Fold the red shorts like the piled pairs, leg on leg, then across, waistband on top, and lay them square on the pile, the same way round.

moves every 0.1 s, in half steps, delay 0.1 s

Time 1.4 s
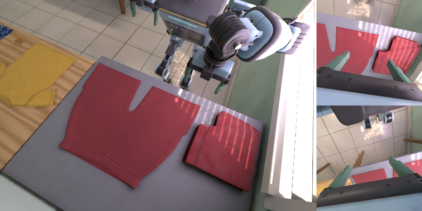C564 R489619425500600501588501453110e425588461 L544613329500600500588499453110e611583358

hold
B500499501
B501497502
B501495504
B501492506
B502488508
B503486509
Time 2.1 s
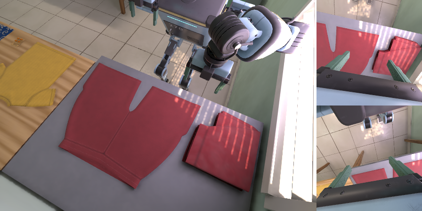C564 R487619424500600501589501454110e423588460 L544613330500600500589500454110e610583360

B503483511
B504481513
B504479515
B505476517
B505474519
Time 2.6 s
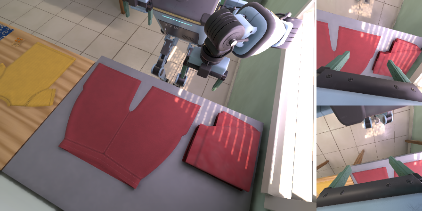C564 R480619424500600501591501458110e415588457 L541613332500600500591500458110e606583365

B506472520
B506470520
B506469522
B507467523
B507465524
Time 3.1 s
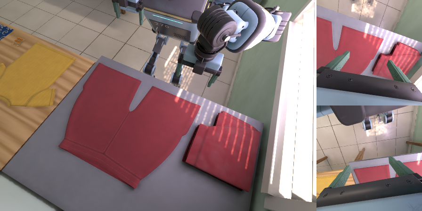C564 R470619422500600501594501465110e401588450 L537613335500600500594500465110e599583373

B508464525
B508463526
B508463526
B508462527
B508462527
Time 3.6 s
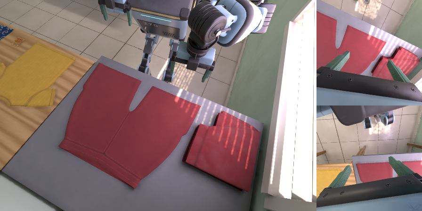C564 R456619419500600501597501474110e385588440 L532613339500600500597500475110e590583383

B508461528
B508461527
B508461527
B508462527
B508462527
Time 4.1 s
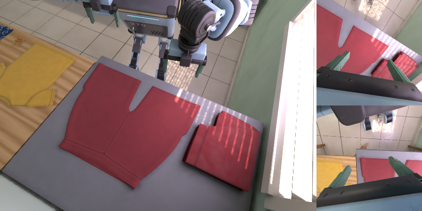C564 R442619414499600501599501485110e370588427 L525613343500600500599500485110e579583392

B508463526
B508464525
B507465524
B507466524
B506468523
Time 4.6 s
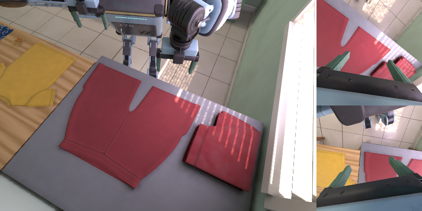C564 R429619408499600501600501495110e356588414 L519613345500600500600499495110e568583400

B506470521
B506472520
B506473519
B505475517
B504478515
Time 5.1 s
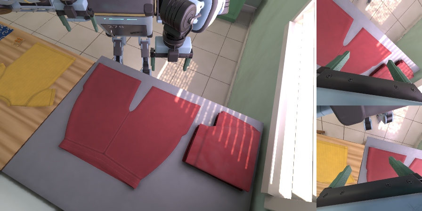C564 R419619402499600501600501503110e346588402 L514613347500600500600500503110e558583405

B504481514
B503483512
B503485510
B502487509
B502490507
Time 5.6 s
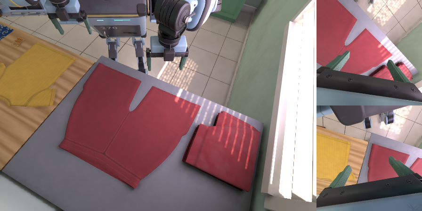C564 R413619398499600501600501508110e340588394 L511613348501600500600499508110e552583408

B501494505
B501497503
hold
hold
hold
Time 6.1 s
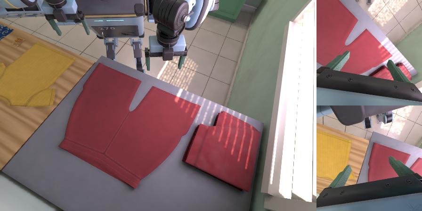C564 R411619397499600501600501509110e338588392 L510613348501600500600499510110e550583409

R496500486498500499500 L485500510500506500500
R492500471496500499495 L465500519500512500495
R486502454496498499500 L448502529500518500500
R483502441494498500493 L436504536500522500492
R484504431492498500500e490516499 L426506542500526500500e485490496
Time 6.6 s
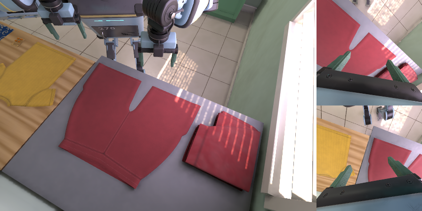C564 R409619389500600498599500510101e337590391 L502613353501600499600499499100e549583409

R484506425490498499495e489514501 L421508546502528501496e477488492
R482506422488500499500 L419508546502528501500e476490491
R485508421488500499496 L421512544501528502496
R487510421490500499500 L426514542499526502500
R488510424490500499495 L429514540500524500495
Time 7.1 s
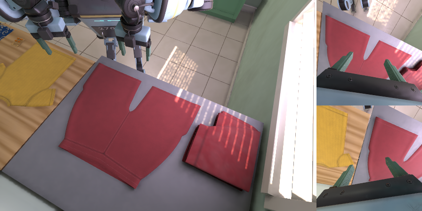C564 R405621368501599489599500511092e334595391 L480616365500600500596500473092e543580407

R491510423488500499500 L429516540502524501500
R491512423488498499496e504510495 L431518539502524501496e464494486
R492514423488500499500e504508495 L436518536499522502500e461498483
R492512423486500498495 L438518535499522502495e464516473
R495514422486500498500 L441520533502522501500e462520473
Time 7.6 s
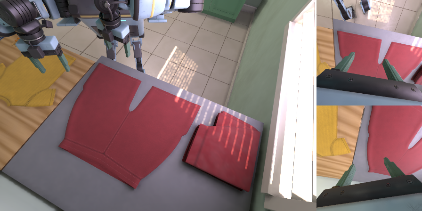C564 R403625347503598479599500512078e335599389 L461620375500600499588499452078e533579402

R497516422488500499495 L443522532502520501496
R497518420487500501500 L443522532500518500500
R501520415484500500495 L443524532500518500495
R506528412484502498500 L443528532499518502500
R506532410484502498495 L444532530499518502495
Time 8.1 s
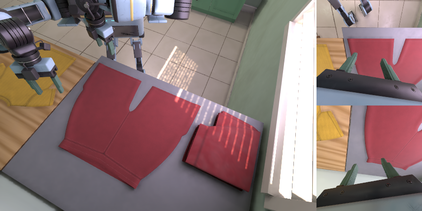C564 R402630325503594467599500511068e339603385 L445627384500600500577500437069e522582396

R508534411484502498500 L447536527500516500500e453506489
R507536415482502497495 L449540525500516500496e455508490
R508540419484502500500 L454542524500516500500e460514489
R511544424486502498497 L461546522500514500497e461518489
R511546432486502498500 L468550518500512500500e468522489
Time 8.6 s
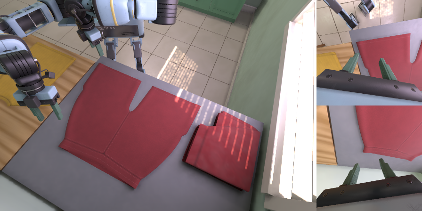C564 R404640301504589455600501509055e347608380 L431637391500600500567499425057e509585393

R510550443488502499497 L473552515499512502497e474524489
R509554455490500499500 L478558511501510502500e479528488
R506560462492500498500 L485566508502508501500e483532487
R506560471494500498500 L490568506500506500500e487532488
R504552478 L495564503500506500500e491530489
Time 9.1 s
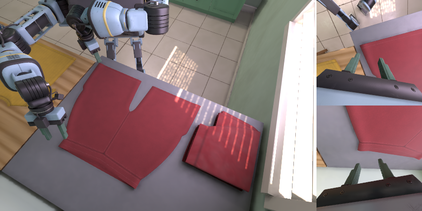C564 R406655288504585448600500508052e354616376 L425654394500600500559500419054e502592389

R503540488496500499500 L498548501
R502528494 L498532501499502502500
R501514498 L499518502
hold
hold
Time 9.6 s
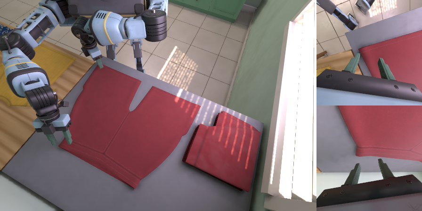C564 R406664285505584446600500508052e355621375 L424664395500600500557500418054e500598387

hold
R500502500 L501502498
R500508500 L501506498
R500510500 L500510500
R500510500 L500512500
R500510500 L501512498
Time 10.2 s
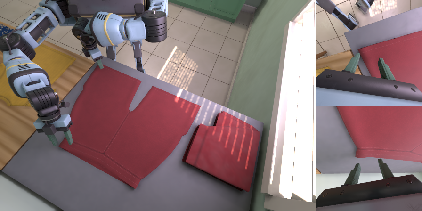C564 R406665285505584446600500508052e355622375 L424665394500600500557500418054e500599387

R501510498 L501510498
R501510498 L501510498
R500510500 L500512500
R500512500 L500512500
R500512500 L500510500
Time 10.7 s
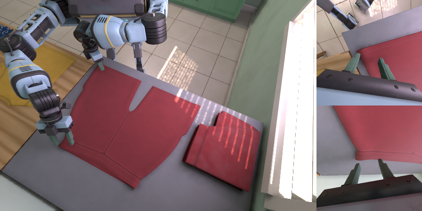C564 R406668285505584446600500509052e355623375 L424669394500600500557500418054e500601386

R500510500 L500510500
R500510500 L501512498
R500510500 L501512498
R500510500 L501512498
R500510500 L500510500
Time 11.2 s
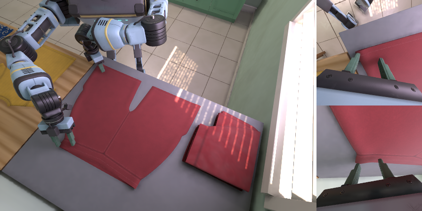C564 R406671285505584446600500509052e355625375 L424672394500600500557500418054e500603386

R500510500 L500510500
R500510500 L500512500
R500512500 L500512500
R500512500 L501512498501500498497
R500496500 L500500500500500500508
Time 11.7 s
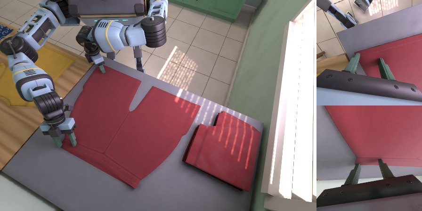C564 R406674285505584446600500509052e355626375 L424674393500600500557500418052e500604386

hold
hold
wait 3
L500502500
R501502498 L500504500
L500504500501500498500
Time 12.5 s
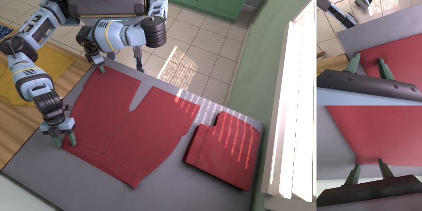C564 R406673285505584446600500509052e355626375 L424674393500600500557500418052e500604386

R500504500
L500506500
R499502498
R501502498499500502497
R501502498500500500496
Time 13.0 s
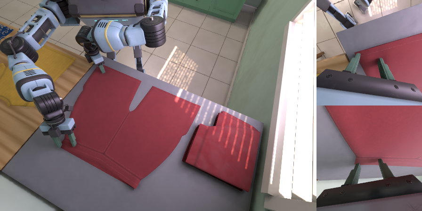C564 R406673285505584446600500508052e355626375 L424674393501600500557499418052e499604386

R501502498500500500509
hold
R501502498
R501504498
R501504498500500500494 L500506500502500501494
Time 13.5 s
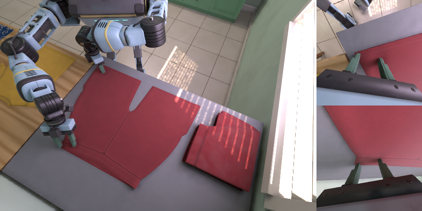C564 R406674285504584446600500508050e356626375 L424674393501600500557499418052e499604386

R502502499 L502506499
R504502499500500500493 L503506497500500500494
R505504497 L504506495
R505504497500500500496 L503506497502500501496
R504504499 L504506495
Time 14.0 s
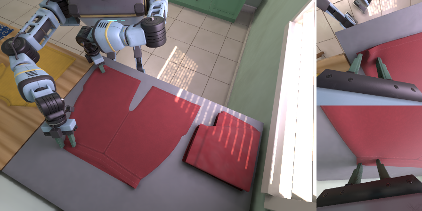C564 R407674284504584445600500509036e357626375 L425674393501600499557499418038e500604386

R504504499500500500495 L504506495500500500495
R506504500 L505506495
R506504500500500500496 L505506495500500500495
R506504500 L504506493
R506506500502500501495 L504506495502500501495
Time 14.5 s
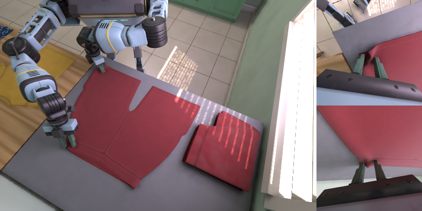C564 R409674284504584445600500508027e357626375 L425674392500600499557499418028e501604386

R507506498 L505506495
R506504500501500498495 L505506495500500500495
R506504500 L504506493
R504506499500500500495 L504506495500500500495
R506506500 L504506495
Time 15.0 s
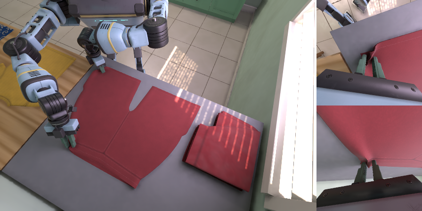C564 R410674284505584445600500508013e358626374 L426674390500600499557499418015e502605385

R506506500502500501496 L504506495500500500495
R506506500 L506506493
R506506500500500500497 L506506493501500498497
R506506500
R504506499 L504506495
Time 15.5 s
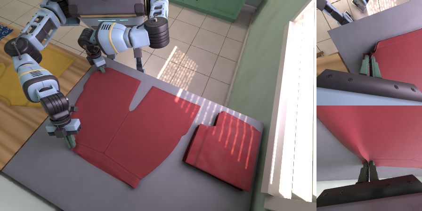C564 R411674285504583445600500508005e360626374 L427674389500600500557499418005e503605385

hold
hold
hold
hold
hold
hold
hold
hold
L502506499500500500500
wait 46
R502500499 L503494497500496500500
R504494499500502500500 L505482495502494501500
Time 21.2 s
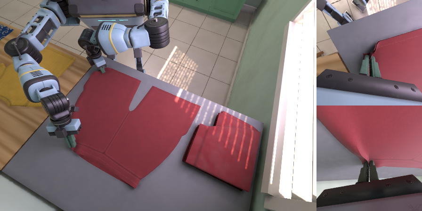C564 R412674285504583445600500508005e360626374 L427674389500600500557500418005e503605385

R505484497498504499500 L507466496501492502500
R505476497498504499500 L509454496501490502500
R507472498498506499500 L512448495501490502500
R507472498498506499500 L515444492503488503500
R505472497498506499500 L517444490503488503500e528472510
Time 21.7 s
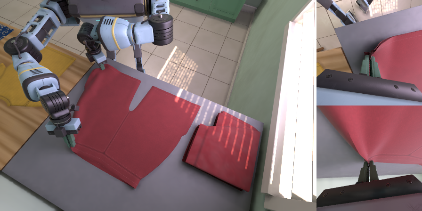C564 R413670284502583444600500504005e362624374 L430664388498600501563502423005e508601386

R505474495498506499500 L517446490503488503500e526470511
R507476496498506499500 L519446491503488503500
R509478496498506499500 L524446488503490505500
R509480496498506499500 L527448485503490505500
R509480496498506499500 L527450485503490503500
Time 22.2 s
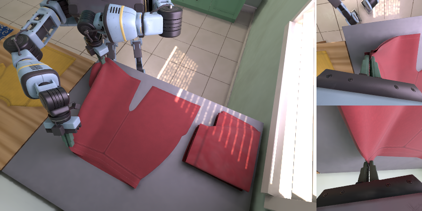C564 R415663283500582443600500499005e365621373 L435649385494600503571507430005e516594389

R509482496500506500500 L530450483503490505500
R509482496499506502500 L532452482503490505500
R509482496498506501500 L534454483505490504500e533484515
R509484496498506499500 L536456481505490504500
R509486496500506500500 L536458481503488503500
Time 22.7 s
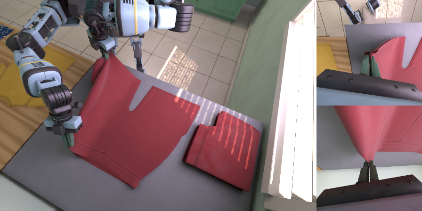C564 R418657282496581442600500493005e369618373 L444635381489599506577512438005e525591393

R512484495500506500500 L539462480503488503500
R514484496498506499500 L539462480503488503500
R512484495498506501500 L541464478503488503500
R512486495499506502500 L542466476505486504500
R512486493500506500500 L546468478506486502500
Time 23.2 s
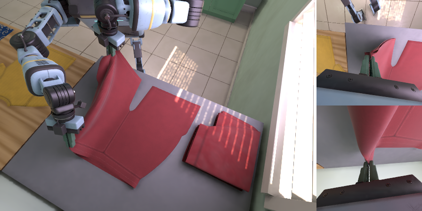C564 R421653281493581441599500488005e375616372 L455624375485599507583517447005e534589397

R512488495498504499500 L541474480504488501500
R509490496498504499500 L534480483502488501500e521492514
R507494496 L525486486502492501500
R505496497500502500500 L517490492502494501500
R502498499 L509494496
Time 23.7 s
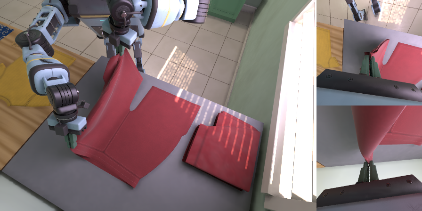C564 R424650280490580441599500483005e381614372 L465618370482598509588520457005e540588400

hold
L500500500
R500500500
hold
hold
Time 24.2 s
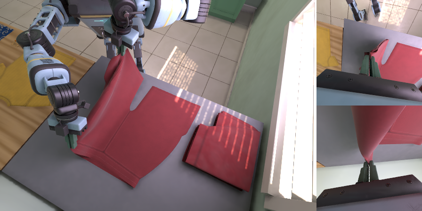C564 R424650279490580441599500483005e382614372 L466617369482598509589520459005e540588400

hold
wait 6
B502503500
B505508500
B508515500
B512521500
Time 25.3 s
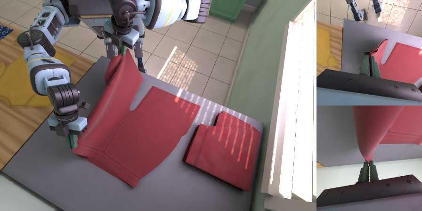C564 R425650279490580441599500483005e384614372 L467617369482598509589520459005e542588399

B515526500
B517530501
B518533501
B519534500
B520534500
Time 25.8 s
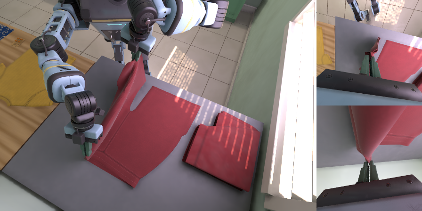C564 R441650272490580441599500483005e399614365 L483617362482598509589520459005e557588393

B519532500
B517530500
B515527500
B513522500
B510517500
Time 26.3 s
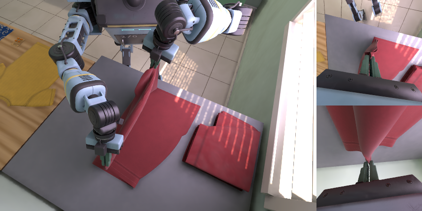C564 R460650263490580441599500483005e418614356 L502617353482598509589520459005e576588384

B506511500
hold
hold
L498498501500500500500
hold
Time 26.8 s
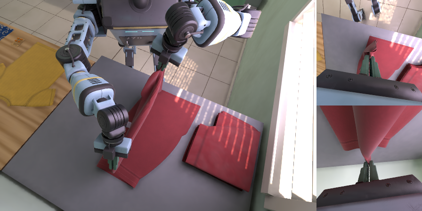C564 R465650261490580441599500483005e423614354 L507617351482598509589520459005e581588382

hold
hold
hold
hold
hold
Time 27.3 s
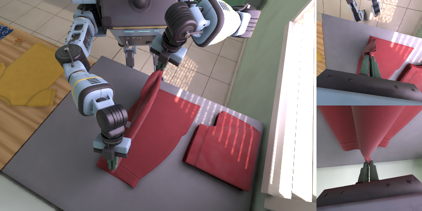C564 R465650261490580441599500483005e423614354 L507617351481598509589521459005e581588382

hold
hold
hold
hold
hold
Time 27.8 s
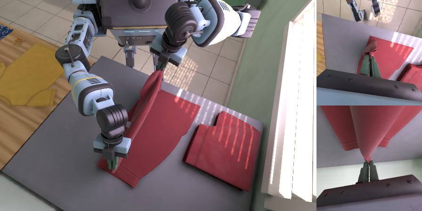C564 R465650261490580441599500483005e423614354 L507617351481598509589521459005e581588382

hold
hold
hold
hold
hold
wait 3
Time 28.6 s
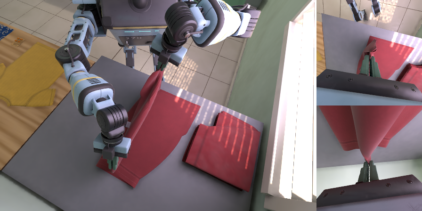C564 R465650261490580441599500483005e423614354 L507617351481598509589521459005e581588382

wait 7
R498500501 L498500501 B501501500
R495500503 L495500503 B501502500
R493500504 L493500504 B502503500
R492500506 L492500506 B503504500
R490500506 L490498507 B504505500
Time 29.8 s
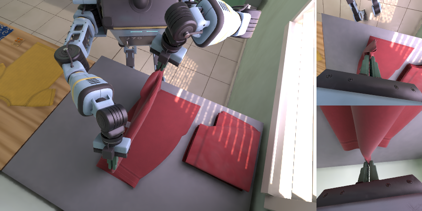C564 R465650261490580441599500483005e422614353 L507617351481598509589521459005e581588381

R486500506 L488500507 B504506500
R485500508 L485500508 B504507500
R483500510 L483500510 B505508500
R482500512 L482498512 B506509500
R480500511 L482500512 B507510500
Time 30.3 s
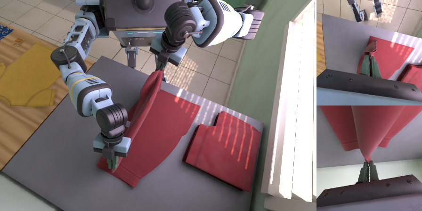C564 R465650261490580441599500483005e419614352 L507617351481598509589521459005e583587379

R480500511 L480500513 B507510500
R476500512 L477500514 B507510500
R473500513 L475498514 B508511500
R475500516 L475498516 B508512500
R475500516 L475500516 B508513500
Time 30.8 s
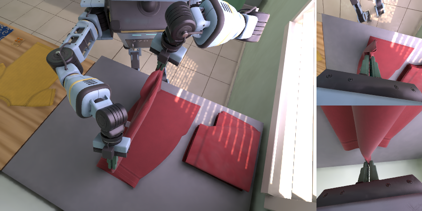C564 R464650261490580441599500483005e416614349 L506617351482598509589520459005e585586374

R473500515 L475500516 B509513500
R473498515 L472500517e482488499 B509513500
R471500515 L471500515e481486501 B509513500
R470500517 L472498517 B509514500
R470500517 L472500517 B510514500
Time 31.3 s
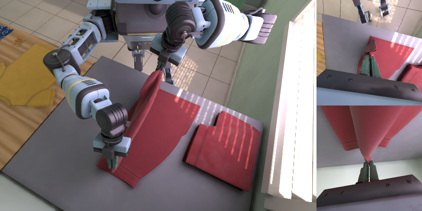C564 R464650262490580441599500483005e414614347 L507617351482598509589520459005e588583369

R472500517 L472500517 B510514500
R470502517 L470500517 B509514499
R470500517 L470498517 B509514499
R472498517 L472498519 B509513500
R473500515 L473500515 B509513501
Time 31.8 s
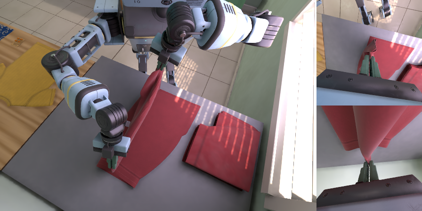C564 R464650262490580441599500483005e413614346 L507617352482598509589520459005e590582364

R473502515 L473500515 B509513500
R473500515 L475498516 B508512500
R475500514 L477498516 B508512500
R477500514 L475500514 B508512500
R478500512 L478500512 B507511500
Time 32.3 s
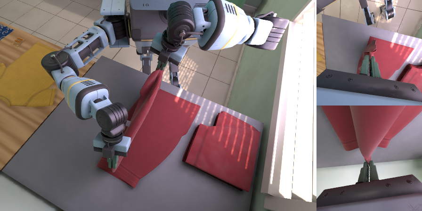C564 R464650262490580441599500483005e413615346 L507617352482598509589520459005e591580359

R478500511 L480500513e482490503 B507510500
R480498513 L480498513e484490504 B506509500
R482500512 L482500512e485494502 B506508500
R485500510 L485500510 B505508500
R486500506 L485500508 B505507500
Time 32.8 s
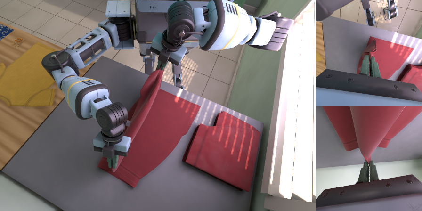C564 R465650262490581442599500483005e413615346 L507617352481598509589521459005e592579357

R488500507 L488498507 B504506500
R490500506 L490498506 B503505500
R490500506 L493500504 B503504499
R493500504 L495500505 B502503500
L495500503
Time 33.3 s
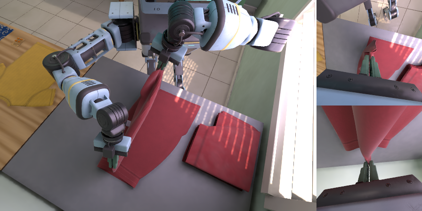C564 R465650262490581442599500483005e413615346 L507617352481598509589521459005e593578355

B501501500
R499498502
R500500500
hold
hold
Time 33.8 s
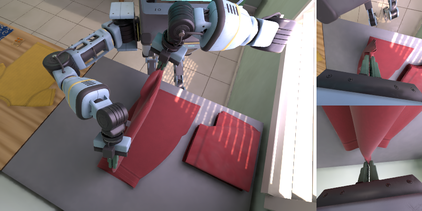C564 R465650262490581442599500483005e413615346 L507617352481598509589521459005e593578354

hold
hold
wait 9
R498500499500502500500 L488500505e487508494
R498500499501504502500 L476500512500498500500e475520487
R496500499501506504500 L467502514502496501500e469526485
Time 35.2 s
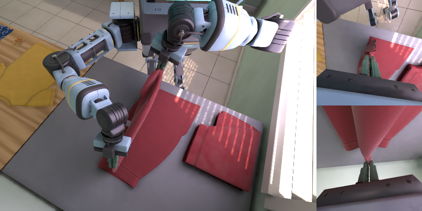C564 R465650262490581442598500483005e413615346 L506617352481598509589521459005e592579354

R496500499501506504500 L469506514504494501500e471526486
R497502497503508505500 L481510509503492503500e486518490
R499502496505510505500 L495516503503490503500e507516491
R505504495505512505500 L510532494505490504500e524520490
R505506495505512505500 L520542489507490506500e537526487
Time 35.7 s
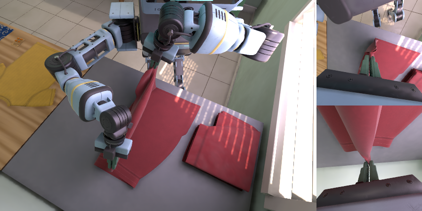C564 R464650261482582445597505476005e417614344 L500620355479597510591523465005e587585350

R507508496505510505500 L524542488507490506500e541530487
R505508495503510505500 L527538487505490505500
R508508494503510505500 L529532487505490504500
R508510494503510505500 L531530486505492504500
R508510494503510505500 L532528484505494504500
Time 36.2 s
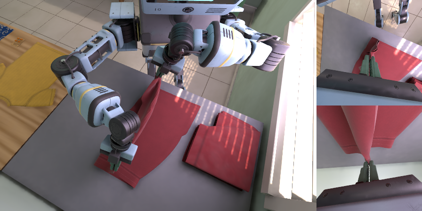C564 R466652260473582450594510466005e424614340 L506630351473596513592529475005e597592347

R507510496503508505500 L533526484505494504500
R507510496503508503500 L535526485505492504500
R509510496503508503500 L535526485505492504500
R510510494501508504500 L535526485503494503500
R508512494501508504500 L533526484503494503500
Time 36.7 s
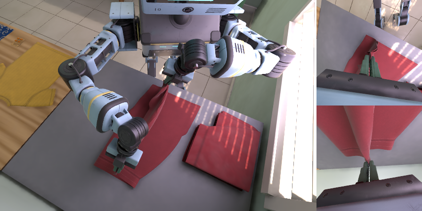C564 R468655259466583455590515459005e430614337 L516638347469594515593534483005e609599347

R507512496503508503500 L533528484505494504500
R507512496503508505500 L532528484505494504500
R507512496503510505500 L531528486505494504500e537522508
R507512496501510504500 L531530486505492504500e537516510
R507512496501510504500 L531530486506492502500
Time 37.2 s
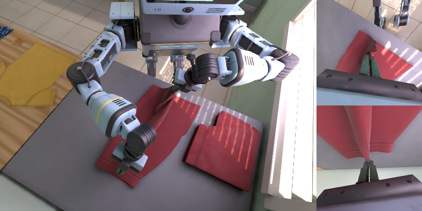C564 R470659257459582460586520452005e437615334 L525646343464592517592538490005e619607349

R507512496503510505500 L531528486504494501500
R510510494503508505500 L531530486503494503500
R509514496502508507500 L531532486505492504500
R507514496500510506500 L531530486506492502500
R508516494501512504500 L529530485506494502500
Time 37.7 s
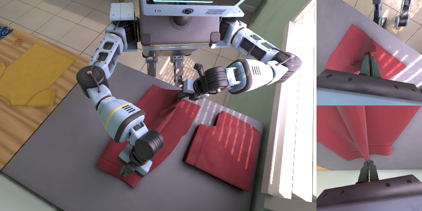C564 R472662256452581466580525445005e446617331 L533654339461590518591540498005e629613352

R508516494501512504500 L529532487505494504500
R507516496500510506500 L529534487505492504500
R507516496500512506500 L529536487506492502500
R509516496500512506500 L527534487506492502500
R509516496500510506500 L522530488506492502500
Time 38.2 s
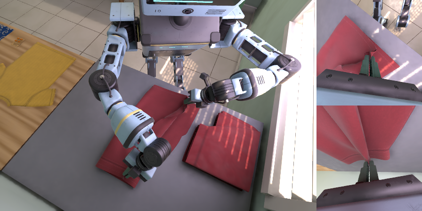C564 R474666255444578472572529437005e455620330 L541663335457588520590543506005e636620355

R507514498500508506500 L517524490504494501500
R502508499499508504500 L514518496504496501500
R502504499 L509512496502496501500
R502504499500502500500 L505508497
hold
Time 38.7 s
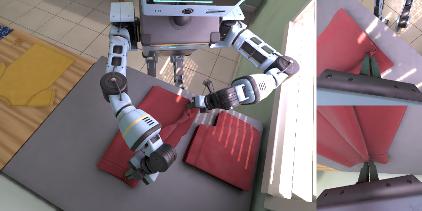C564 R476669254439576476566532432005e463622329 L546670333455587521589544513005e639625358

R500500500
hold
hold
hold
hold
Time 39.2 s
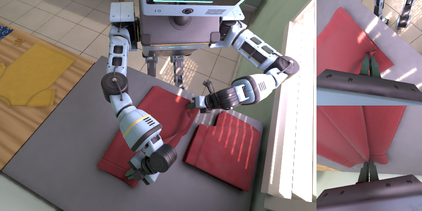C564 R476670254439576477566532432005e464623329 L546670333455587521589543513005e639625358

hold
hold
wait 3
R500500500500500500512 L500498500502500501512
R500498500 L502496501
R501496498501500502521 L502496501500500500517
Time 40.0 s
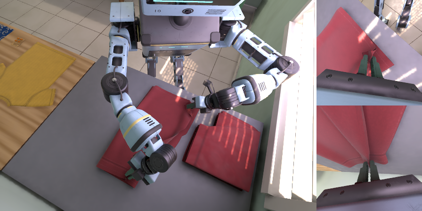C564 R476670254439576477566532432014e464623329 L546670333455586521589543514017e639625358

R502494499 L502492501
R504492499500500500511 L502490499500500500511e501488502
R504488499 L505486497
R507482498499500498510 L507480496498502499511
R516470496499502496500 L514468494497504497500
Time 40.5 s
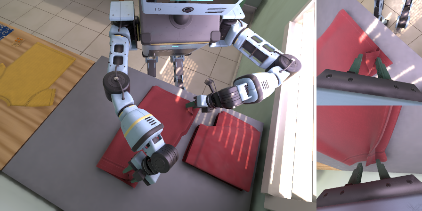C564 R477667254439576477566532432046e466621329 L547667332455587521589543513046e640623358

R522454496499504496506 L522454489495504496505
R525450499500506494500 L524450488495506496500
R525452501498506491500 L524456488495508496500
R520460502498506491500 L520462489495510496500
R513470504500506492500 L515470490495510496500
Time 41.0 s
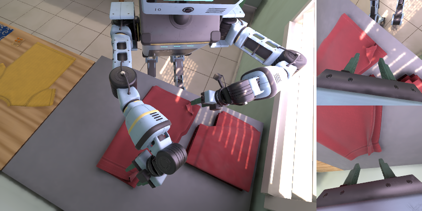C564 R483655253443579479564527428056e473615330 L553655330459589520591541506056e641618359

R515474506500506492500 L513474489495512496500
R515474506498506491500 L514476487495512496500e494478498
R517474507499506489500 L512476487494512498500
R516474509501508490500 L512474487494514498500
R516476511501508490500 L513474485492516498500
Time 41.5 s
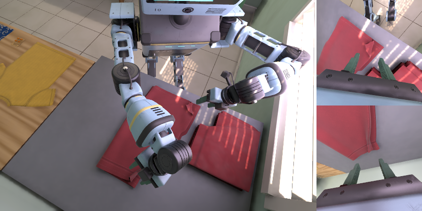C564 R487648255449584482562521424056e476611331 L557648326463591519592539493056e640613359

R516476511501508490500 L511476484492516498500
R516476511501510490500 L509478484492516498500
R518478511501510490500 L509478482492516498500
R515478513499508487500 L509478482492516498500
R515478514499508487500 L507480481492518500500
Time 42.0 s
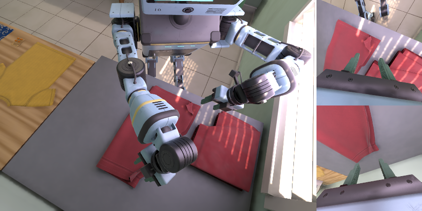C564 R492641258456589487557516419056e481607333 L560641322468593518590536476056e637610358

R515480514501510488500 L506480479492520500500
R518482516502512486500 L506480479490520499500
R518480516502512486500 L506482479490520499500
R516480517501510488500 L504482478490522499500
R517482519502510486500 L504482478490524499500
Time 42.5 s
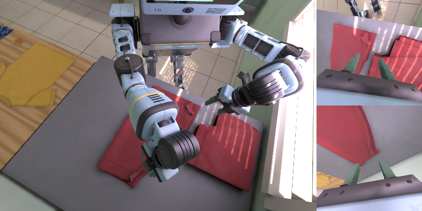C564 R496635263467594491550510414056e480603334 L562636316472594516584533457056e634608356

R515484519502512486500 L503482476490524499500
R515484521502512486500 L501484475488524499500e481484493
R519484522500512484500 L501486475488524499500
R517486521500514484500 L499486475488526499500
R518488524502514484500e474492497 L497488472487528501500
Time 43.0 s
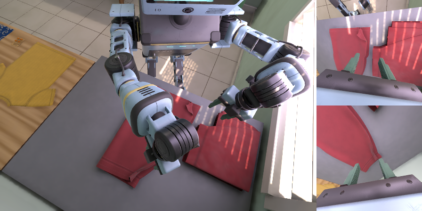C564 R501631268479598495541504409056e474601333 L562631310476596513571526435056e629605354

R518488524502514484500e468488502 L497488472487528501500
R518488524503514482500e466484503 L497488472487528501500
R518490526503514482500e462490504 L495490472487528501500
R518490526503514482500e462496502 L494492471487530501500
R519492528503514480500e460496501 L494494471485532500500
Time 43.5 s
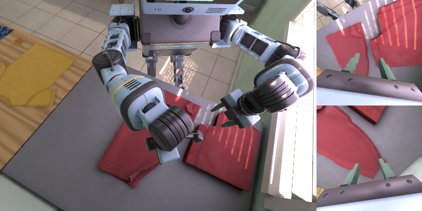C564 R506628275494600499529501404056e465598333 L561628302478597508550518415056e623603351

R519494528503514480500e460492503 L492494471485532500500
R517496530503516480500e455496504 L490494468485532500500
R519494530503516480500e458506503 L490494470485534500500
R515498527503514482500 L491498473485530500500
R514498523502512484500 L492500477487526501500
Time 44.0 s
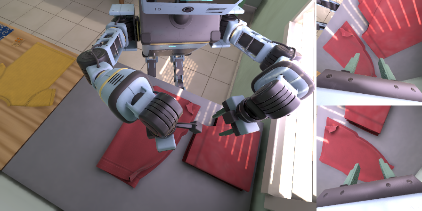C564 R511626283513599501514499401056e454598334 L559626294479598502521506402056e616602349

R510498517503508488500 L495500482492518500500
R507500512502506492500 L495500488494512500500
R504502507
L501500498500502500500
hold
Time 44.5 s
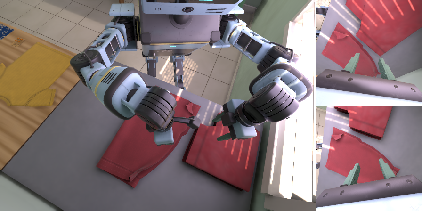C564 R513626287520598502508500400056e448600334 L558626291479598498508500400056e614602348

hold
R488502492499502498495 L490502514499500498495
R473504484497506497486 L479508530500500494487
R458508478497510497500 L471514544500500492500
R449512473495512496491 L465518552501502490490
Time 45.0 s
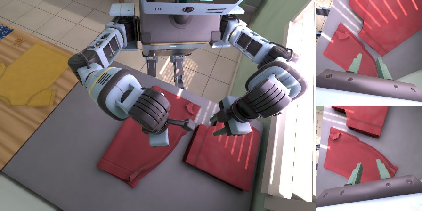C564 R509627285522598500505498400042e445601334 L555627295482598498508500400043e614602348

R442518469493514494500 L462522560502502486500e496494501
R439522466493516494491 L459528565502502484491e488490499
R439528466493516494500 L459530563502502486500
R441530465493516494493 L460534560502502486493
R443534467493516494500 L463538556502502486500
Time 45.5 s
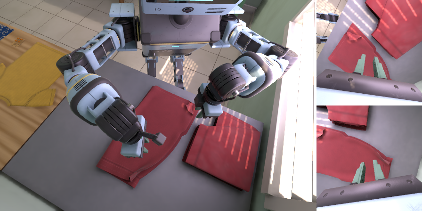C564 R493633276526596490491493401017e434605337 L544634311495600499506499400017e612601347

R445536468491516493494 L466538553502504486495
R448536469491516493500 L469540550502502484500
R452538470491516495500 L472542548502502484497e468492495
R452542470491516495500 L473544544502502486500e468488497
R454546472491514495496 L476546541500502485500
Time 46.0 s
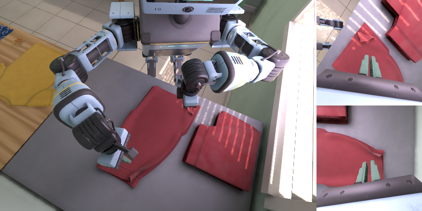C564 R479643267529593479475486404011e423612340 L535646325510599500504500400007e604602345

R458554474491514493500 L479552540502502486500
R462556473491514493495 L480554536502502486493
R467556476493514496500 L484554529501502488500
R472548482492512498500e483516510 L488546521499502489500
R480536488494508498500 L493534517500500494500
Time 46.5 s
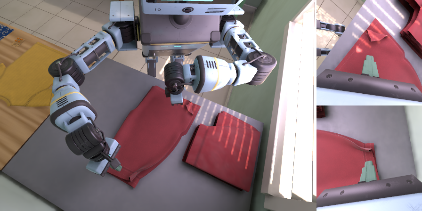C564 R468658260530590468462481410000e416621344 L529660334523597500502500400000e594605343

R488524492497504497500 L495522511501500496500
R495514496498502499500 L499512504
hold
L500500500
hold
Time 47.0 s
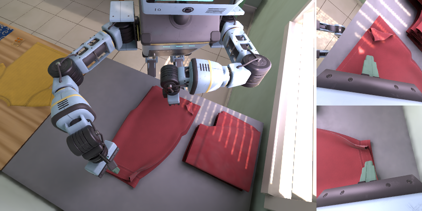C564 R466663258530589465459479411000e414623346 L529664336526597500502500400000e591608342

hold
R501504498 L500504500
R502510499 L502508499
R502512499 L504512499
R502510499 L504512499
R502510499 L504510499
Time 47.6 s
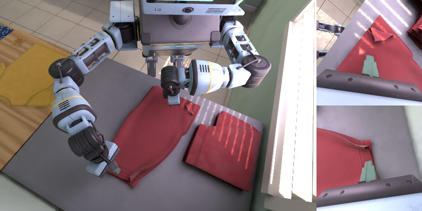C564 R466664258530589465459479411000e414624345 L529666336526597500502500400000e592609342

R503510497501502498500 L504510499
R503510497 L504510499
R504510499500500500500 L507510498
R504510499 L507508498
R505510497 L507508498
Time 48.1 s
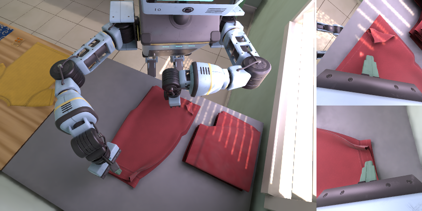C564 R467667258530589465458479411000e414625345 L530669336526597500502500400000e593610342

R505510495 L506508500501500498500
R505508495 L506508500
R505508497 L509508498
R507506498 L511506499e512496501
R507506496 L511504499
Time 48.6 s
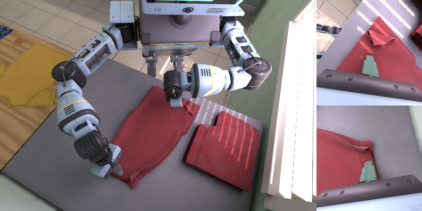C564 R469670257530589465458480411000e416626344 L533671335526596501502500400000e595611342

R508506494 L511504499
R507504496 L511502499
R507504496 L510502501
R507502496 L510500501
R507502496 L510502501
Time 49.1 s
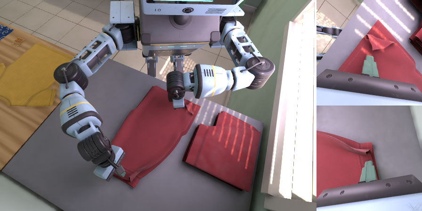C564 R471671255530589465458479411000e418627343 L535672335526596501502500400000e597611342

R507502496 L512502501
R507502496 L512500501
R507500496 L511500499
R507500496 L511500499
R508500494 L512500501
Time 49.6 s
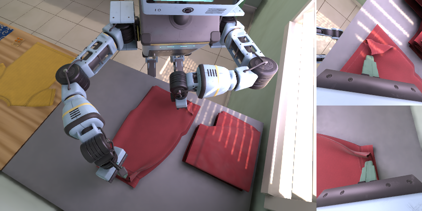C564 R473671254530589465458479411000e420627342 L539672335526596501502500400000e600611343

R510500494 L512500501
R509500496 L511500499
R507500496 L511500499
R507500496 L512500501
R507500496 L512500501
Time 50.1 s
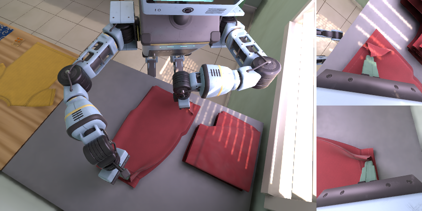C564 R475671253530589465458479411000e422627340 L542672335526596501502500400000e603611343

R507500496 L510500501
R507500496 L511500499
R507500496 L513500499
R509500496 L512500501
R509500496 L510500501
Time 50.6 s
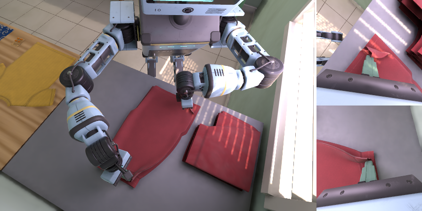C564 R477671252530589465458479411000e424627339 L545672335526596500502500400000e607611344

R507500496 L510500501
R507500496 L513500499
R507500496 L513500499
R507500496 L512500501
R507500496 L510500501
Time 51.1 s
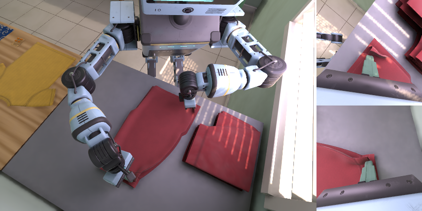C564 R480671251530589465458479411000e426627338 L548672335526596500502500400000e610611344

R509500496 L510500501e507490504
R510500494 L513500499e509490505
R507500496 L513500499e512500503
R507502496 L510500501e510500503
R507498496 L510498501e513500504
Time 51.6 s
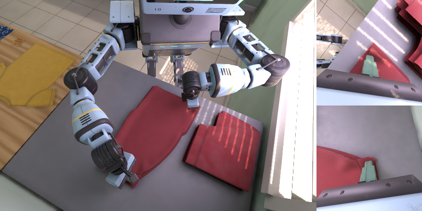C564 R482672250530589465458479411000e428627337 L551672336526596501502500400000e613610345

R507498496 L511498499e513500504
R507502496 L511500499
R507500496 L510500501
R507498496 L512500501
R507500496 L512500501
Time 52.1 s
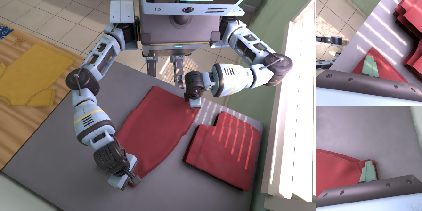C564 R484671248530589465458479411000e431626336 L554672336526596501502500400000e615610346

R507500496 L513500499
R507500496 L511500499
R507500496 L510500501
R507500496 L510500501
R507500496 L513500499
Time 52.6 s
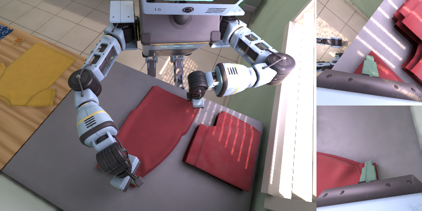C564 R486671247530589465458479411000e433626335 L557672336526596501502500400000e618610347

R507500496 L513500499
R507500496 L510500501
R507500496 L510500501
R507500496 L513500499
R507500496 L513500499
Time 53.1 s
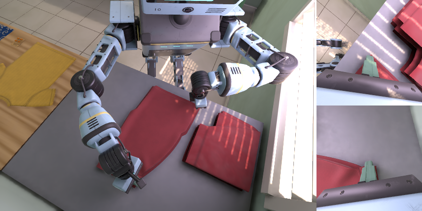C564 R488671246530589465458479411000e436626334 L560672336526596500502500400000e621611349

R507500496 L510500501
R507500496 L510498501
R507500496 L512498501
R507496496 L510498501
R505494497 L509496498
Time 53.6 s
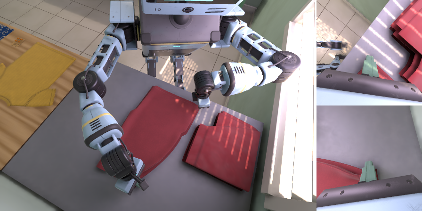C564 R490671245530589465458479411000e438626333 L564671336526596500502500400000e624611350

R505492497 L509492498
R505492497 L508490500
R504490499 L506490502
R502490499 L504492501
R502490499 L504492501
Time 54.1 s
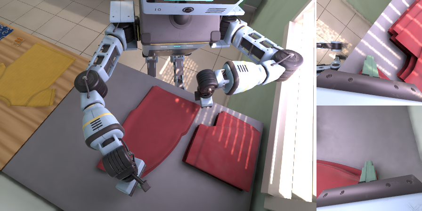C564 R491669245530589465458479411000e440625333 L566669336526596500502500400000e626610351

R504490501 L504490499
R504488501 L502490499
R502488499 L502490501
R501490498 L502490501
R500490500 L502490501
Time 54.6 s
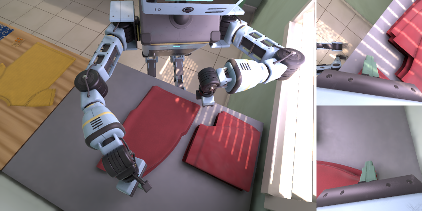C564 R492666244530589465458479411000e441624332 L567667336526596501502500400000e627609352

R502488501 L502490499e503490503
R502488501 L502490499e503484505
R502488501 L502490501e503492503
R500494500 L500492500e502500501
R502496501 L500496500e502500501
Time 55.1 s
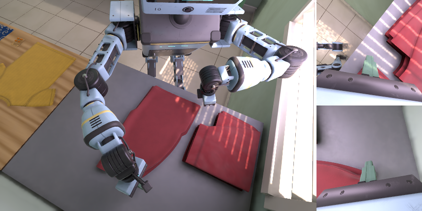C564 R492663244530589465458479412000e441622332 L567664336526596500502500400000e628606353

Le502500501
hold
R498500499
hold
R500498500500500500510 L499498498499500502510
R503488505502496501509 L498484493499500504509
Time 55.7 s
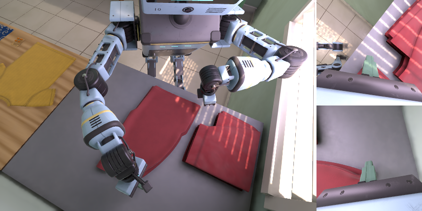C564 R493662244530589465458479411000e441622332 L567663336526596501502500400000e628606353

R506474510506492502519 L496468486500498508521
R509458519507488504500 L491452475499496512500
R513450527509484507514 L489442466500496516517
R517448536510482507500 L487440457499498518500e502482507
R521450543512480508509 L485444450498498520509e497484503
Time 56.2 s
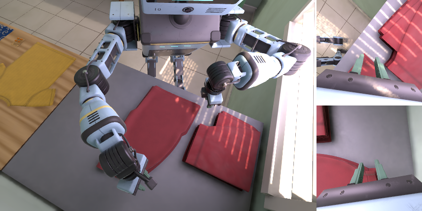C564 R495653249530592474469483407032e444617332 L565652330515599501504500400032e629604354

R524454548512480508500 L485450444498496520500e498490501
R527456553510480507508 L484456437498496520508e490492497
R530462562510478507500 L486462432498498520500
R533464567510478507505 L485464429497498520505
R536466572510480507500 L486468423497498518500
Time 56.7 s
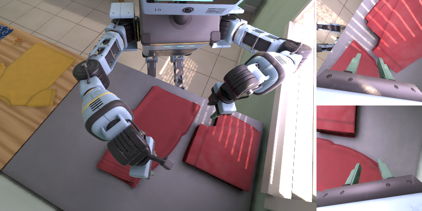C564 R502641265527596489489492401054e446610332 L561639313496600500507500400054e627601354

R539470577510480507500 L487474421497498518500
R536478572509482507500 L489482426498498516500
R532486563507486506500 L491490435498500514500e470500488
R524490548505490504500 L493496450497500510500
R516494533503492503503 L495498467498498506500
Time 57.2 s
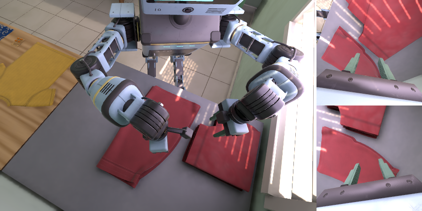C564 R511634284522598500505498400054e445606333 L558634294481598499507500400054e619602350

R508498517 L499500483
R503500505
L500500500
hold
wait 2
B501501497
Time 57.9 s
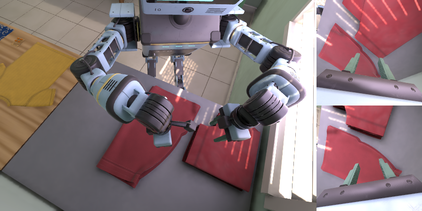C564 R513634287521598501508500400057e445605333 L558633291479598498508500400054e616602349

B505504487
B511508472
B517511458
B522514447
B526517438
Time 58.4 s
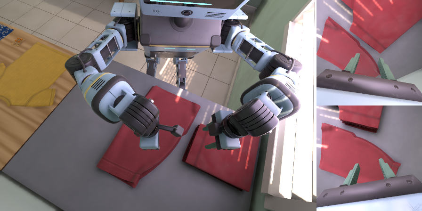C564 R502634283521598499498499400057e441605336 L547633283479598500498500400054e612602338

B528519432
B529519429
B528518429
B527517433
B524516440
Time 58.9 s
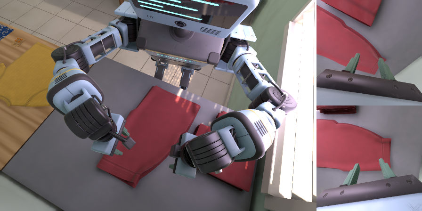C564 R472634279520598494472500404057e427605346 L515634267480598506472500404054e593602303

B520514450
B515511461
B510507475
B504502489
hold
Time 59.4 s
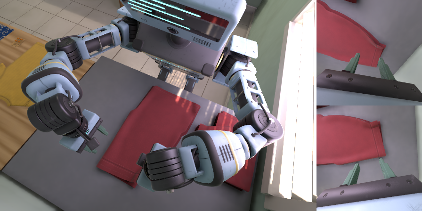C564 R454634280519598491458500409057e419605354 L495634262481598509458500409054e575602284

hold
hold
hold
hold
hold
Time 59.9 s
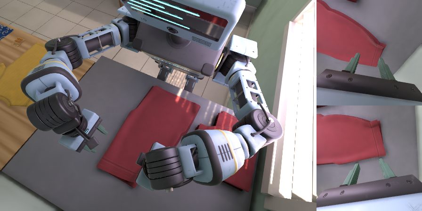C564 R454634281519598491458500409057e419605355 L495633262481598509458500409054e575602284

R498508493502500499500 L491508493502500499500
R494518484 L483518487
R488530476505500497500 L476530481505500497500
R487536471507500498497 L470536479507500498500
R488544468507500498500 L467544476505500497500
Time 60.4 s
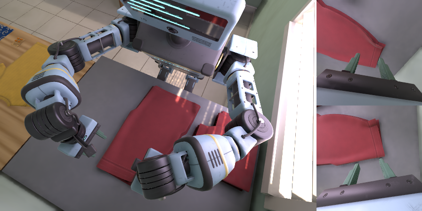C564 R452638277520598494458503409056e421607352 L491638259483598512458504409054e570604284

R491550466505500497500 L468550474505500497500
R490554470505500497500 L469554477505500497500
R491556473 L472556480
R494556476502500501500 L476558483
R495556480 L481558486
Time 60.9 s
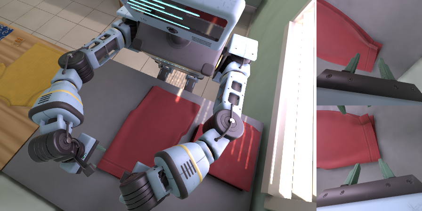C564 R450653269523597499458509410054e428613345 L483653253485597517458509410054e555611288

R496552484 L484552489500500500500
R497546489 L488544492
R500534492 L493534496
R502522494 L497522497
R501510496 L499510498
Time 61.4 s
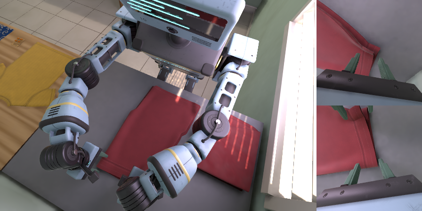C564 R449665265522597499458509410054e432619343 L480665251485597517458509410054e548618290

R500504500
L500500500
hold
L500500500
R500502500 L495502503
R500504500 L493506504
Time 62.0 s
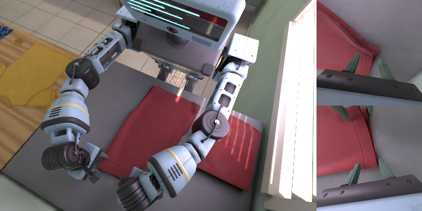C564 R450666265522598499458509410054e432620342 L480666251485597517458509410054e547619290

R500506500 L491506504
R499508502 L493506504
R499508502 L493506504
R500506500 L493508502
R502506501 L493508502
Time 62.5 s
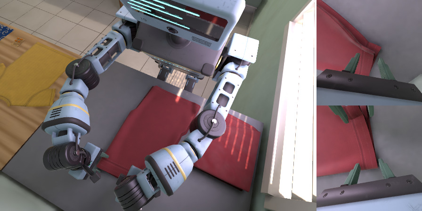C564 R449667265522598499458509410054e431621343 L478667252485597517458509410054e545620291

R502508501 L495508503
R500508500 L495506503
R500506500 L496506501
R499506502 L498506501
R500506500 L499506502
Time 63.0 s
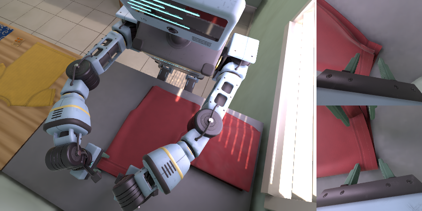C564 R450669265522598499458509410054e431622343 L476669252485597517458509410054e543621293

R500506500 L500506500
R500506500 L500506500
R500508500 L500506500
R500508500 L502506499
R500506500 L505504497
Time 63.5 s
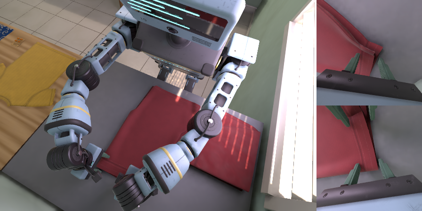C564 R450671266522597499458509410054e431623343 L476671252485597517458509410054e544622292

R500504500 L507504496
R500504500 L509504496e515496492
R500506500 L507506496
R500508500 L505506497
R500508500 L502506499
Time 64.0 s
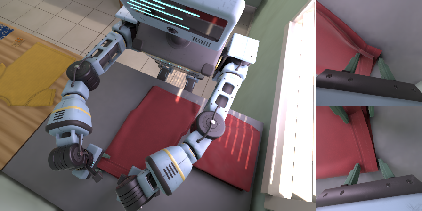C564 R450673266522597499458509410054e431624343 L478672251485597516458509410054e546622291

R500508500 L502506499
R500508500 L502508501
R500508500 L502510501
R500498500 L500500500
hold
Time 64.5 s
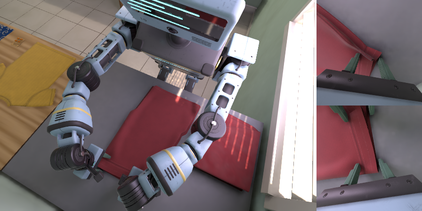C564 R450675266522597499458509410054e431625343 L478673251484597516458508410054e547622290

hold
hold
hold
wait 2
R500504500 L500504500
L500506500
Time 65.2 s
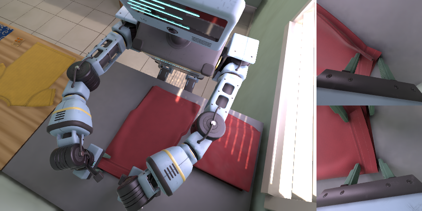C564 R450674266522597499458509410054e431625343 L478673251485597517458509410054e547622291

R500506500
L500508500
R501504498
R501506498
hold
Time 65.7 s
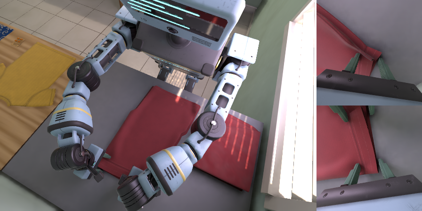C564 R450675266522597499458509410054e431625343 L478673251485597516458508410054e547622290

R502506501501500498495 L499508502500500500494
L501508502
R503506503500500500493 L503506505500500500494
R503506505 L503506505
R503506505500500500493 L501508504500500500496
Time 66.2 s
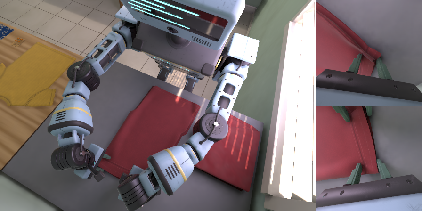C564 R450675266523597499458509410045e430625343 L478673252484598516458508409043e548622290

R503506505 L501508504
R501506504500502500495 L503506505500500500494
R503506505 L503508505
R503508503500500500495 L501508504500500500496
R503506505 L503508505
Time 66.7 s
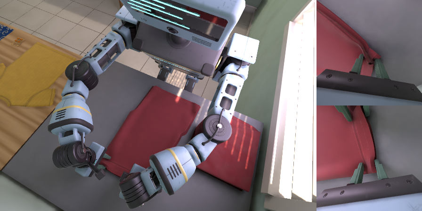C564 R451675268523597499458509410029e428625345 L479673253485597516458508409030e551623288

R503506505500500500495 L503508505500500500494
R503508505 L503508505
R501508504500500500495 L501508504500500500495
R503506505 L503508505
R503508505500500500493 L503508505500502500493
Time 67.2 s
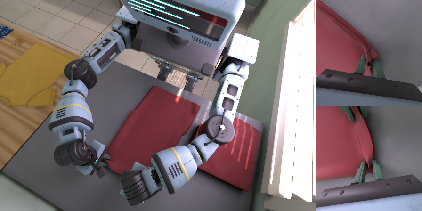C564 R452675269523597499458509410020e427626346 L480673255484598516458508409020e553623287

R503508505 L503508505
R500506506500500500494 L503508505502500499494
R500508506 L503508505
R501508504502500501496 L505510505501500498494
R503508505 L505508505
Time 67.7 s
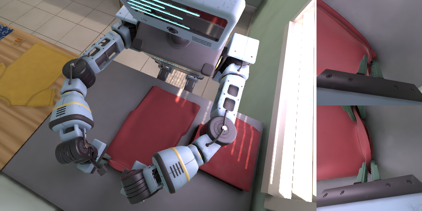C564 R452674270523597498458508410009e425626347 L480673256484597516458508410010e555623287

R501508504 L504510501500500500495
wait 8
R499510502
hold
R498508501
hold
hold
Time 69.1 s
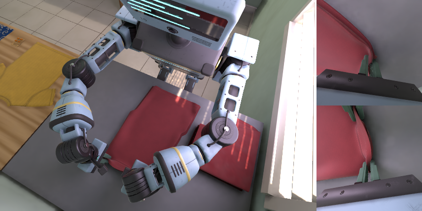C564 R453674271523597499458509410009e425626347 L480673257484597516458508410008e556623286

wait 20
R499510502 L502510499
hold
R498508501
hold
L503508497
hold
hold
L502510499
hold
hold
hold
hold
hold
hold
hold
hold
hold
hold
hold
hold
hold
hold
R499500502499500502500 L502500499
R501488504 L504490501498500499500
R502476507497500503500 L505476504496500499500
R504464509495500503500 L504464507494500500500
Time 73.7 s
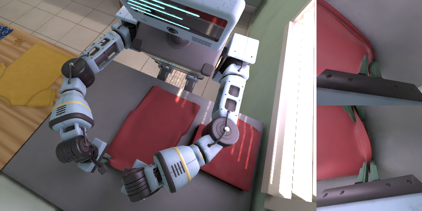C564 R453673271522597498458508410007e424625347 L480672257484597516458508410008e557622286

R503454511495500503500 L503456511
R506452514495500503500 L506454514495500503500
R508456517495500503500 L508454517493500502500
R511456522495500503500 L511456520493500502500
R512456524495500503500 L512456524495500503500e529474494
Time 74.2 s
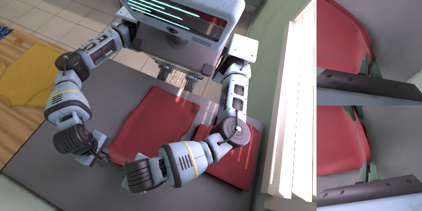C564 R454662274520598493457502410007e420620351 L482660260483598510458502409007e562616284

R513456527493498502500 L513456527495500503500e526470495
R515460529495498503500 L513458529495500503500e526472497
R514460531495500503500 L512460530495500503500
R514462531495500503500 L514462531495500503500
R515462529495500503500 L514462531
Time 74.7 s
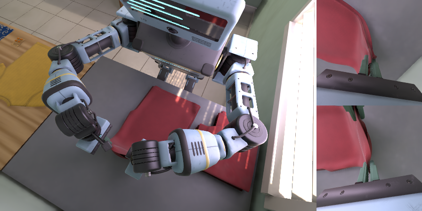C564 R458650282517598488458496409007e415614356 L485649268480598504458496409007e570609283

R516464532495500503500 L516464532496500501500
R516466533495500503500 L516466533495500503500
R516466533495500503500 L516464533495500503500
R516466533496500501500 L515466535495500503500
R516472532496500501500 L514472531496500501500
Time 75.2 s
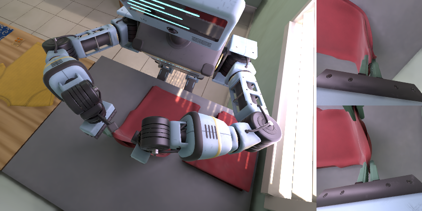C564 R462640291514597482458490410007e411610361 L489638277478597500458490410007e576604283

R513478527 L513478527496500501500
R509484519498500501500 L509484519e512484503
R506490514 L507490512
R504494507 L502494507
L499498502500502500500
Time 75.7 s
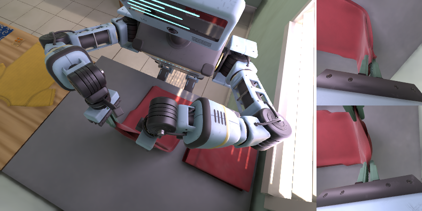C564 R465634297513597479458486410007e409607364 L493633283477597496459487410007e580600283

L500500500
hold
hold
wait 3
B497500500
B487500500
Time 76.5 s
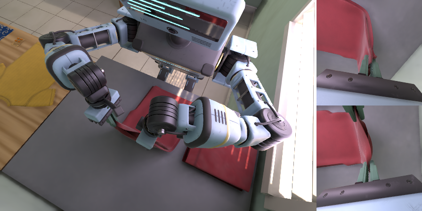C564 R465634298513597479458487410007e410607363 L493633284477597497458487410007e580600283

B474500500
R502496507 L502496507498500501500 B461501500
B451501500
B443501500
B440500500
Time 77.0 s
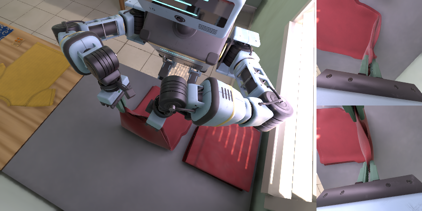C564 R473634315513597479458487410007e416607378 L501633301476597496458486410007e587600298

B440500499
B444501499
B450501500
B459501500
B471500500
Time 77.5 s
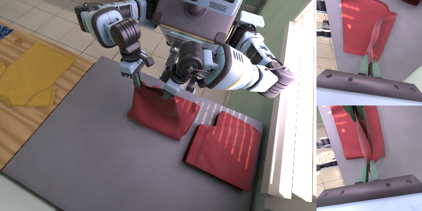C564 R486634343513597479458486410007e430607407 L514633329476597496458486410007e600600327

B484500500
hold
hold
hold
hold
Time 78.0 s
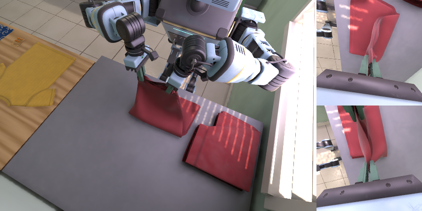C564 R489634348513597479458487410007e433607415 L516633334476597496458486410007e604600334

hold
hold
hold
hold
R503504505498500501500 L504504507498500501500
R505510512496500501500 L506510514495500503500
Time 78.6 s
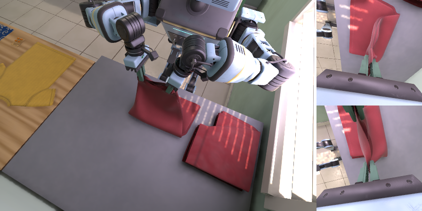C564 R489634348513597479458487410007e433607414 L516633334476597496458486410007e604600334

R510516517493500502500 L511516520495500503500
R511522520493500504500 L512522524493500504500
R512526524492500506500 L515526527492500506500
R513528527491500504500 L517528530490500506500
R514530525489500503500 L515530529490500506500
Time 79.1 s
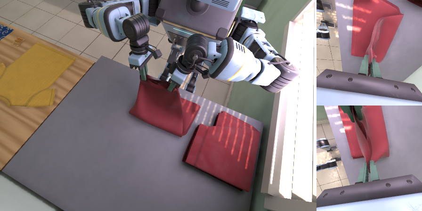C564 R491639353510596473459479411007e430609417 L519638340473596491458479411007e608602333

R512532524488500505500 L515532529490500506500
R512534524490498506500 L515534527491500504500
R512536524490498506500 L513534527491500504500e511504499
R511536522490500506500 L511534526490500506500e506504500
R511536522490500506500 L512536524490500506500e509506498
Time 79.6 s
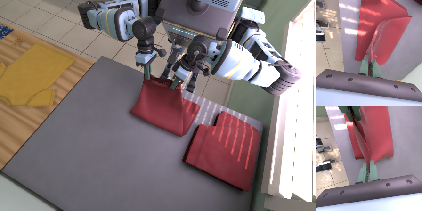C564 R495648360506593463460468414007e427613421 L523647348468593481460469414007e613605333

R513536520491500504500 L512538522490500506500e502510499
R511538520491500504500 L513538520491500504500
R509538519490500506500 L511536520491500504500
R509540519490500506500e498514501 L511540522491500504500
R509540519491500504500 L511540522491500504500
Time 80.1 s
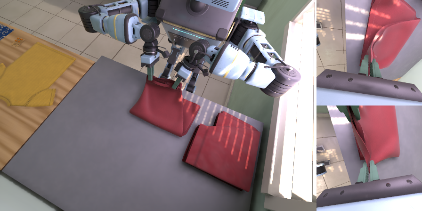C564 R498659366502589455462459417007e426618422 L526657354464589472462459417007e613608332

R508540517493500504500 L510538517491500504500
R506536514493500504500 L508536515493500502500
R505532512493500502500 L505530512495500503500
R502522507 L504522509495500503500
R501516504498502501500 L502516507
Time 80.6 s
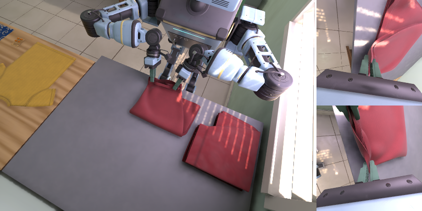C564 R500669370499585448464451421007e426624422 L528667358461585466463451421007e611613331

R501508502 L501508502
hold
hold
hold
R500498500502500501496 L500498500
R500496500502500499510 L500496500502500499510
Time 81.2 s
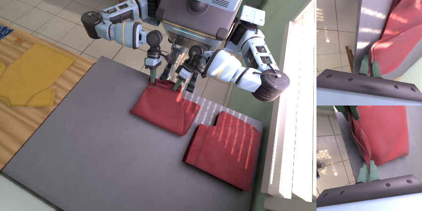C564 R500671371498585447463450422007e426626421 L528669359461585464464450421007e610615331

R500494500505500497500 L501494498505500497500
R500492500507500498524 L501494498507500496520
R500494500511498497500 L501494498509500496500
R500496500514498494511 L500494500512502495511
R499496498517500492500 L499496498515500492500
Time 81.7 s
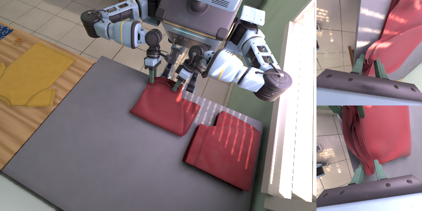C564 R500669371501589453463457418037e426624421 L528668359463588470462457418036e611614331

R499498498519500493510 L497500495517500490510
R499502496521500491500 L498500491522500489500
R498502493523502492506e501492496 L499500489523498486507
R498500493525502492500 L498500491521498485500
R497500495523500492503 L498500493520500489500
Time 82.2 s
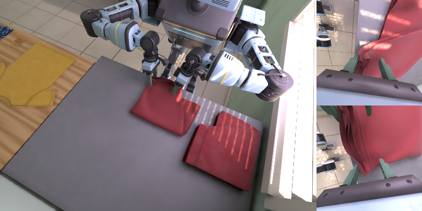C564 R499669370507596472459477412057e426623421 L528668357474596488459477412058e613614331

R497500495516500494500 L498502493515500492500
R499500496511500497500 L498502493510500493500
R500502500507500498500 L499500498
R500502500 L500500500502500501503
R498500499
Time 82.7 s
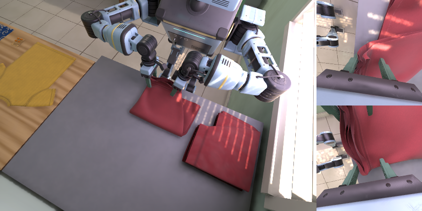C564 R499669369511598484459490409060e428623419 L527668356480598498457489410058e611615331

hold
hold
R500500500
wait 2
R500500500502500501500 L502500501501500496500e496490501
R501502502506502502500 L504502501502498492500
R500506506512502501500 L506506502505498489500
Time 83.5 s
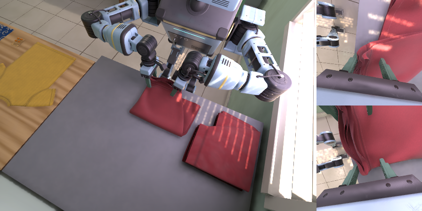C564 R499669369511598485459491409060e428623419 L528668356481598499458491410061e611615331

R502506509514500502500 L509508505508500486500
R504506509512500501500 L509508507508500488500
R504504509508502502500 L508506508504500493500
R503504511506502502500 L508504508501500496500
R503504511 L507502510501500498497
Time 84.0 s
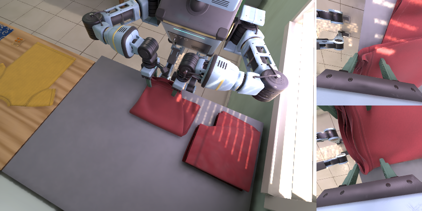C564 R500671372509599495457499410060e430623416 L530670357491599504458500409061e609615331

R504504509 L506502510500500500509
R504502509 L506502510
R503502511 L506500510
R503502511 L506500510
R504502509 L506500510
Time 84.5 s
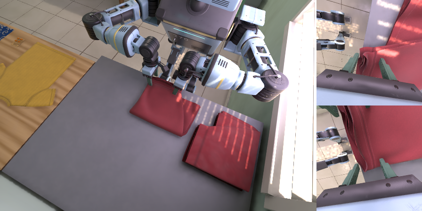C564 R500671375509599495457500410060e429623417 L532670360491599504458500409060e609615331

R506502510 L506502510
R506502510 L506502510
R504502509 L506502510
R504502509 L506504508
R504504509 L506504508
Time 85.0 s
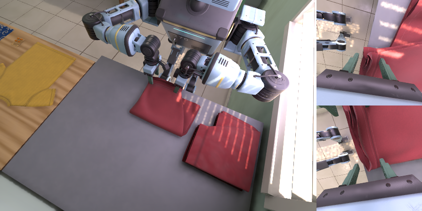C564 R502672377509599495457500410060e429624417 L533671363491599504458499409060e609615331

R506506510 L504504509
R506504510 L504504509
R504504509 L506504510501500498500
R504502509 L506504510
R506502510 L503502511
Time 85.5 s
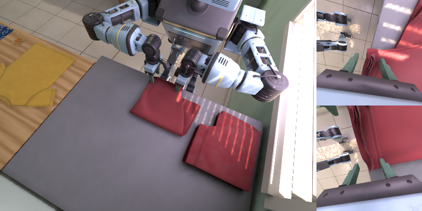C564 R503673380509599495457500410060e429624417 L534672365491600504458500409060e609616331

R506502510 L505502512
R506502510 L506500510
R506500510 L506500510
R506500510e498492501 L506500510
R505500512 L506500510
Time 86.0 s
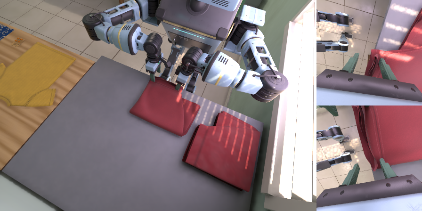C564 R504673383509599495457500410060e429625417 L536672368491600504458500409060e609616331

R503500511 L506500510e500496500
R504502509 L503502511e502494499
R506500510 L503502511
R505500512 L505500512
R505502512 L506500510
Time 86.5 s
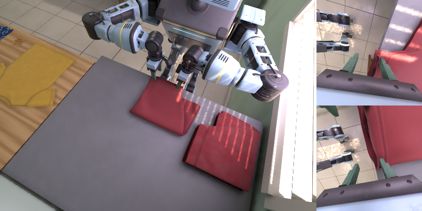C564 R506673386509599495457500410060e429623417 L537672371491600504458500409060e609615331

R504500509 L506500510
R506500510 L506500510
R506500510 L505500512
R506500510 L505500512
R506500510 L504500509
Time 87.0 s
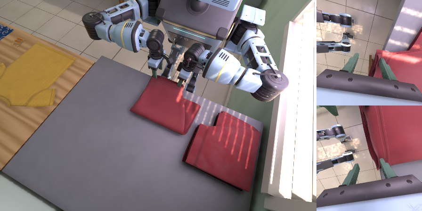C564 R507673388509599495457500410060e429623417 L538672374491600504458500409060e609615331

R506500510 L504500509
R504500509 L506500510
R504498507 L504498509
R503494505 L502494507
R503490505 L503492505
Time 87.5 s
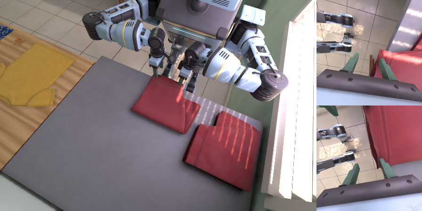C564 R508673391509599495457500410060e429623417 L539672376491600504458500409060e608615331

R503490505 L501490502
R501490504 L501490502
R501490502 L501490502
R501488502 L501488502
R501488502 L501488502
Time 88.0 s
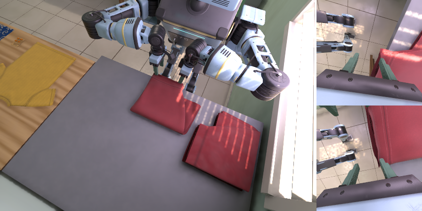C564 R508670392509599495457500410060e430622417 L540669377491600504458500409060e608613331

R501490502 L499490502
R500490500 L500490500
R500488500 L500488500
R500488500 L500490500
R500492500 L500492500
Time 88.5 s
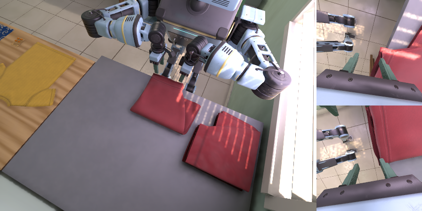C564 R509667392509599495457500410060e430620417 L540666377491600504458500409060e608611331

R500494500 L500494500
hold
hold
hold
R494486500 L496488501500502500500
R484470500500502500496 L490472499500504500496
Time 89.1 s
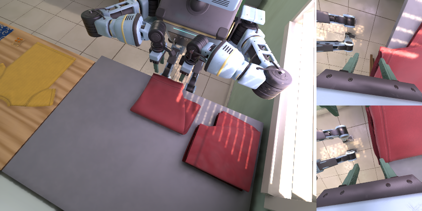C564 R509666392509599495457500410060e430619416 L540665377491600504458500409060e608611331

R475454499501506502500e492490512 L482458497499506498500e486470506
R469446500501510502500e489464524 L477450494499508498494e481464509
R463444500503512503500e482452534 L468446489499512498500
R460442503503514503496 L463446483499516498500
R457448505504516501500 L458450480499518496500
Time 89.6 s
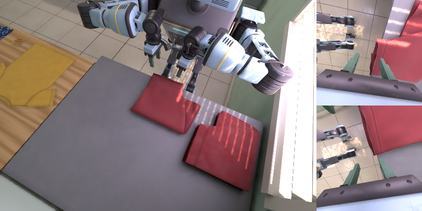C564 R501654392507600496451500413056e427612422 L534653376493600504452500413054e604603333

R456454508504518501500 L455456475499520496495
R454456508506522502500 L451458468499522496500
R454458510506526502496 L446460462499524496500
R454464510506528500500 L440464454499528496500
R455468512506528500500 L439470452500530494500
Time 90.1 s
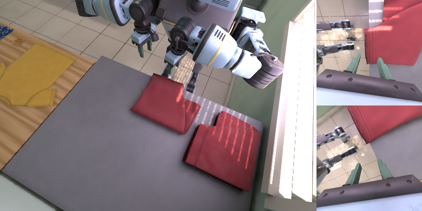C564 R489640394505600499435503424048e422606433 L522640368499600505435503424049e593599336

R459476513506528500500 L443476453500528494500e446490522
R466482511506524500500 L450482457499524496497e454488522
R475490509506518500500 L462488466499518498500
R484494506504512501500 L473494478498512499500
R491498502502508501500 L487498488498506499500
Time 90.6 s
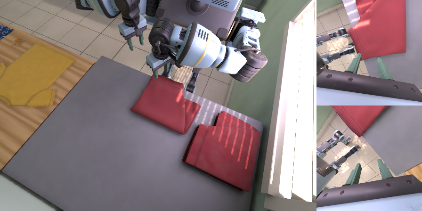C564 R479634397506600504419507441048e419606441 L508634357506600505419508442046e579598342

hold
R500500500
hold
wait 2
B502499503
B505495513
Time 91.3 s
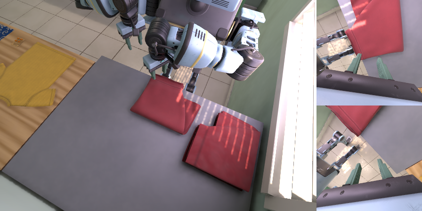C564 R478634397506600504417507444048e419606442 L506634355506600504417507444046e577598342

B510489527
B515484541
B520480552
B523477562
B526475568
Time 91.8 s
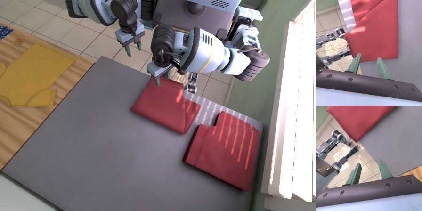C564 R477634384506600505424507435048e414606422 L510634346505600505425507435046e583598342

B527473572
B528473572
B527474570
B525476565
B521479558
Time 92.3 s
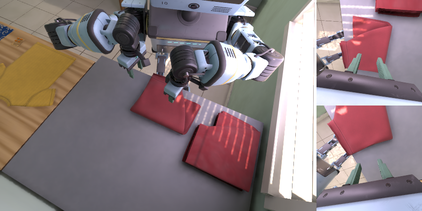C564 R482634355504600506445508417048e411606374 L524634327504600506445507417046e595598342

B517483547
B513487535
B508492521
B503497508
hold
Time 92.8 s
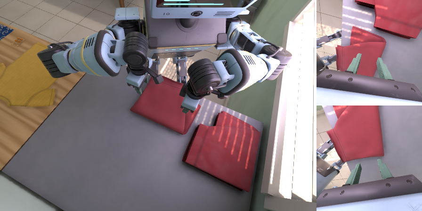C564 R489634338503600507459508409048e416606345 L535634317503600507459508409046e602598344

hold
hold
hold
R496510493502500499500 L494510492502500499500
R492524485505500497500 L490522483505500497500
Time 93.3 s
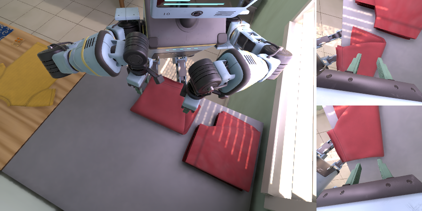C564 R489634338503600507459507409048e416606345 L535634318503600507459507409046e603598344

R486538477507502496500 L484538475507502496500e469504498
R482546474509502496500 L484546468507502496500e463502498
R482556474509502496500 L482552468507502496500
R485562473507502496500 L481560470509502496500
R486566477507500498500 L484566475507500496500
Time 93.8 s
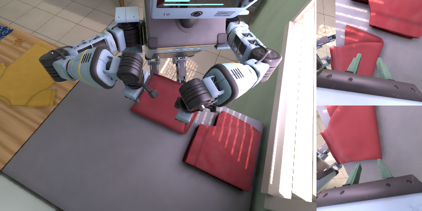C564 R486645332506599514458515410048e412613347 L531644311506599514458515410046e593601343

R488566482505500497500 L489566480505500497500
R493560490e489524509 L493560488
R496550493502500499500e492514508 L494550492500500500500
R497536495 L497536495501500498500
R497526497 L497524497
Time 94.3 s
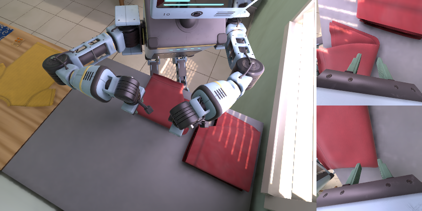C564 R483661328508598519459521411048e409621349 L528661306509598519459520411046e586611341

R500514500 L498514499
R500504500
hold
hold
R500500500
R500504500 L500504500
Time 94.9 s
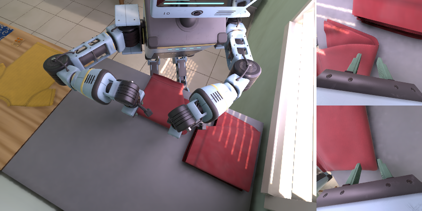C564 R483665328509598519459521411048e408623350 L528664305509598519459521411046e585613341

R500508500 L500510500
R500512500 L502512501
R502512501 L502510501
R502510501 L500510500
R500510500 L500512500
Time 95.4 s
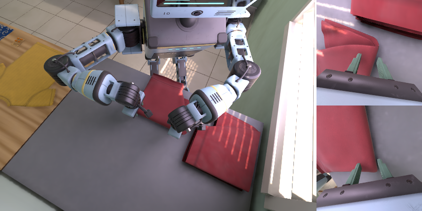C564 R483668328509598519459521411048e408624350 L528667306509598519459521411046e586614340

R500510500 L500512500
R500510500 L500510500
R500512500 L500510500
R500512500 L500510500
R500510500 L500510500
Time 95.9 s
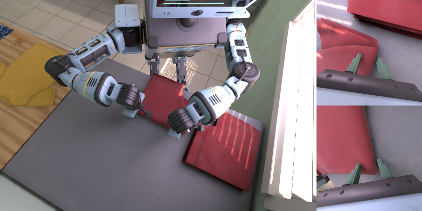C564 R483671328509598519459521411048e408625350 L528670305509598519459521411046e586616340

R500510500 L500510500
R500512500 L500512500e502500501
R502512501 L500512500e502498501
R502510501 L499510502499500502500
R500510500 L501510502
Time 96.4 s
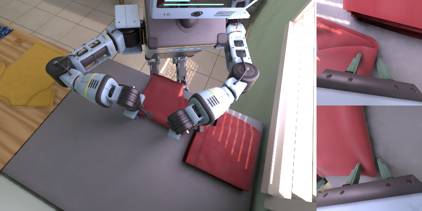C564 R483674328509598519459521411048e408626350 L528673305509598519459521411046e586617340

R500498500 L500500500
L500500500502500499500
R500498500
hold
hold
hold
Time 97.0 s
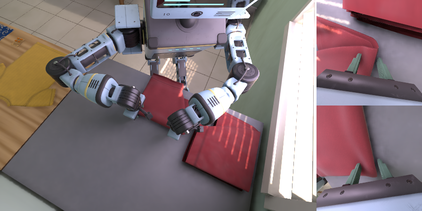C564 R483674328509598519459521411048e408627350 L528673306509598519459521411046e586617340

hold
R499502502 L501502502
R499504502 L501504502
R502506501
R502506501 L502506501
R500506500
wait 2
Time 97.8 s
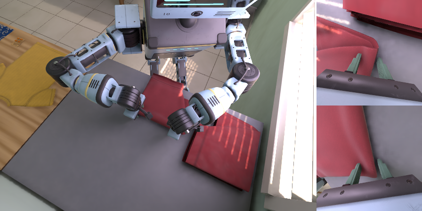C564 R483674328509598519459520411048e408627350 L528673306508598518459520411046e587617340

R501506502501500498495 L501506502502500501496
R501504502 L503506505
R503502505500500500495 L503506505501500498495
R502504507 L504504507
R503502505500500500494 L502504507502500501494
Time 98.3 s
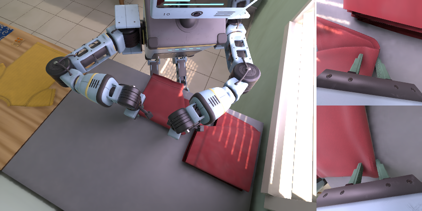C564 R483674329509598518459520411038e408627350 L528673306509598518458520411037e587617340

R503502505 L502504507
R503502505500500500495 L503504505500500500495
R503504505 L503504505
R501504504500500500494 L503502505500500500495
R501502504 L503504505
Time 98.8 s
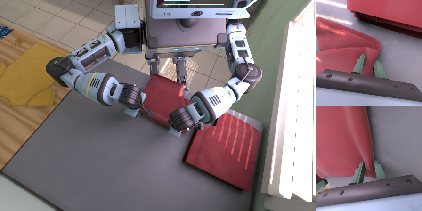C564 R484674330509598518459520411024e408627350 L529673308508598518458520411024e589617340

R502504507502500501494 L503504505500500500494
R502504507 L503504505
R502504507500500500494 L503506505500500500493
R503502505 L503504505
R501504504500500500494 L503504505500500500493
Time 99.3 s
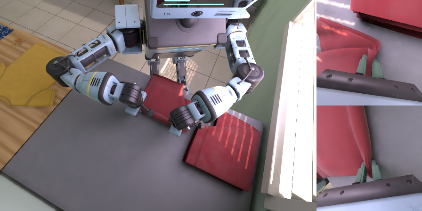C564 R485674332509598518458521411015e408627350 L530673309508598518458520411016e590617340

R503504505 L503506503
R501504504502500501493 L503506503
R501504502
R499504502499500502494 L502506501502500499494
R499504502499500502494
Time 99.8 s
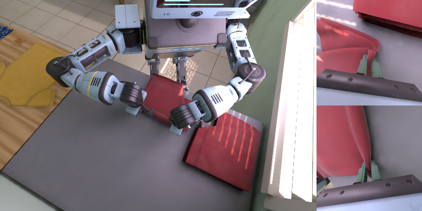C564 R485674332509598519458521412012e408627350 L530672310508598519458520411012e592617340

R500506500500500500494 L502508501500500500500
L502506501
R500504500
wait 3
R501496502 L502498501
R503486505499500502500 L503488503498500499500
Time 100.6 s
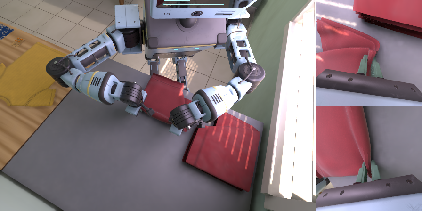C564 R485674332509598519458521411012e408627350 L530672310508598519458521412012e591617340

R502474507498498501500 L504476507
R504464507498498501500 L506466508498498501500
R504456507497500503500 L506458508496498501500
R503452505497500503500 L506454508496500501500
R503452505498500501500 L504450507
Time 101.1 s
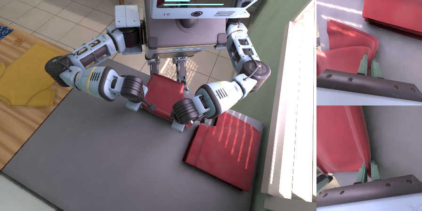C564 R486666334508598517459518411011e409624349 L531665312508598516459518411011e594613340

R501450502498500501500 L502452507498500501500e507468504
R499450502495500503500e507470496 L501452504
R500450500495500503500 L501450502496498501500
R500450500 L500450500495498503500
R500452500498498501500 L502452501495498503500
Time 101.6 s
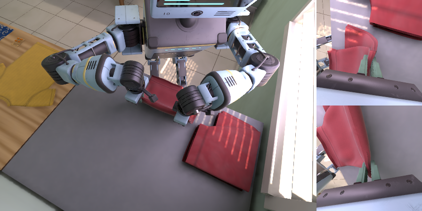C564 R486652334506599513458514410011e411617347 L532651313506599513459515410011e596604342

R499450498495498503500 L502450501
R501450498495498503500 L501450502496498501500
R499450498496496501500e508464500 L499450502496498501500e500486506
R499452498496496501500e504456507 L500452500498496501500e497474510
R497452495498496501500e505466504 L499452502498494501500
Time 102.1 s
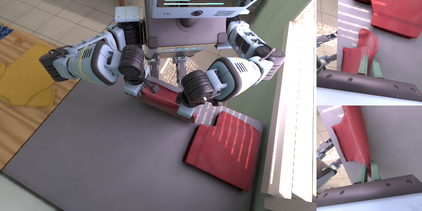C564 R486638334504600509461510409011e413610346 L532638314504600509460510409011e597598343

R496452493498492501500e509476498 L499450502496494501500
R492452485495488503500e511478497 L499452502496490501500
R489450478495486503500e511478497 L497452503496484501500
R489452474498482501500e510474501 L497452503496482501500
R487456473498480501500e507470506 L496456505498482501500
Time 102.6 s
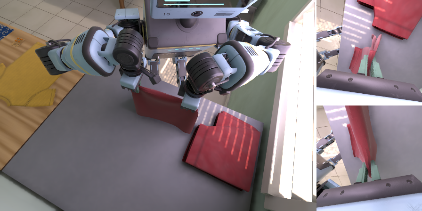C564 R484625330502600506469506405011e416602346 L532624314502600506469506405011e596590347

R487462473496480501500e507476504 L496464505498480501500
R489470474496480501500e506484502 L496470505498480501500
R491478475496482501500e505482504 L498478508498480499500
R492484477496482501500e503484505 L497482510498480499500
R494486478498480501500e503484505 L497486512498480499500
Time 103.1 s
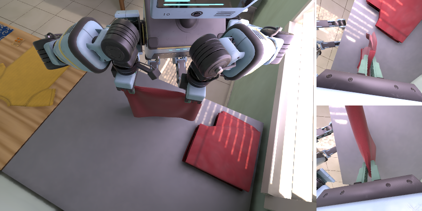C564 R481616323500600503487503401011e417596347 L531615316501600503487503401011e595584349

R494488478498480501500e505484504 L496488513498480499500
R496488478496480499500e504492501 L498490516498480499500
R496490478498478499500e504494499 L495490517498478499500
R498492479498478499500e507492498 L496492515498478499500
R498494479498478501500e507494498 L496494515498478499500
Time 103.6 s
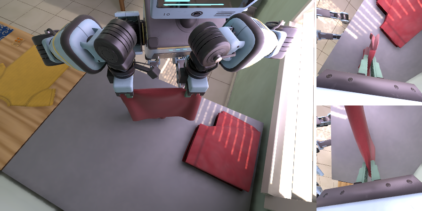C564 R480613317500600501507501400011e419593348 L530612320500600501507501400010e595581351

R498496479498478501500e507498496 L494496515500478500500
R500498479498480499500e508500494 L492498514500480500500
R500500479500480500500e505500495 L490500514500480500500
R500500477500480500500e508498494 L490500514500480500500
R500500477500480500500e508502492 L490500514500480500500
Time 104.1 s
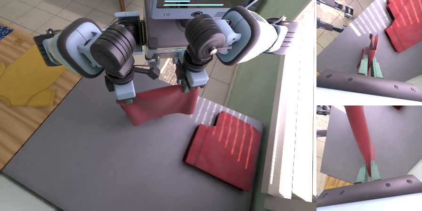C564 R480612311500600500527500404011e421592347 L528611324501600500527500404010e595579353

R502500478500478500500e510500493 L490502514500480500500
R502500478500478500500 L490502514500478500500
R503500480500480500500 L490500514500478500500
R503502482500480500500 L489500511500480500500
R505502481498480499500 L487502511502480501500
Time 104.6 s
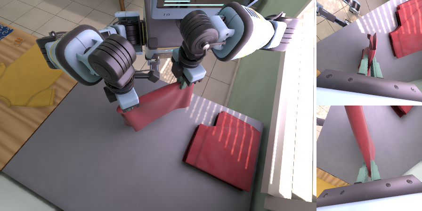C564 R480612305500600500546501411010e424592344 L525611328500600500546499411010e594577354

R505502481498480499500 L487502511502480501500
R505502481499478502500 L487502511500478500500
R507504483499478502495 L486504513500478500495
R509504484500480500500 L486506513500480500500
R506504485500482500500 L487504511500482500500
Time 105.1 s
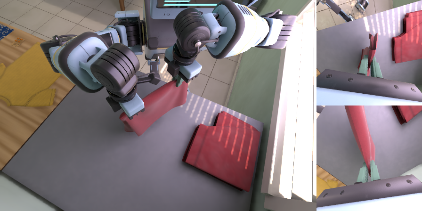C564 R482613300499600500563500422008e427593342 L521612330500600500563500422009e592576355

R506504487500486500500 L489504509500486500500
R505504491500490500500 L492504506500490500500e495508495
R504502495498492499500 L495502505500492500500e496512491
hold
R500500500500498500500
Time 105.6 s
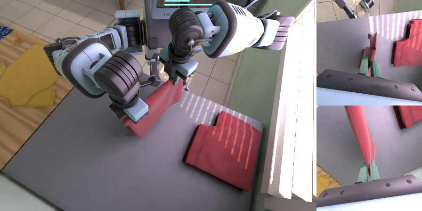C564 R483614297500600500572500430008e429594340 L518613332500600500572500431009e590577354

R500500500
hold
hold
hold
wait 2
B501500505
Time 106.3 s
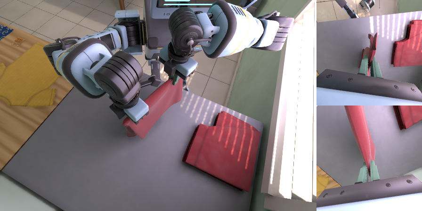C564 R484614297500600500572500431008e429594340 L518613333500600500572500431009e590577354

B505501519
B509503537
R503500497 B513504552
B515505560
B515505562
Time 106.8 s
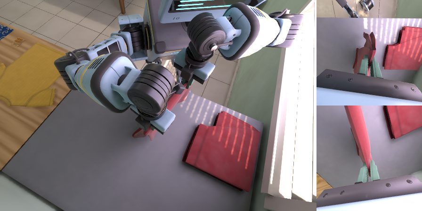C564 R503614288500600500580500441008e441594327 L533613328500600500580500441009e599577357

B514505556
B511504544
B507502529
hold
hold
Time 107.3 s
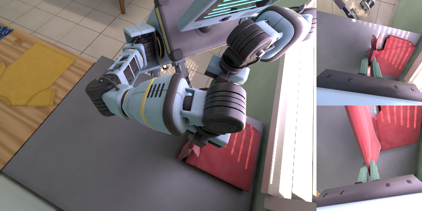C564 R532614280499600500589501455008e467594306 L555614324500600500589500455009e617577366

hold
hold
hold
L500500500
hold
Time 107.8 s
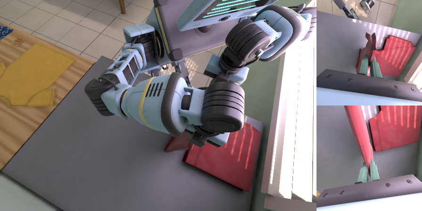C564 R531614280500600500589500455008e467594306 L554613325500600500589500455009e617577366

hold
hold
hold
hold
hold
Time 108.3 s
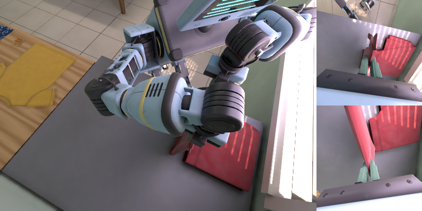C564 R531614280500600500589500455008e467594306 L554613325500600500589500455009e616577366

hold
hold
hold
hold
hold
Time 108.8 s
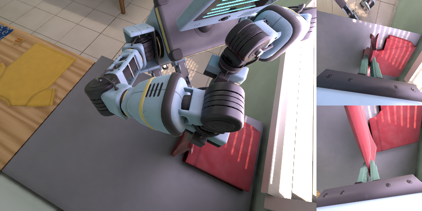C564 R531614280500600500589500455008e467594306 L554613325500600500589500455009e616577366

hold
hold
hold
hold
hold
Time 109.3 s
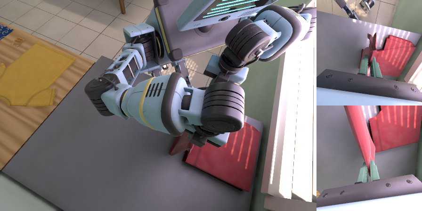C564 R531614280500600500589500455008e467594306 L554613325500600500589500455009e616577366

hold
hold
hold
hold
hold
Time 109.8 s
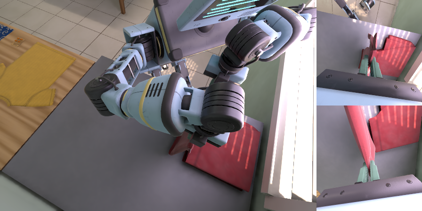C564 R531614280500600500589500455008e467594306 L554613325500600500589500455009e616577366

hold
hold
hold
hold
hold
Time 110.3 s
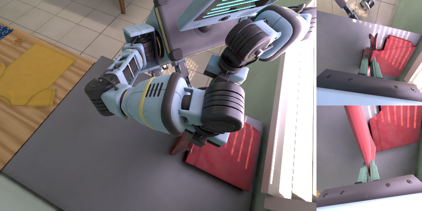C564 R531614280500600500589500455008e467594306 L554613325500600500589500455009e616577366

hold
hold
hold
R507500498 L509500498
R516502494 L518500495
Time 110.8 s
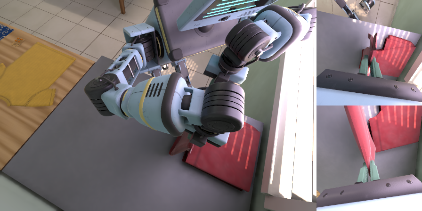C564 R531614280500600500589500455008e467594306 L554613325500600500589500455009e616577366

R527504491498500499500 L527502493501500498500
R532504488499500498500 L532506490
R535506487 L535508487499500498500
R540510484499498498500 L537510487
R540512484499498498500 L539510488499498498500
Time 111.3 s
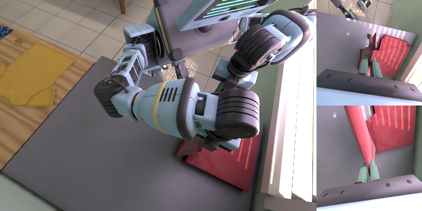C564 R540616277501600499589499454008e473594305 L562615322502600499589498454009e621578366

R535512485499500498500 L537512486
R534514483497500497500 L535514485499500498500
R534516483 L533516484499500496500
R532520484499500496500 L533520484499500496500e516506502
R530524483497500495500 L532524484499500498500e518506503
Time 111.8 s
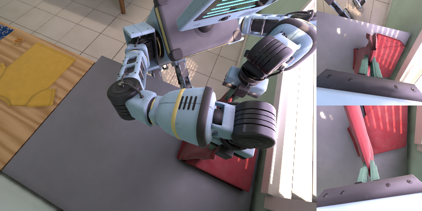C564 R550620273503600498589496455008e482595304 L572619318504600498589495455009e627581366

R530528483 L529528485499500498500
R530528483497498497500 L530530488499500496500
R530530483497498495500 L531530486497500495500
R527530485 L529530485
R529528485499500498500 L529530487499500498500
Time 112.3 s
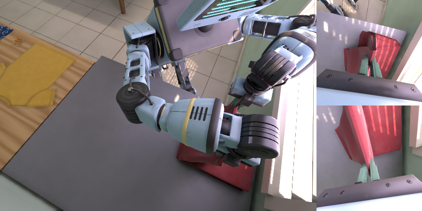C564 R558628269507600496589492455008e487598302 L580627313507600496589492455009e632584367

R530528483497500497500 L529528487499500498500
R529528485497500495500 L529528485499500496500
R527528485 L529528485499500496500
R527528485499500498500 L529528487499500498500
R529528485497500497500 L530530488499500498500e514510502
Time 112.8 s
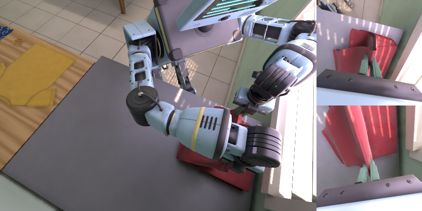C564 R566636265509599495589489455008e494602301 L588635309510599495589489455009e637589366

R529528485497500495500 L529530487499500496500
R528528483 L529528487
R528528483497500497500 L529528485497500497500
R530528483497500497500 L531528486497500497500
R527528485497500497500 L529528485499500496500
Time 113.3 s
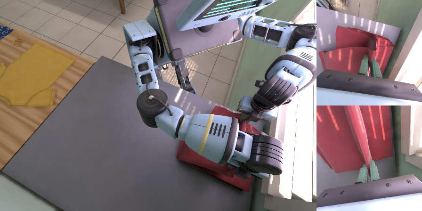C564 R574644261512599494588486455008e501606301 L596643305513599493588486455009e640592366

R530526483497500495500 L529528485499500496500
R530526483 L531528486
R532526484497500497500 L533526486497500497500
R532526484497500497500 L532526484497500495500
R530526481497500495500 L531526486e504508499
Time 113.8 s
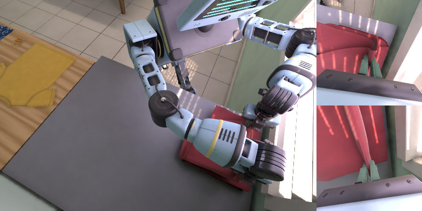C564 R582652257515598492588483456008e509610303 L605651301516598492588482455009e644597366

R530526481497498495500 L532526484499498496500
R530524483497500495500 L532524484497498495500
R527520485497500497500 L529522487
R525518486497500497500 L526518489499500498500
R517512490 L521514491499500498500
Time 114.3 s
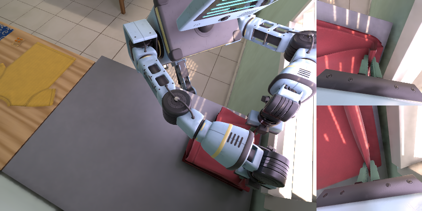C564 R590658253519598491587479456008e520614306 L612657297519598491588479456009e645600366

R512508493499500498500 L514510494499500498500
R508506494
hold
hold
hold
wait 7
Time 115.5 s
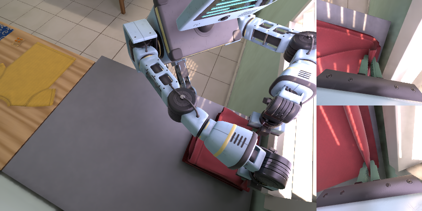C564 R592659252520598490587478456008e524615308 L614658296519598490587478456009e646601366

R501502498500500500500 L501502498500500500500
hold
R502502499
hold
R502502499500500500506 L502502501501500498505
L504504499
R501502498499500498510 L504506499501500498510
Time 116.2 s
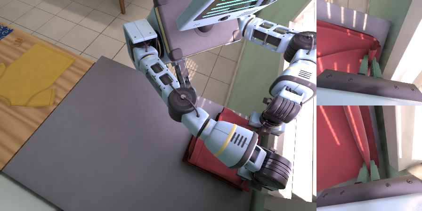C564 R592659252519598490587478456009e525615309 L614658296519598490587479456010e646601366

R499502498499500498505 L504504501501500496504
R498500499501500498505 L499498502499500498505
R500496500500500500507 L499496502499500498507
R500494500500500500509 L500496500501500498506
R500492500 L500492500
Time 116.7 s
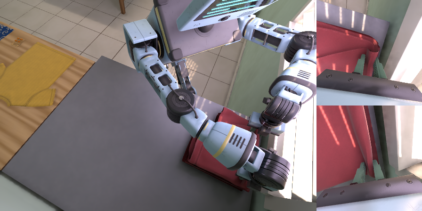C564 R592659251520597490587477456022e524615308 L615658296521597490587477456023e646601366

R498490499500500500505 L498490499500500500506
R499484502 L498484499
R497478503 L498480501
R495474503 L495474503
R493472502 L493472502
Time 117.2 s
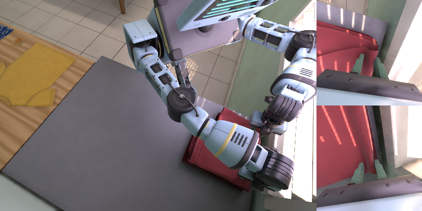C564 R592655252520597490587477456031e523613308 L615655296521597490587477456031e645600367

R491472504 L491472504
R488474507501500498500 L488474505
R488478507499500498500 L488478507499500498500
R486480506 L488480507
R490484506 L488484505
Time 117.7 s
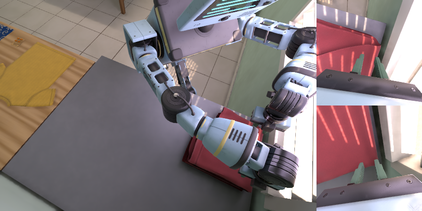C564 R589648253521597489587476456031e518609306 L612647298522597489587476456031e644596367

R493490504501500498500 L491490504
R495494503 L495494503501500498500
L498498501
hold
hold
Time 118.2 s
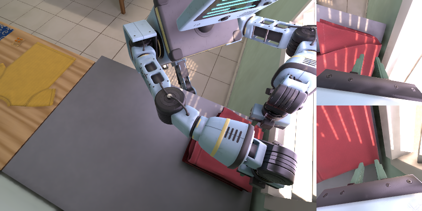C564 R587646254522597489586475456031e514608305 L610645299523597489586475456031e643595367

R498500501500500500508 L498500501500500500508
R488492507 L488490507499500502500e497488503
R478480512499500502514 L474478511501500502513e491482504
R464468519501498502500 L460466518501498502500e482478499
R454462524501498502514 L447460525501498504514
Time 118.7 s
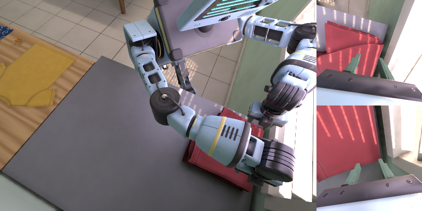C564 R584643256521597489587476456052e510607304 L606642300522597490587476456051e642592367

R442458527501500502500 L438458530501500504500
R437462532503500505511 L433460533501500504512
R432468535 L431466533
R430472534501500502510 L431472533503500503510e466476497
R426476535503500503500 L429476532e464478496
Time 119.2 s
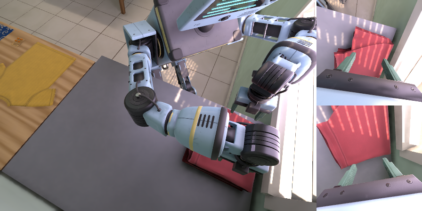C564 R567633264519598490588479456083e492603301 L588631309518598490588479457084e635586367

R425478537503500503510 L429478532501500502509e462480496
R423482537 L431482533501500502500
R421484536501500502507 L431482533501500502508
R419486538 L429484532501500502500
R421488538503500503505 L429488530501500502504
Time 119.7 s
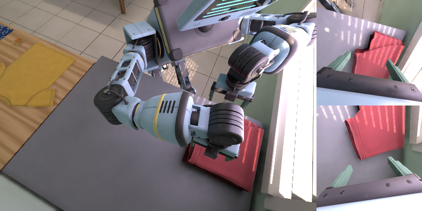C564 R546627274517598491588481456104e471602302 L568626318516598491588482456104e624581365

R428492536 L439492526
R438496530 L448496523e465488500
R453498520 L462498516e472488503
R469498514 L476498512
R486500506 L488500505
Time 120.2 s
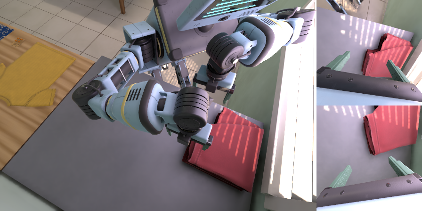C564 R529625282516598492588482456109e454604307 L554624324516598492588482456108e614578364

hold
L500500500
hold
R502502501500500500489
R514506496499500502500
R527510491501500502467
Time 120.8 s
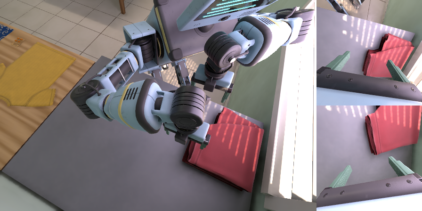C564 R528626282516598492588482456109e452605308 L553624324515598492588483456108e613578364

R542516485501500502500e539492486
R551524481501500504469e548492484
R559530481503500505500
R564536480503500505471
R563540482503500505500
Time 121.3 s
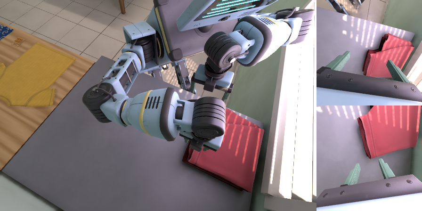C564 R540631278512599494589487456053e464604304 L553624324516598492588482456108e613578364

R561542484502500507480
R558544487502500507500
R555546488503500505490
R553550490503500505500
R550552493502500507492
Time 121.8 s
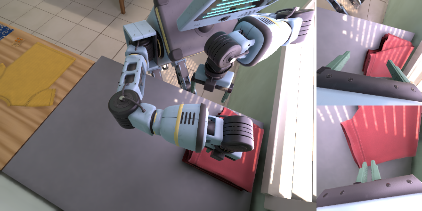C564 R556643274506600497589494455008e482607300 L553624324516598492588482456108e613578364

R543550495502500507500
R534544497503500505500
R523532498501500502500
R515522500501500502500
R508512502
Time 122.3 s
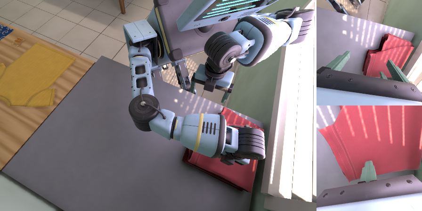C564 R567655273500600500589499455000e494612300 L553624324516598492588482456108e613578364

R502504501
hold
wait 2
R500500500
R500502500
R500504500
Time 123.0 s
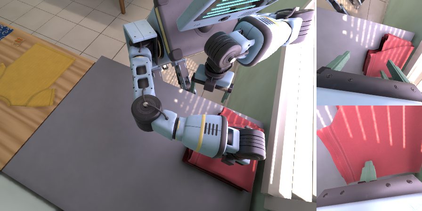C564 R568657273500600500589500455000e496613300 L553624324515598492588483456108e613578364

R500506500
R501506498
R501504498
R500504500
R500504500
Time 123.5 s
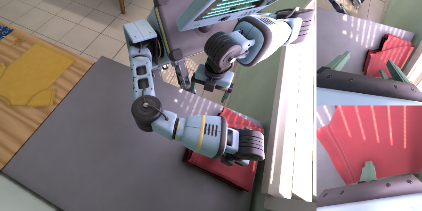C564 R568658273500600500589500455000e496613300 L553624324515598492588483456108e613578364

R500504500
R500504500
R500506500
hold
R498504499
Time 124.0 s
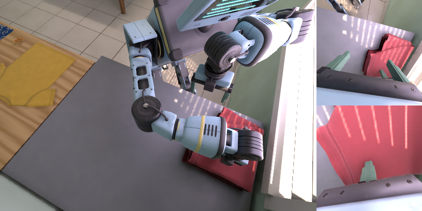C564 R568660273500600500589500455000e496614299 L553624324515598492588483456108e613578364

R500504500
R500506500
hold
R500504500
R500504500
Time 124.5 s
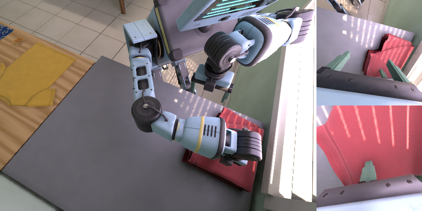C564 R568661273500600500589500455000e495614299 L553624324515598492588483456108e613578364

R500506500
hold
R501504498
R501506498
R500506500
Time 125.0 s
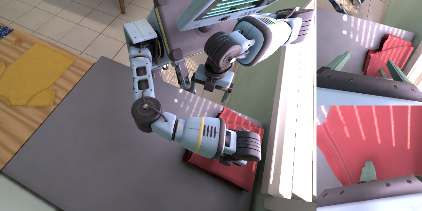C564 R568662273500600500589500455000e495615299 L553624324515598492588482456108e613578364

R500498500
hold
hold
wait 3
R515484492
R532470484498500499500
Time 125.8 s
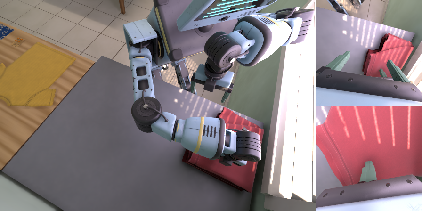C564 R568661273500600500589500455000e495615299 L553624324515598492588483456108e613578364

R552476477
R560492471
R541500478
hold
hold
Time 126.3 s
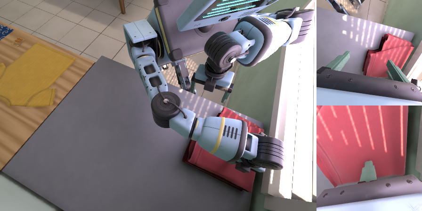C564 R579657267500600500589500455000e511612303 L553624324515598492588483456108e613578364

hold
hold
R500502500
R500504500
R500506500
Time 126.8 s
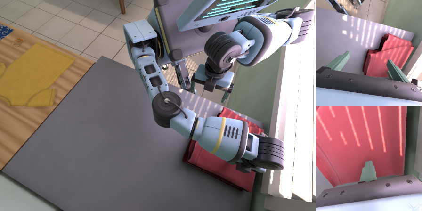C564 R579657267500600499589500455000e511612303 L553624324515598492588483456108e613578364

hold
R500504500
R500506500
R500506500
R500504500
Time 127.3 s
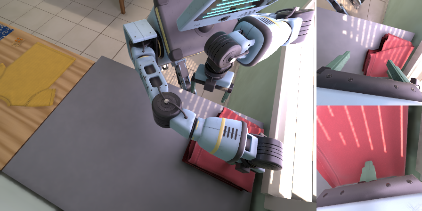C564 R579659267500600499589500455000e511613303 L553624324515598492588483456108e613578364

R500504500
R498504499
R498506499
R500506500
hold
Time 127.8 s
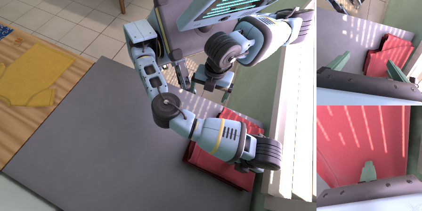C564 R579660267500600499589500455000e511614303 L553624324515598492588483456108e613578364

R500504500
R500504500
R500504500
R500504500
R500506500
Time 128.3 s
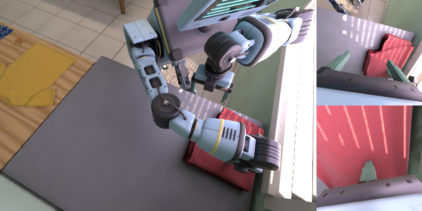C564 R579661267500600499589500455000e511614303 L553624324515598492588483456108e613578364

R500506500
R500506500502500499500
R500500500500500500500
hold
R500500500500500500500
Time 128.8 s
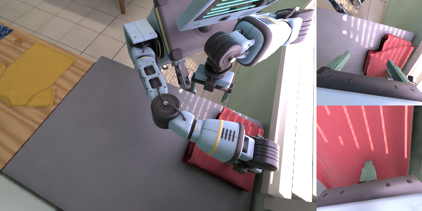C564 R579662267500600500589500455000e511615302 L553624324515598492588482456108e613578364

hold
hold
hold
R499486502501500498510
R495468503501500498522
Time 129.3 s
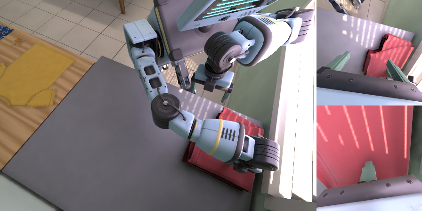C564 R579661267500600500589499455000e511615302 L553624324515598492588483456108e613578364

R489450503499500498500
R481440507499500496528
R471436508497500495500
R460436508498500493529
R448438508498500493500
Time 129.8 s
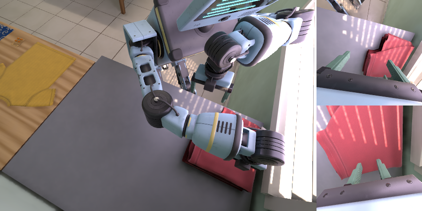C564 R574646269504600498589495455050e504609302 L553624324515598492588483456108e613578364

R437442509496500493524
R430452512496500493500
R427460515498500493513
R431466518499500496500
R431470522499500496509
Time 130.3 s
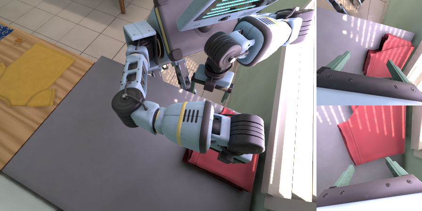C564 R556633272512599495589487455092e483604301 L553624324515598492588483456108e613578364

R431474524499500498500
R426476527499500498507
R425478529499500498500
R425482531501500498500e427498523
R434488529501500498500
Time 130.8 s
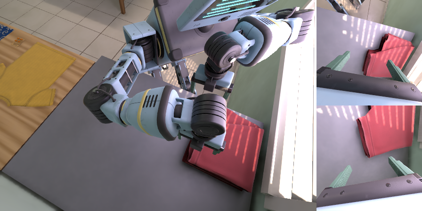C564 R536626279515599493588483456108e463604304 L553624324515598492588483456108e613578364

R443494526
R457498519
R471498513
R488500507
R497500503
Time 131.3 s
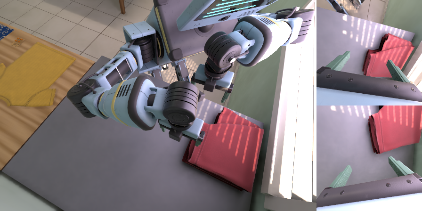C564 R523624284516598493588483456108e449605309 L553624324515598492588483456108e613578364

hold
hold
hold
hold
hold
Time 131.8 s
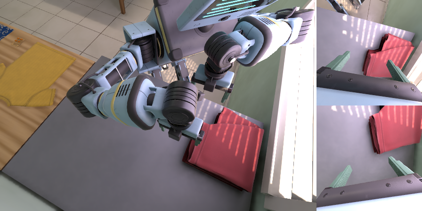C564 R523624285515599493588483456108e449605309 L553624324515598492588483456108e613578364

hold
hold
hold
hold
hold
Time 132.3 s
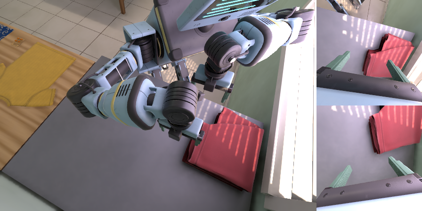C564 R523624284515599493588483456108e449605309 L553624324515598492588483456108e613578364

done
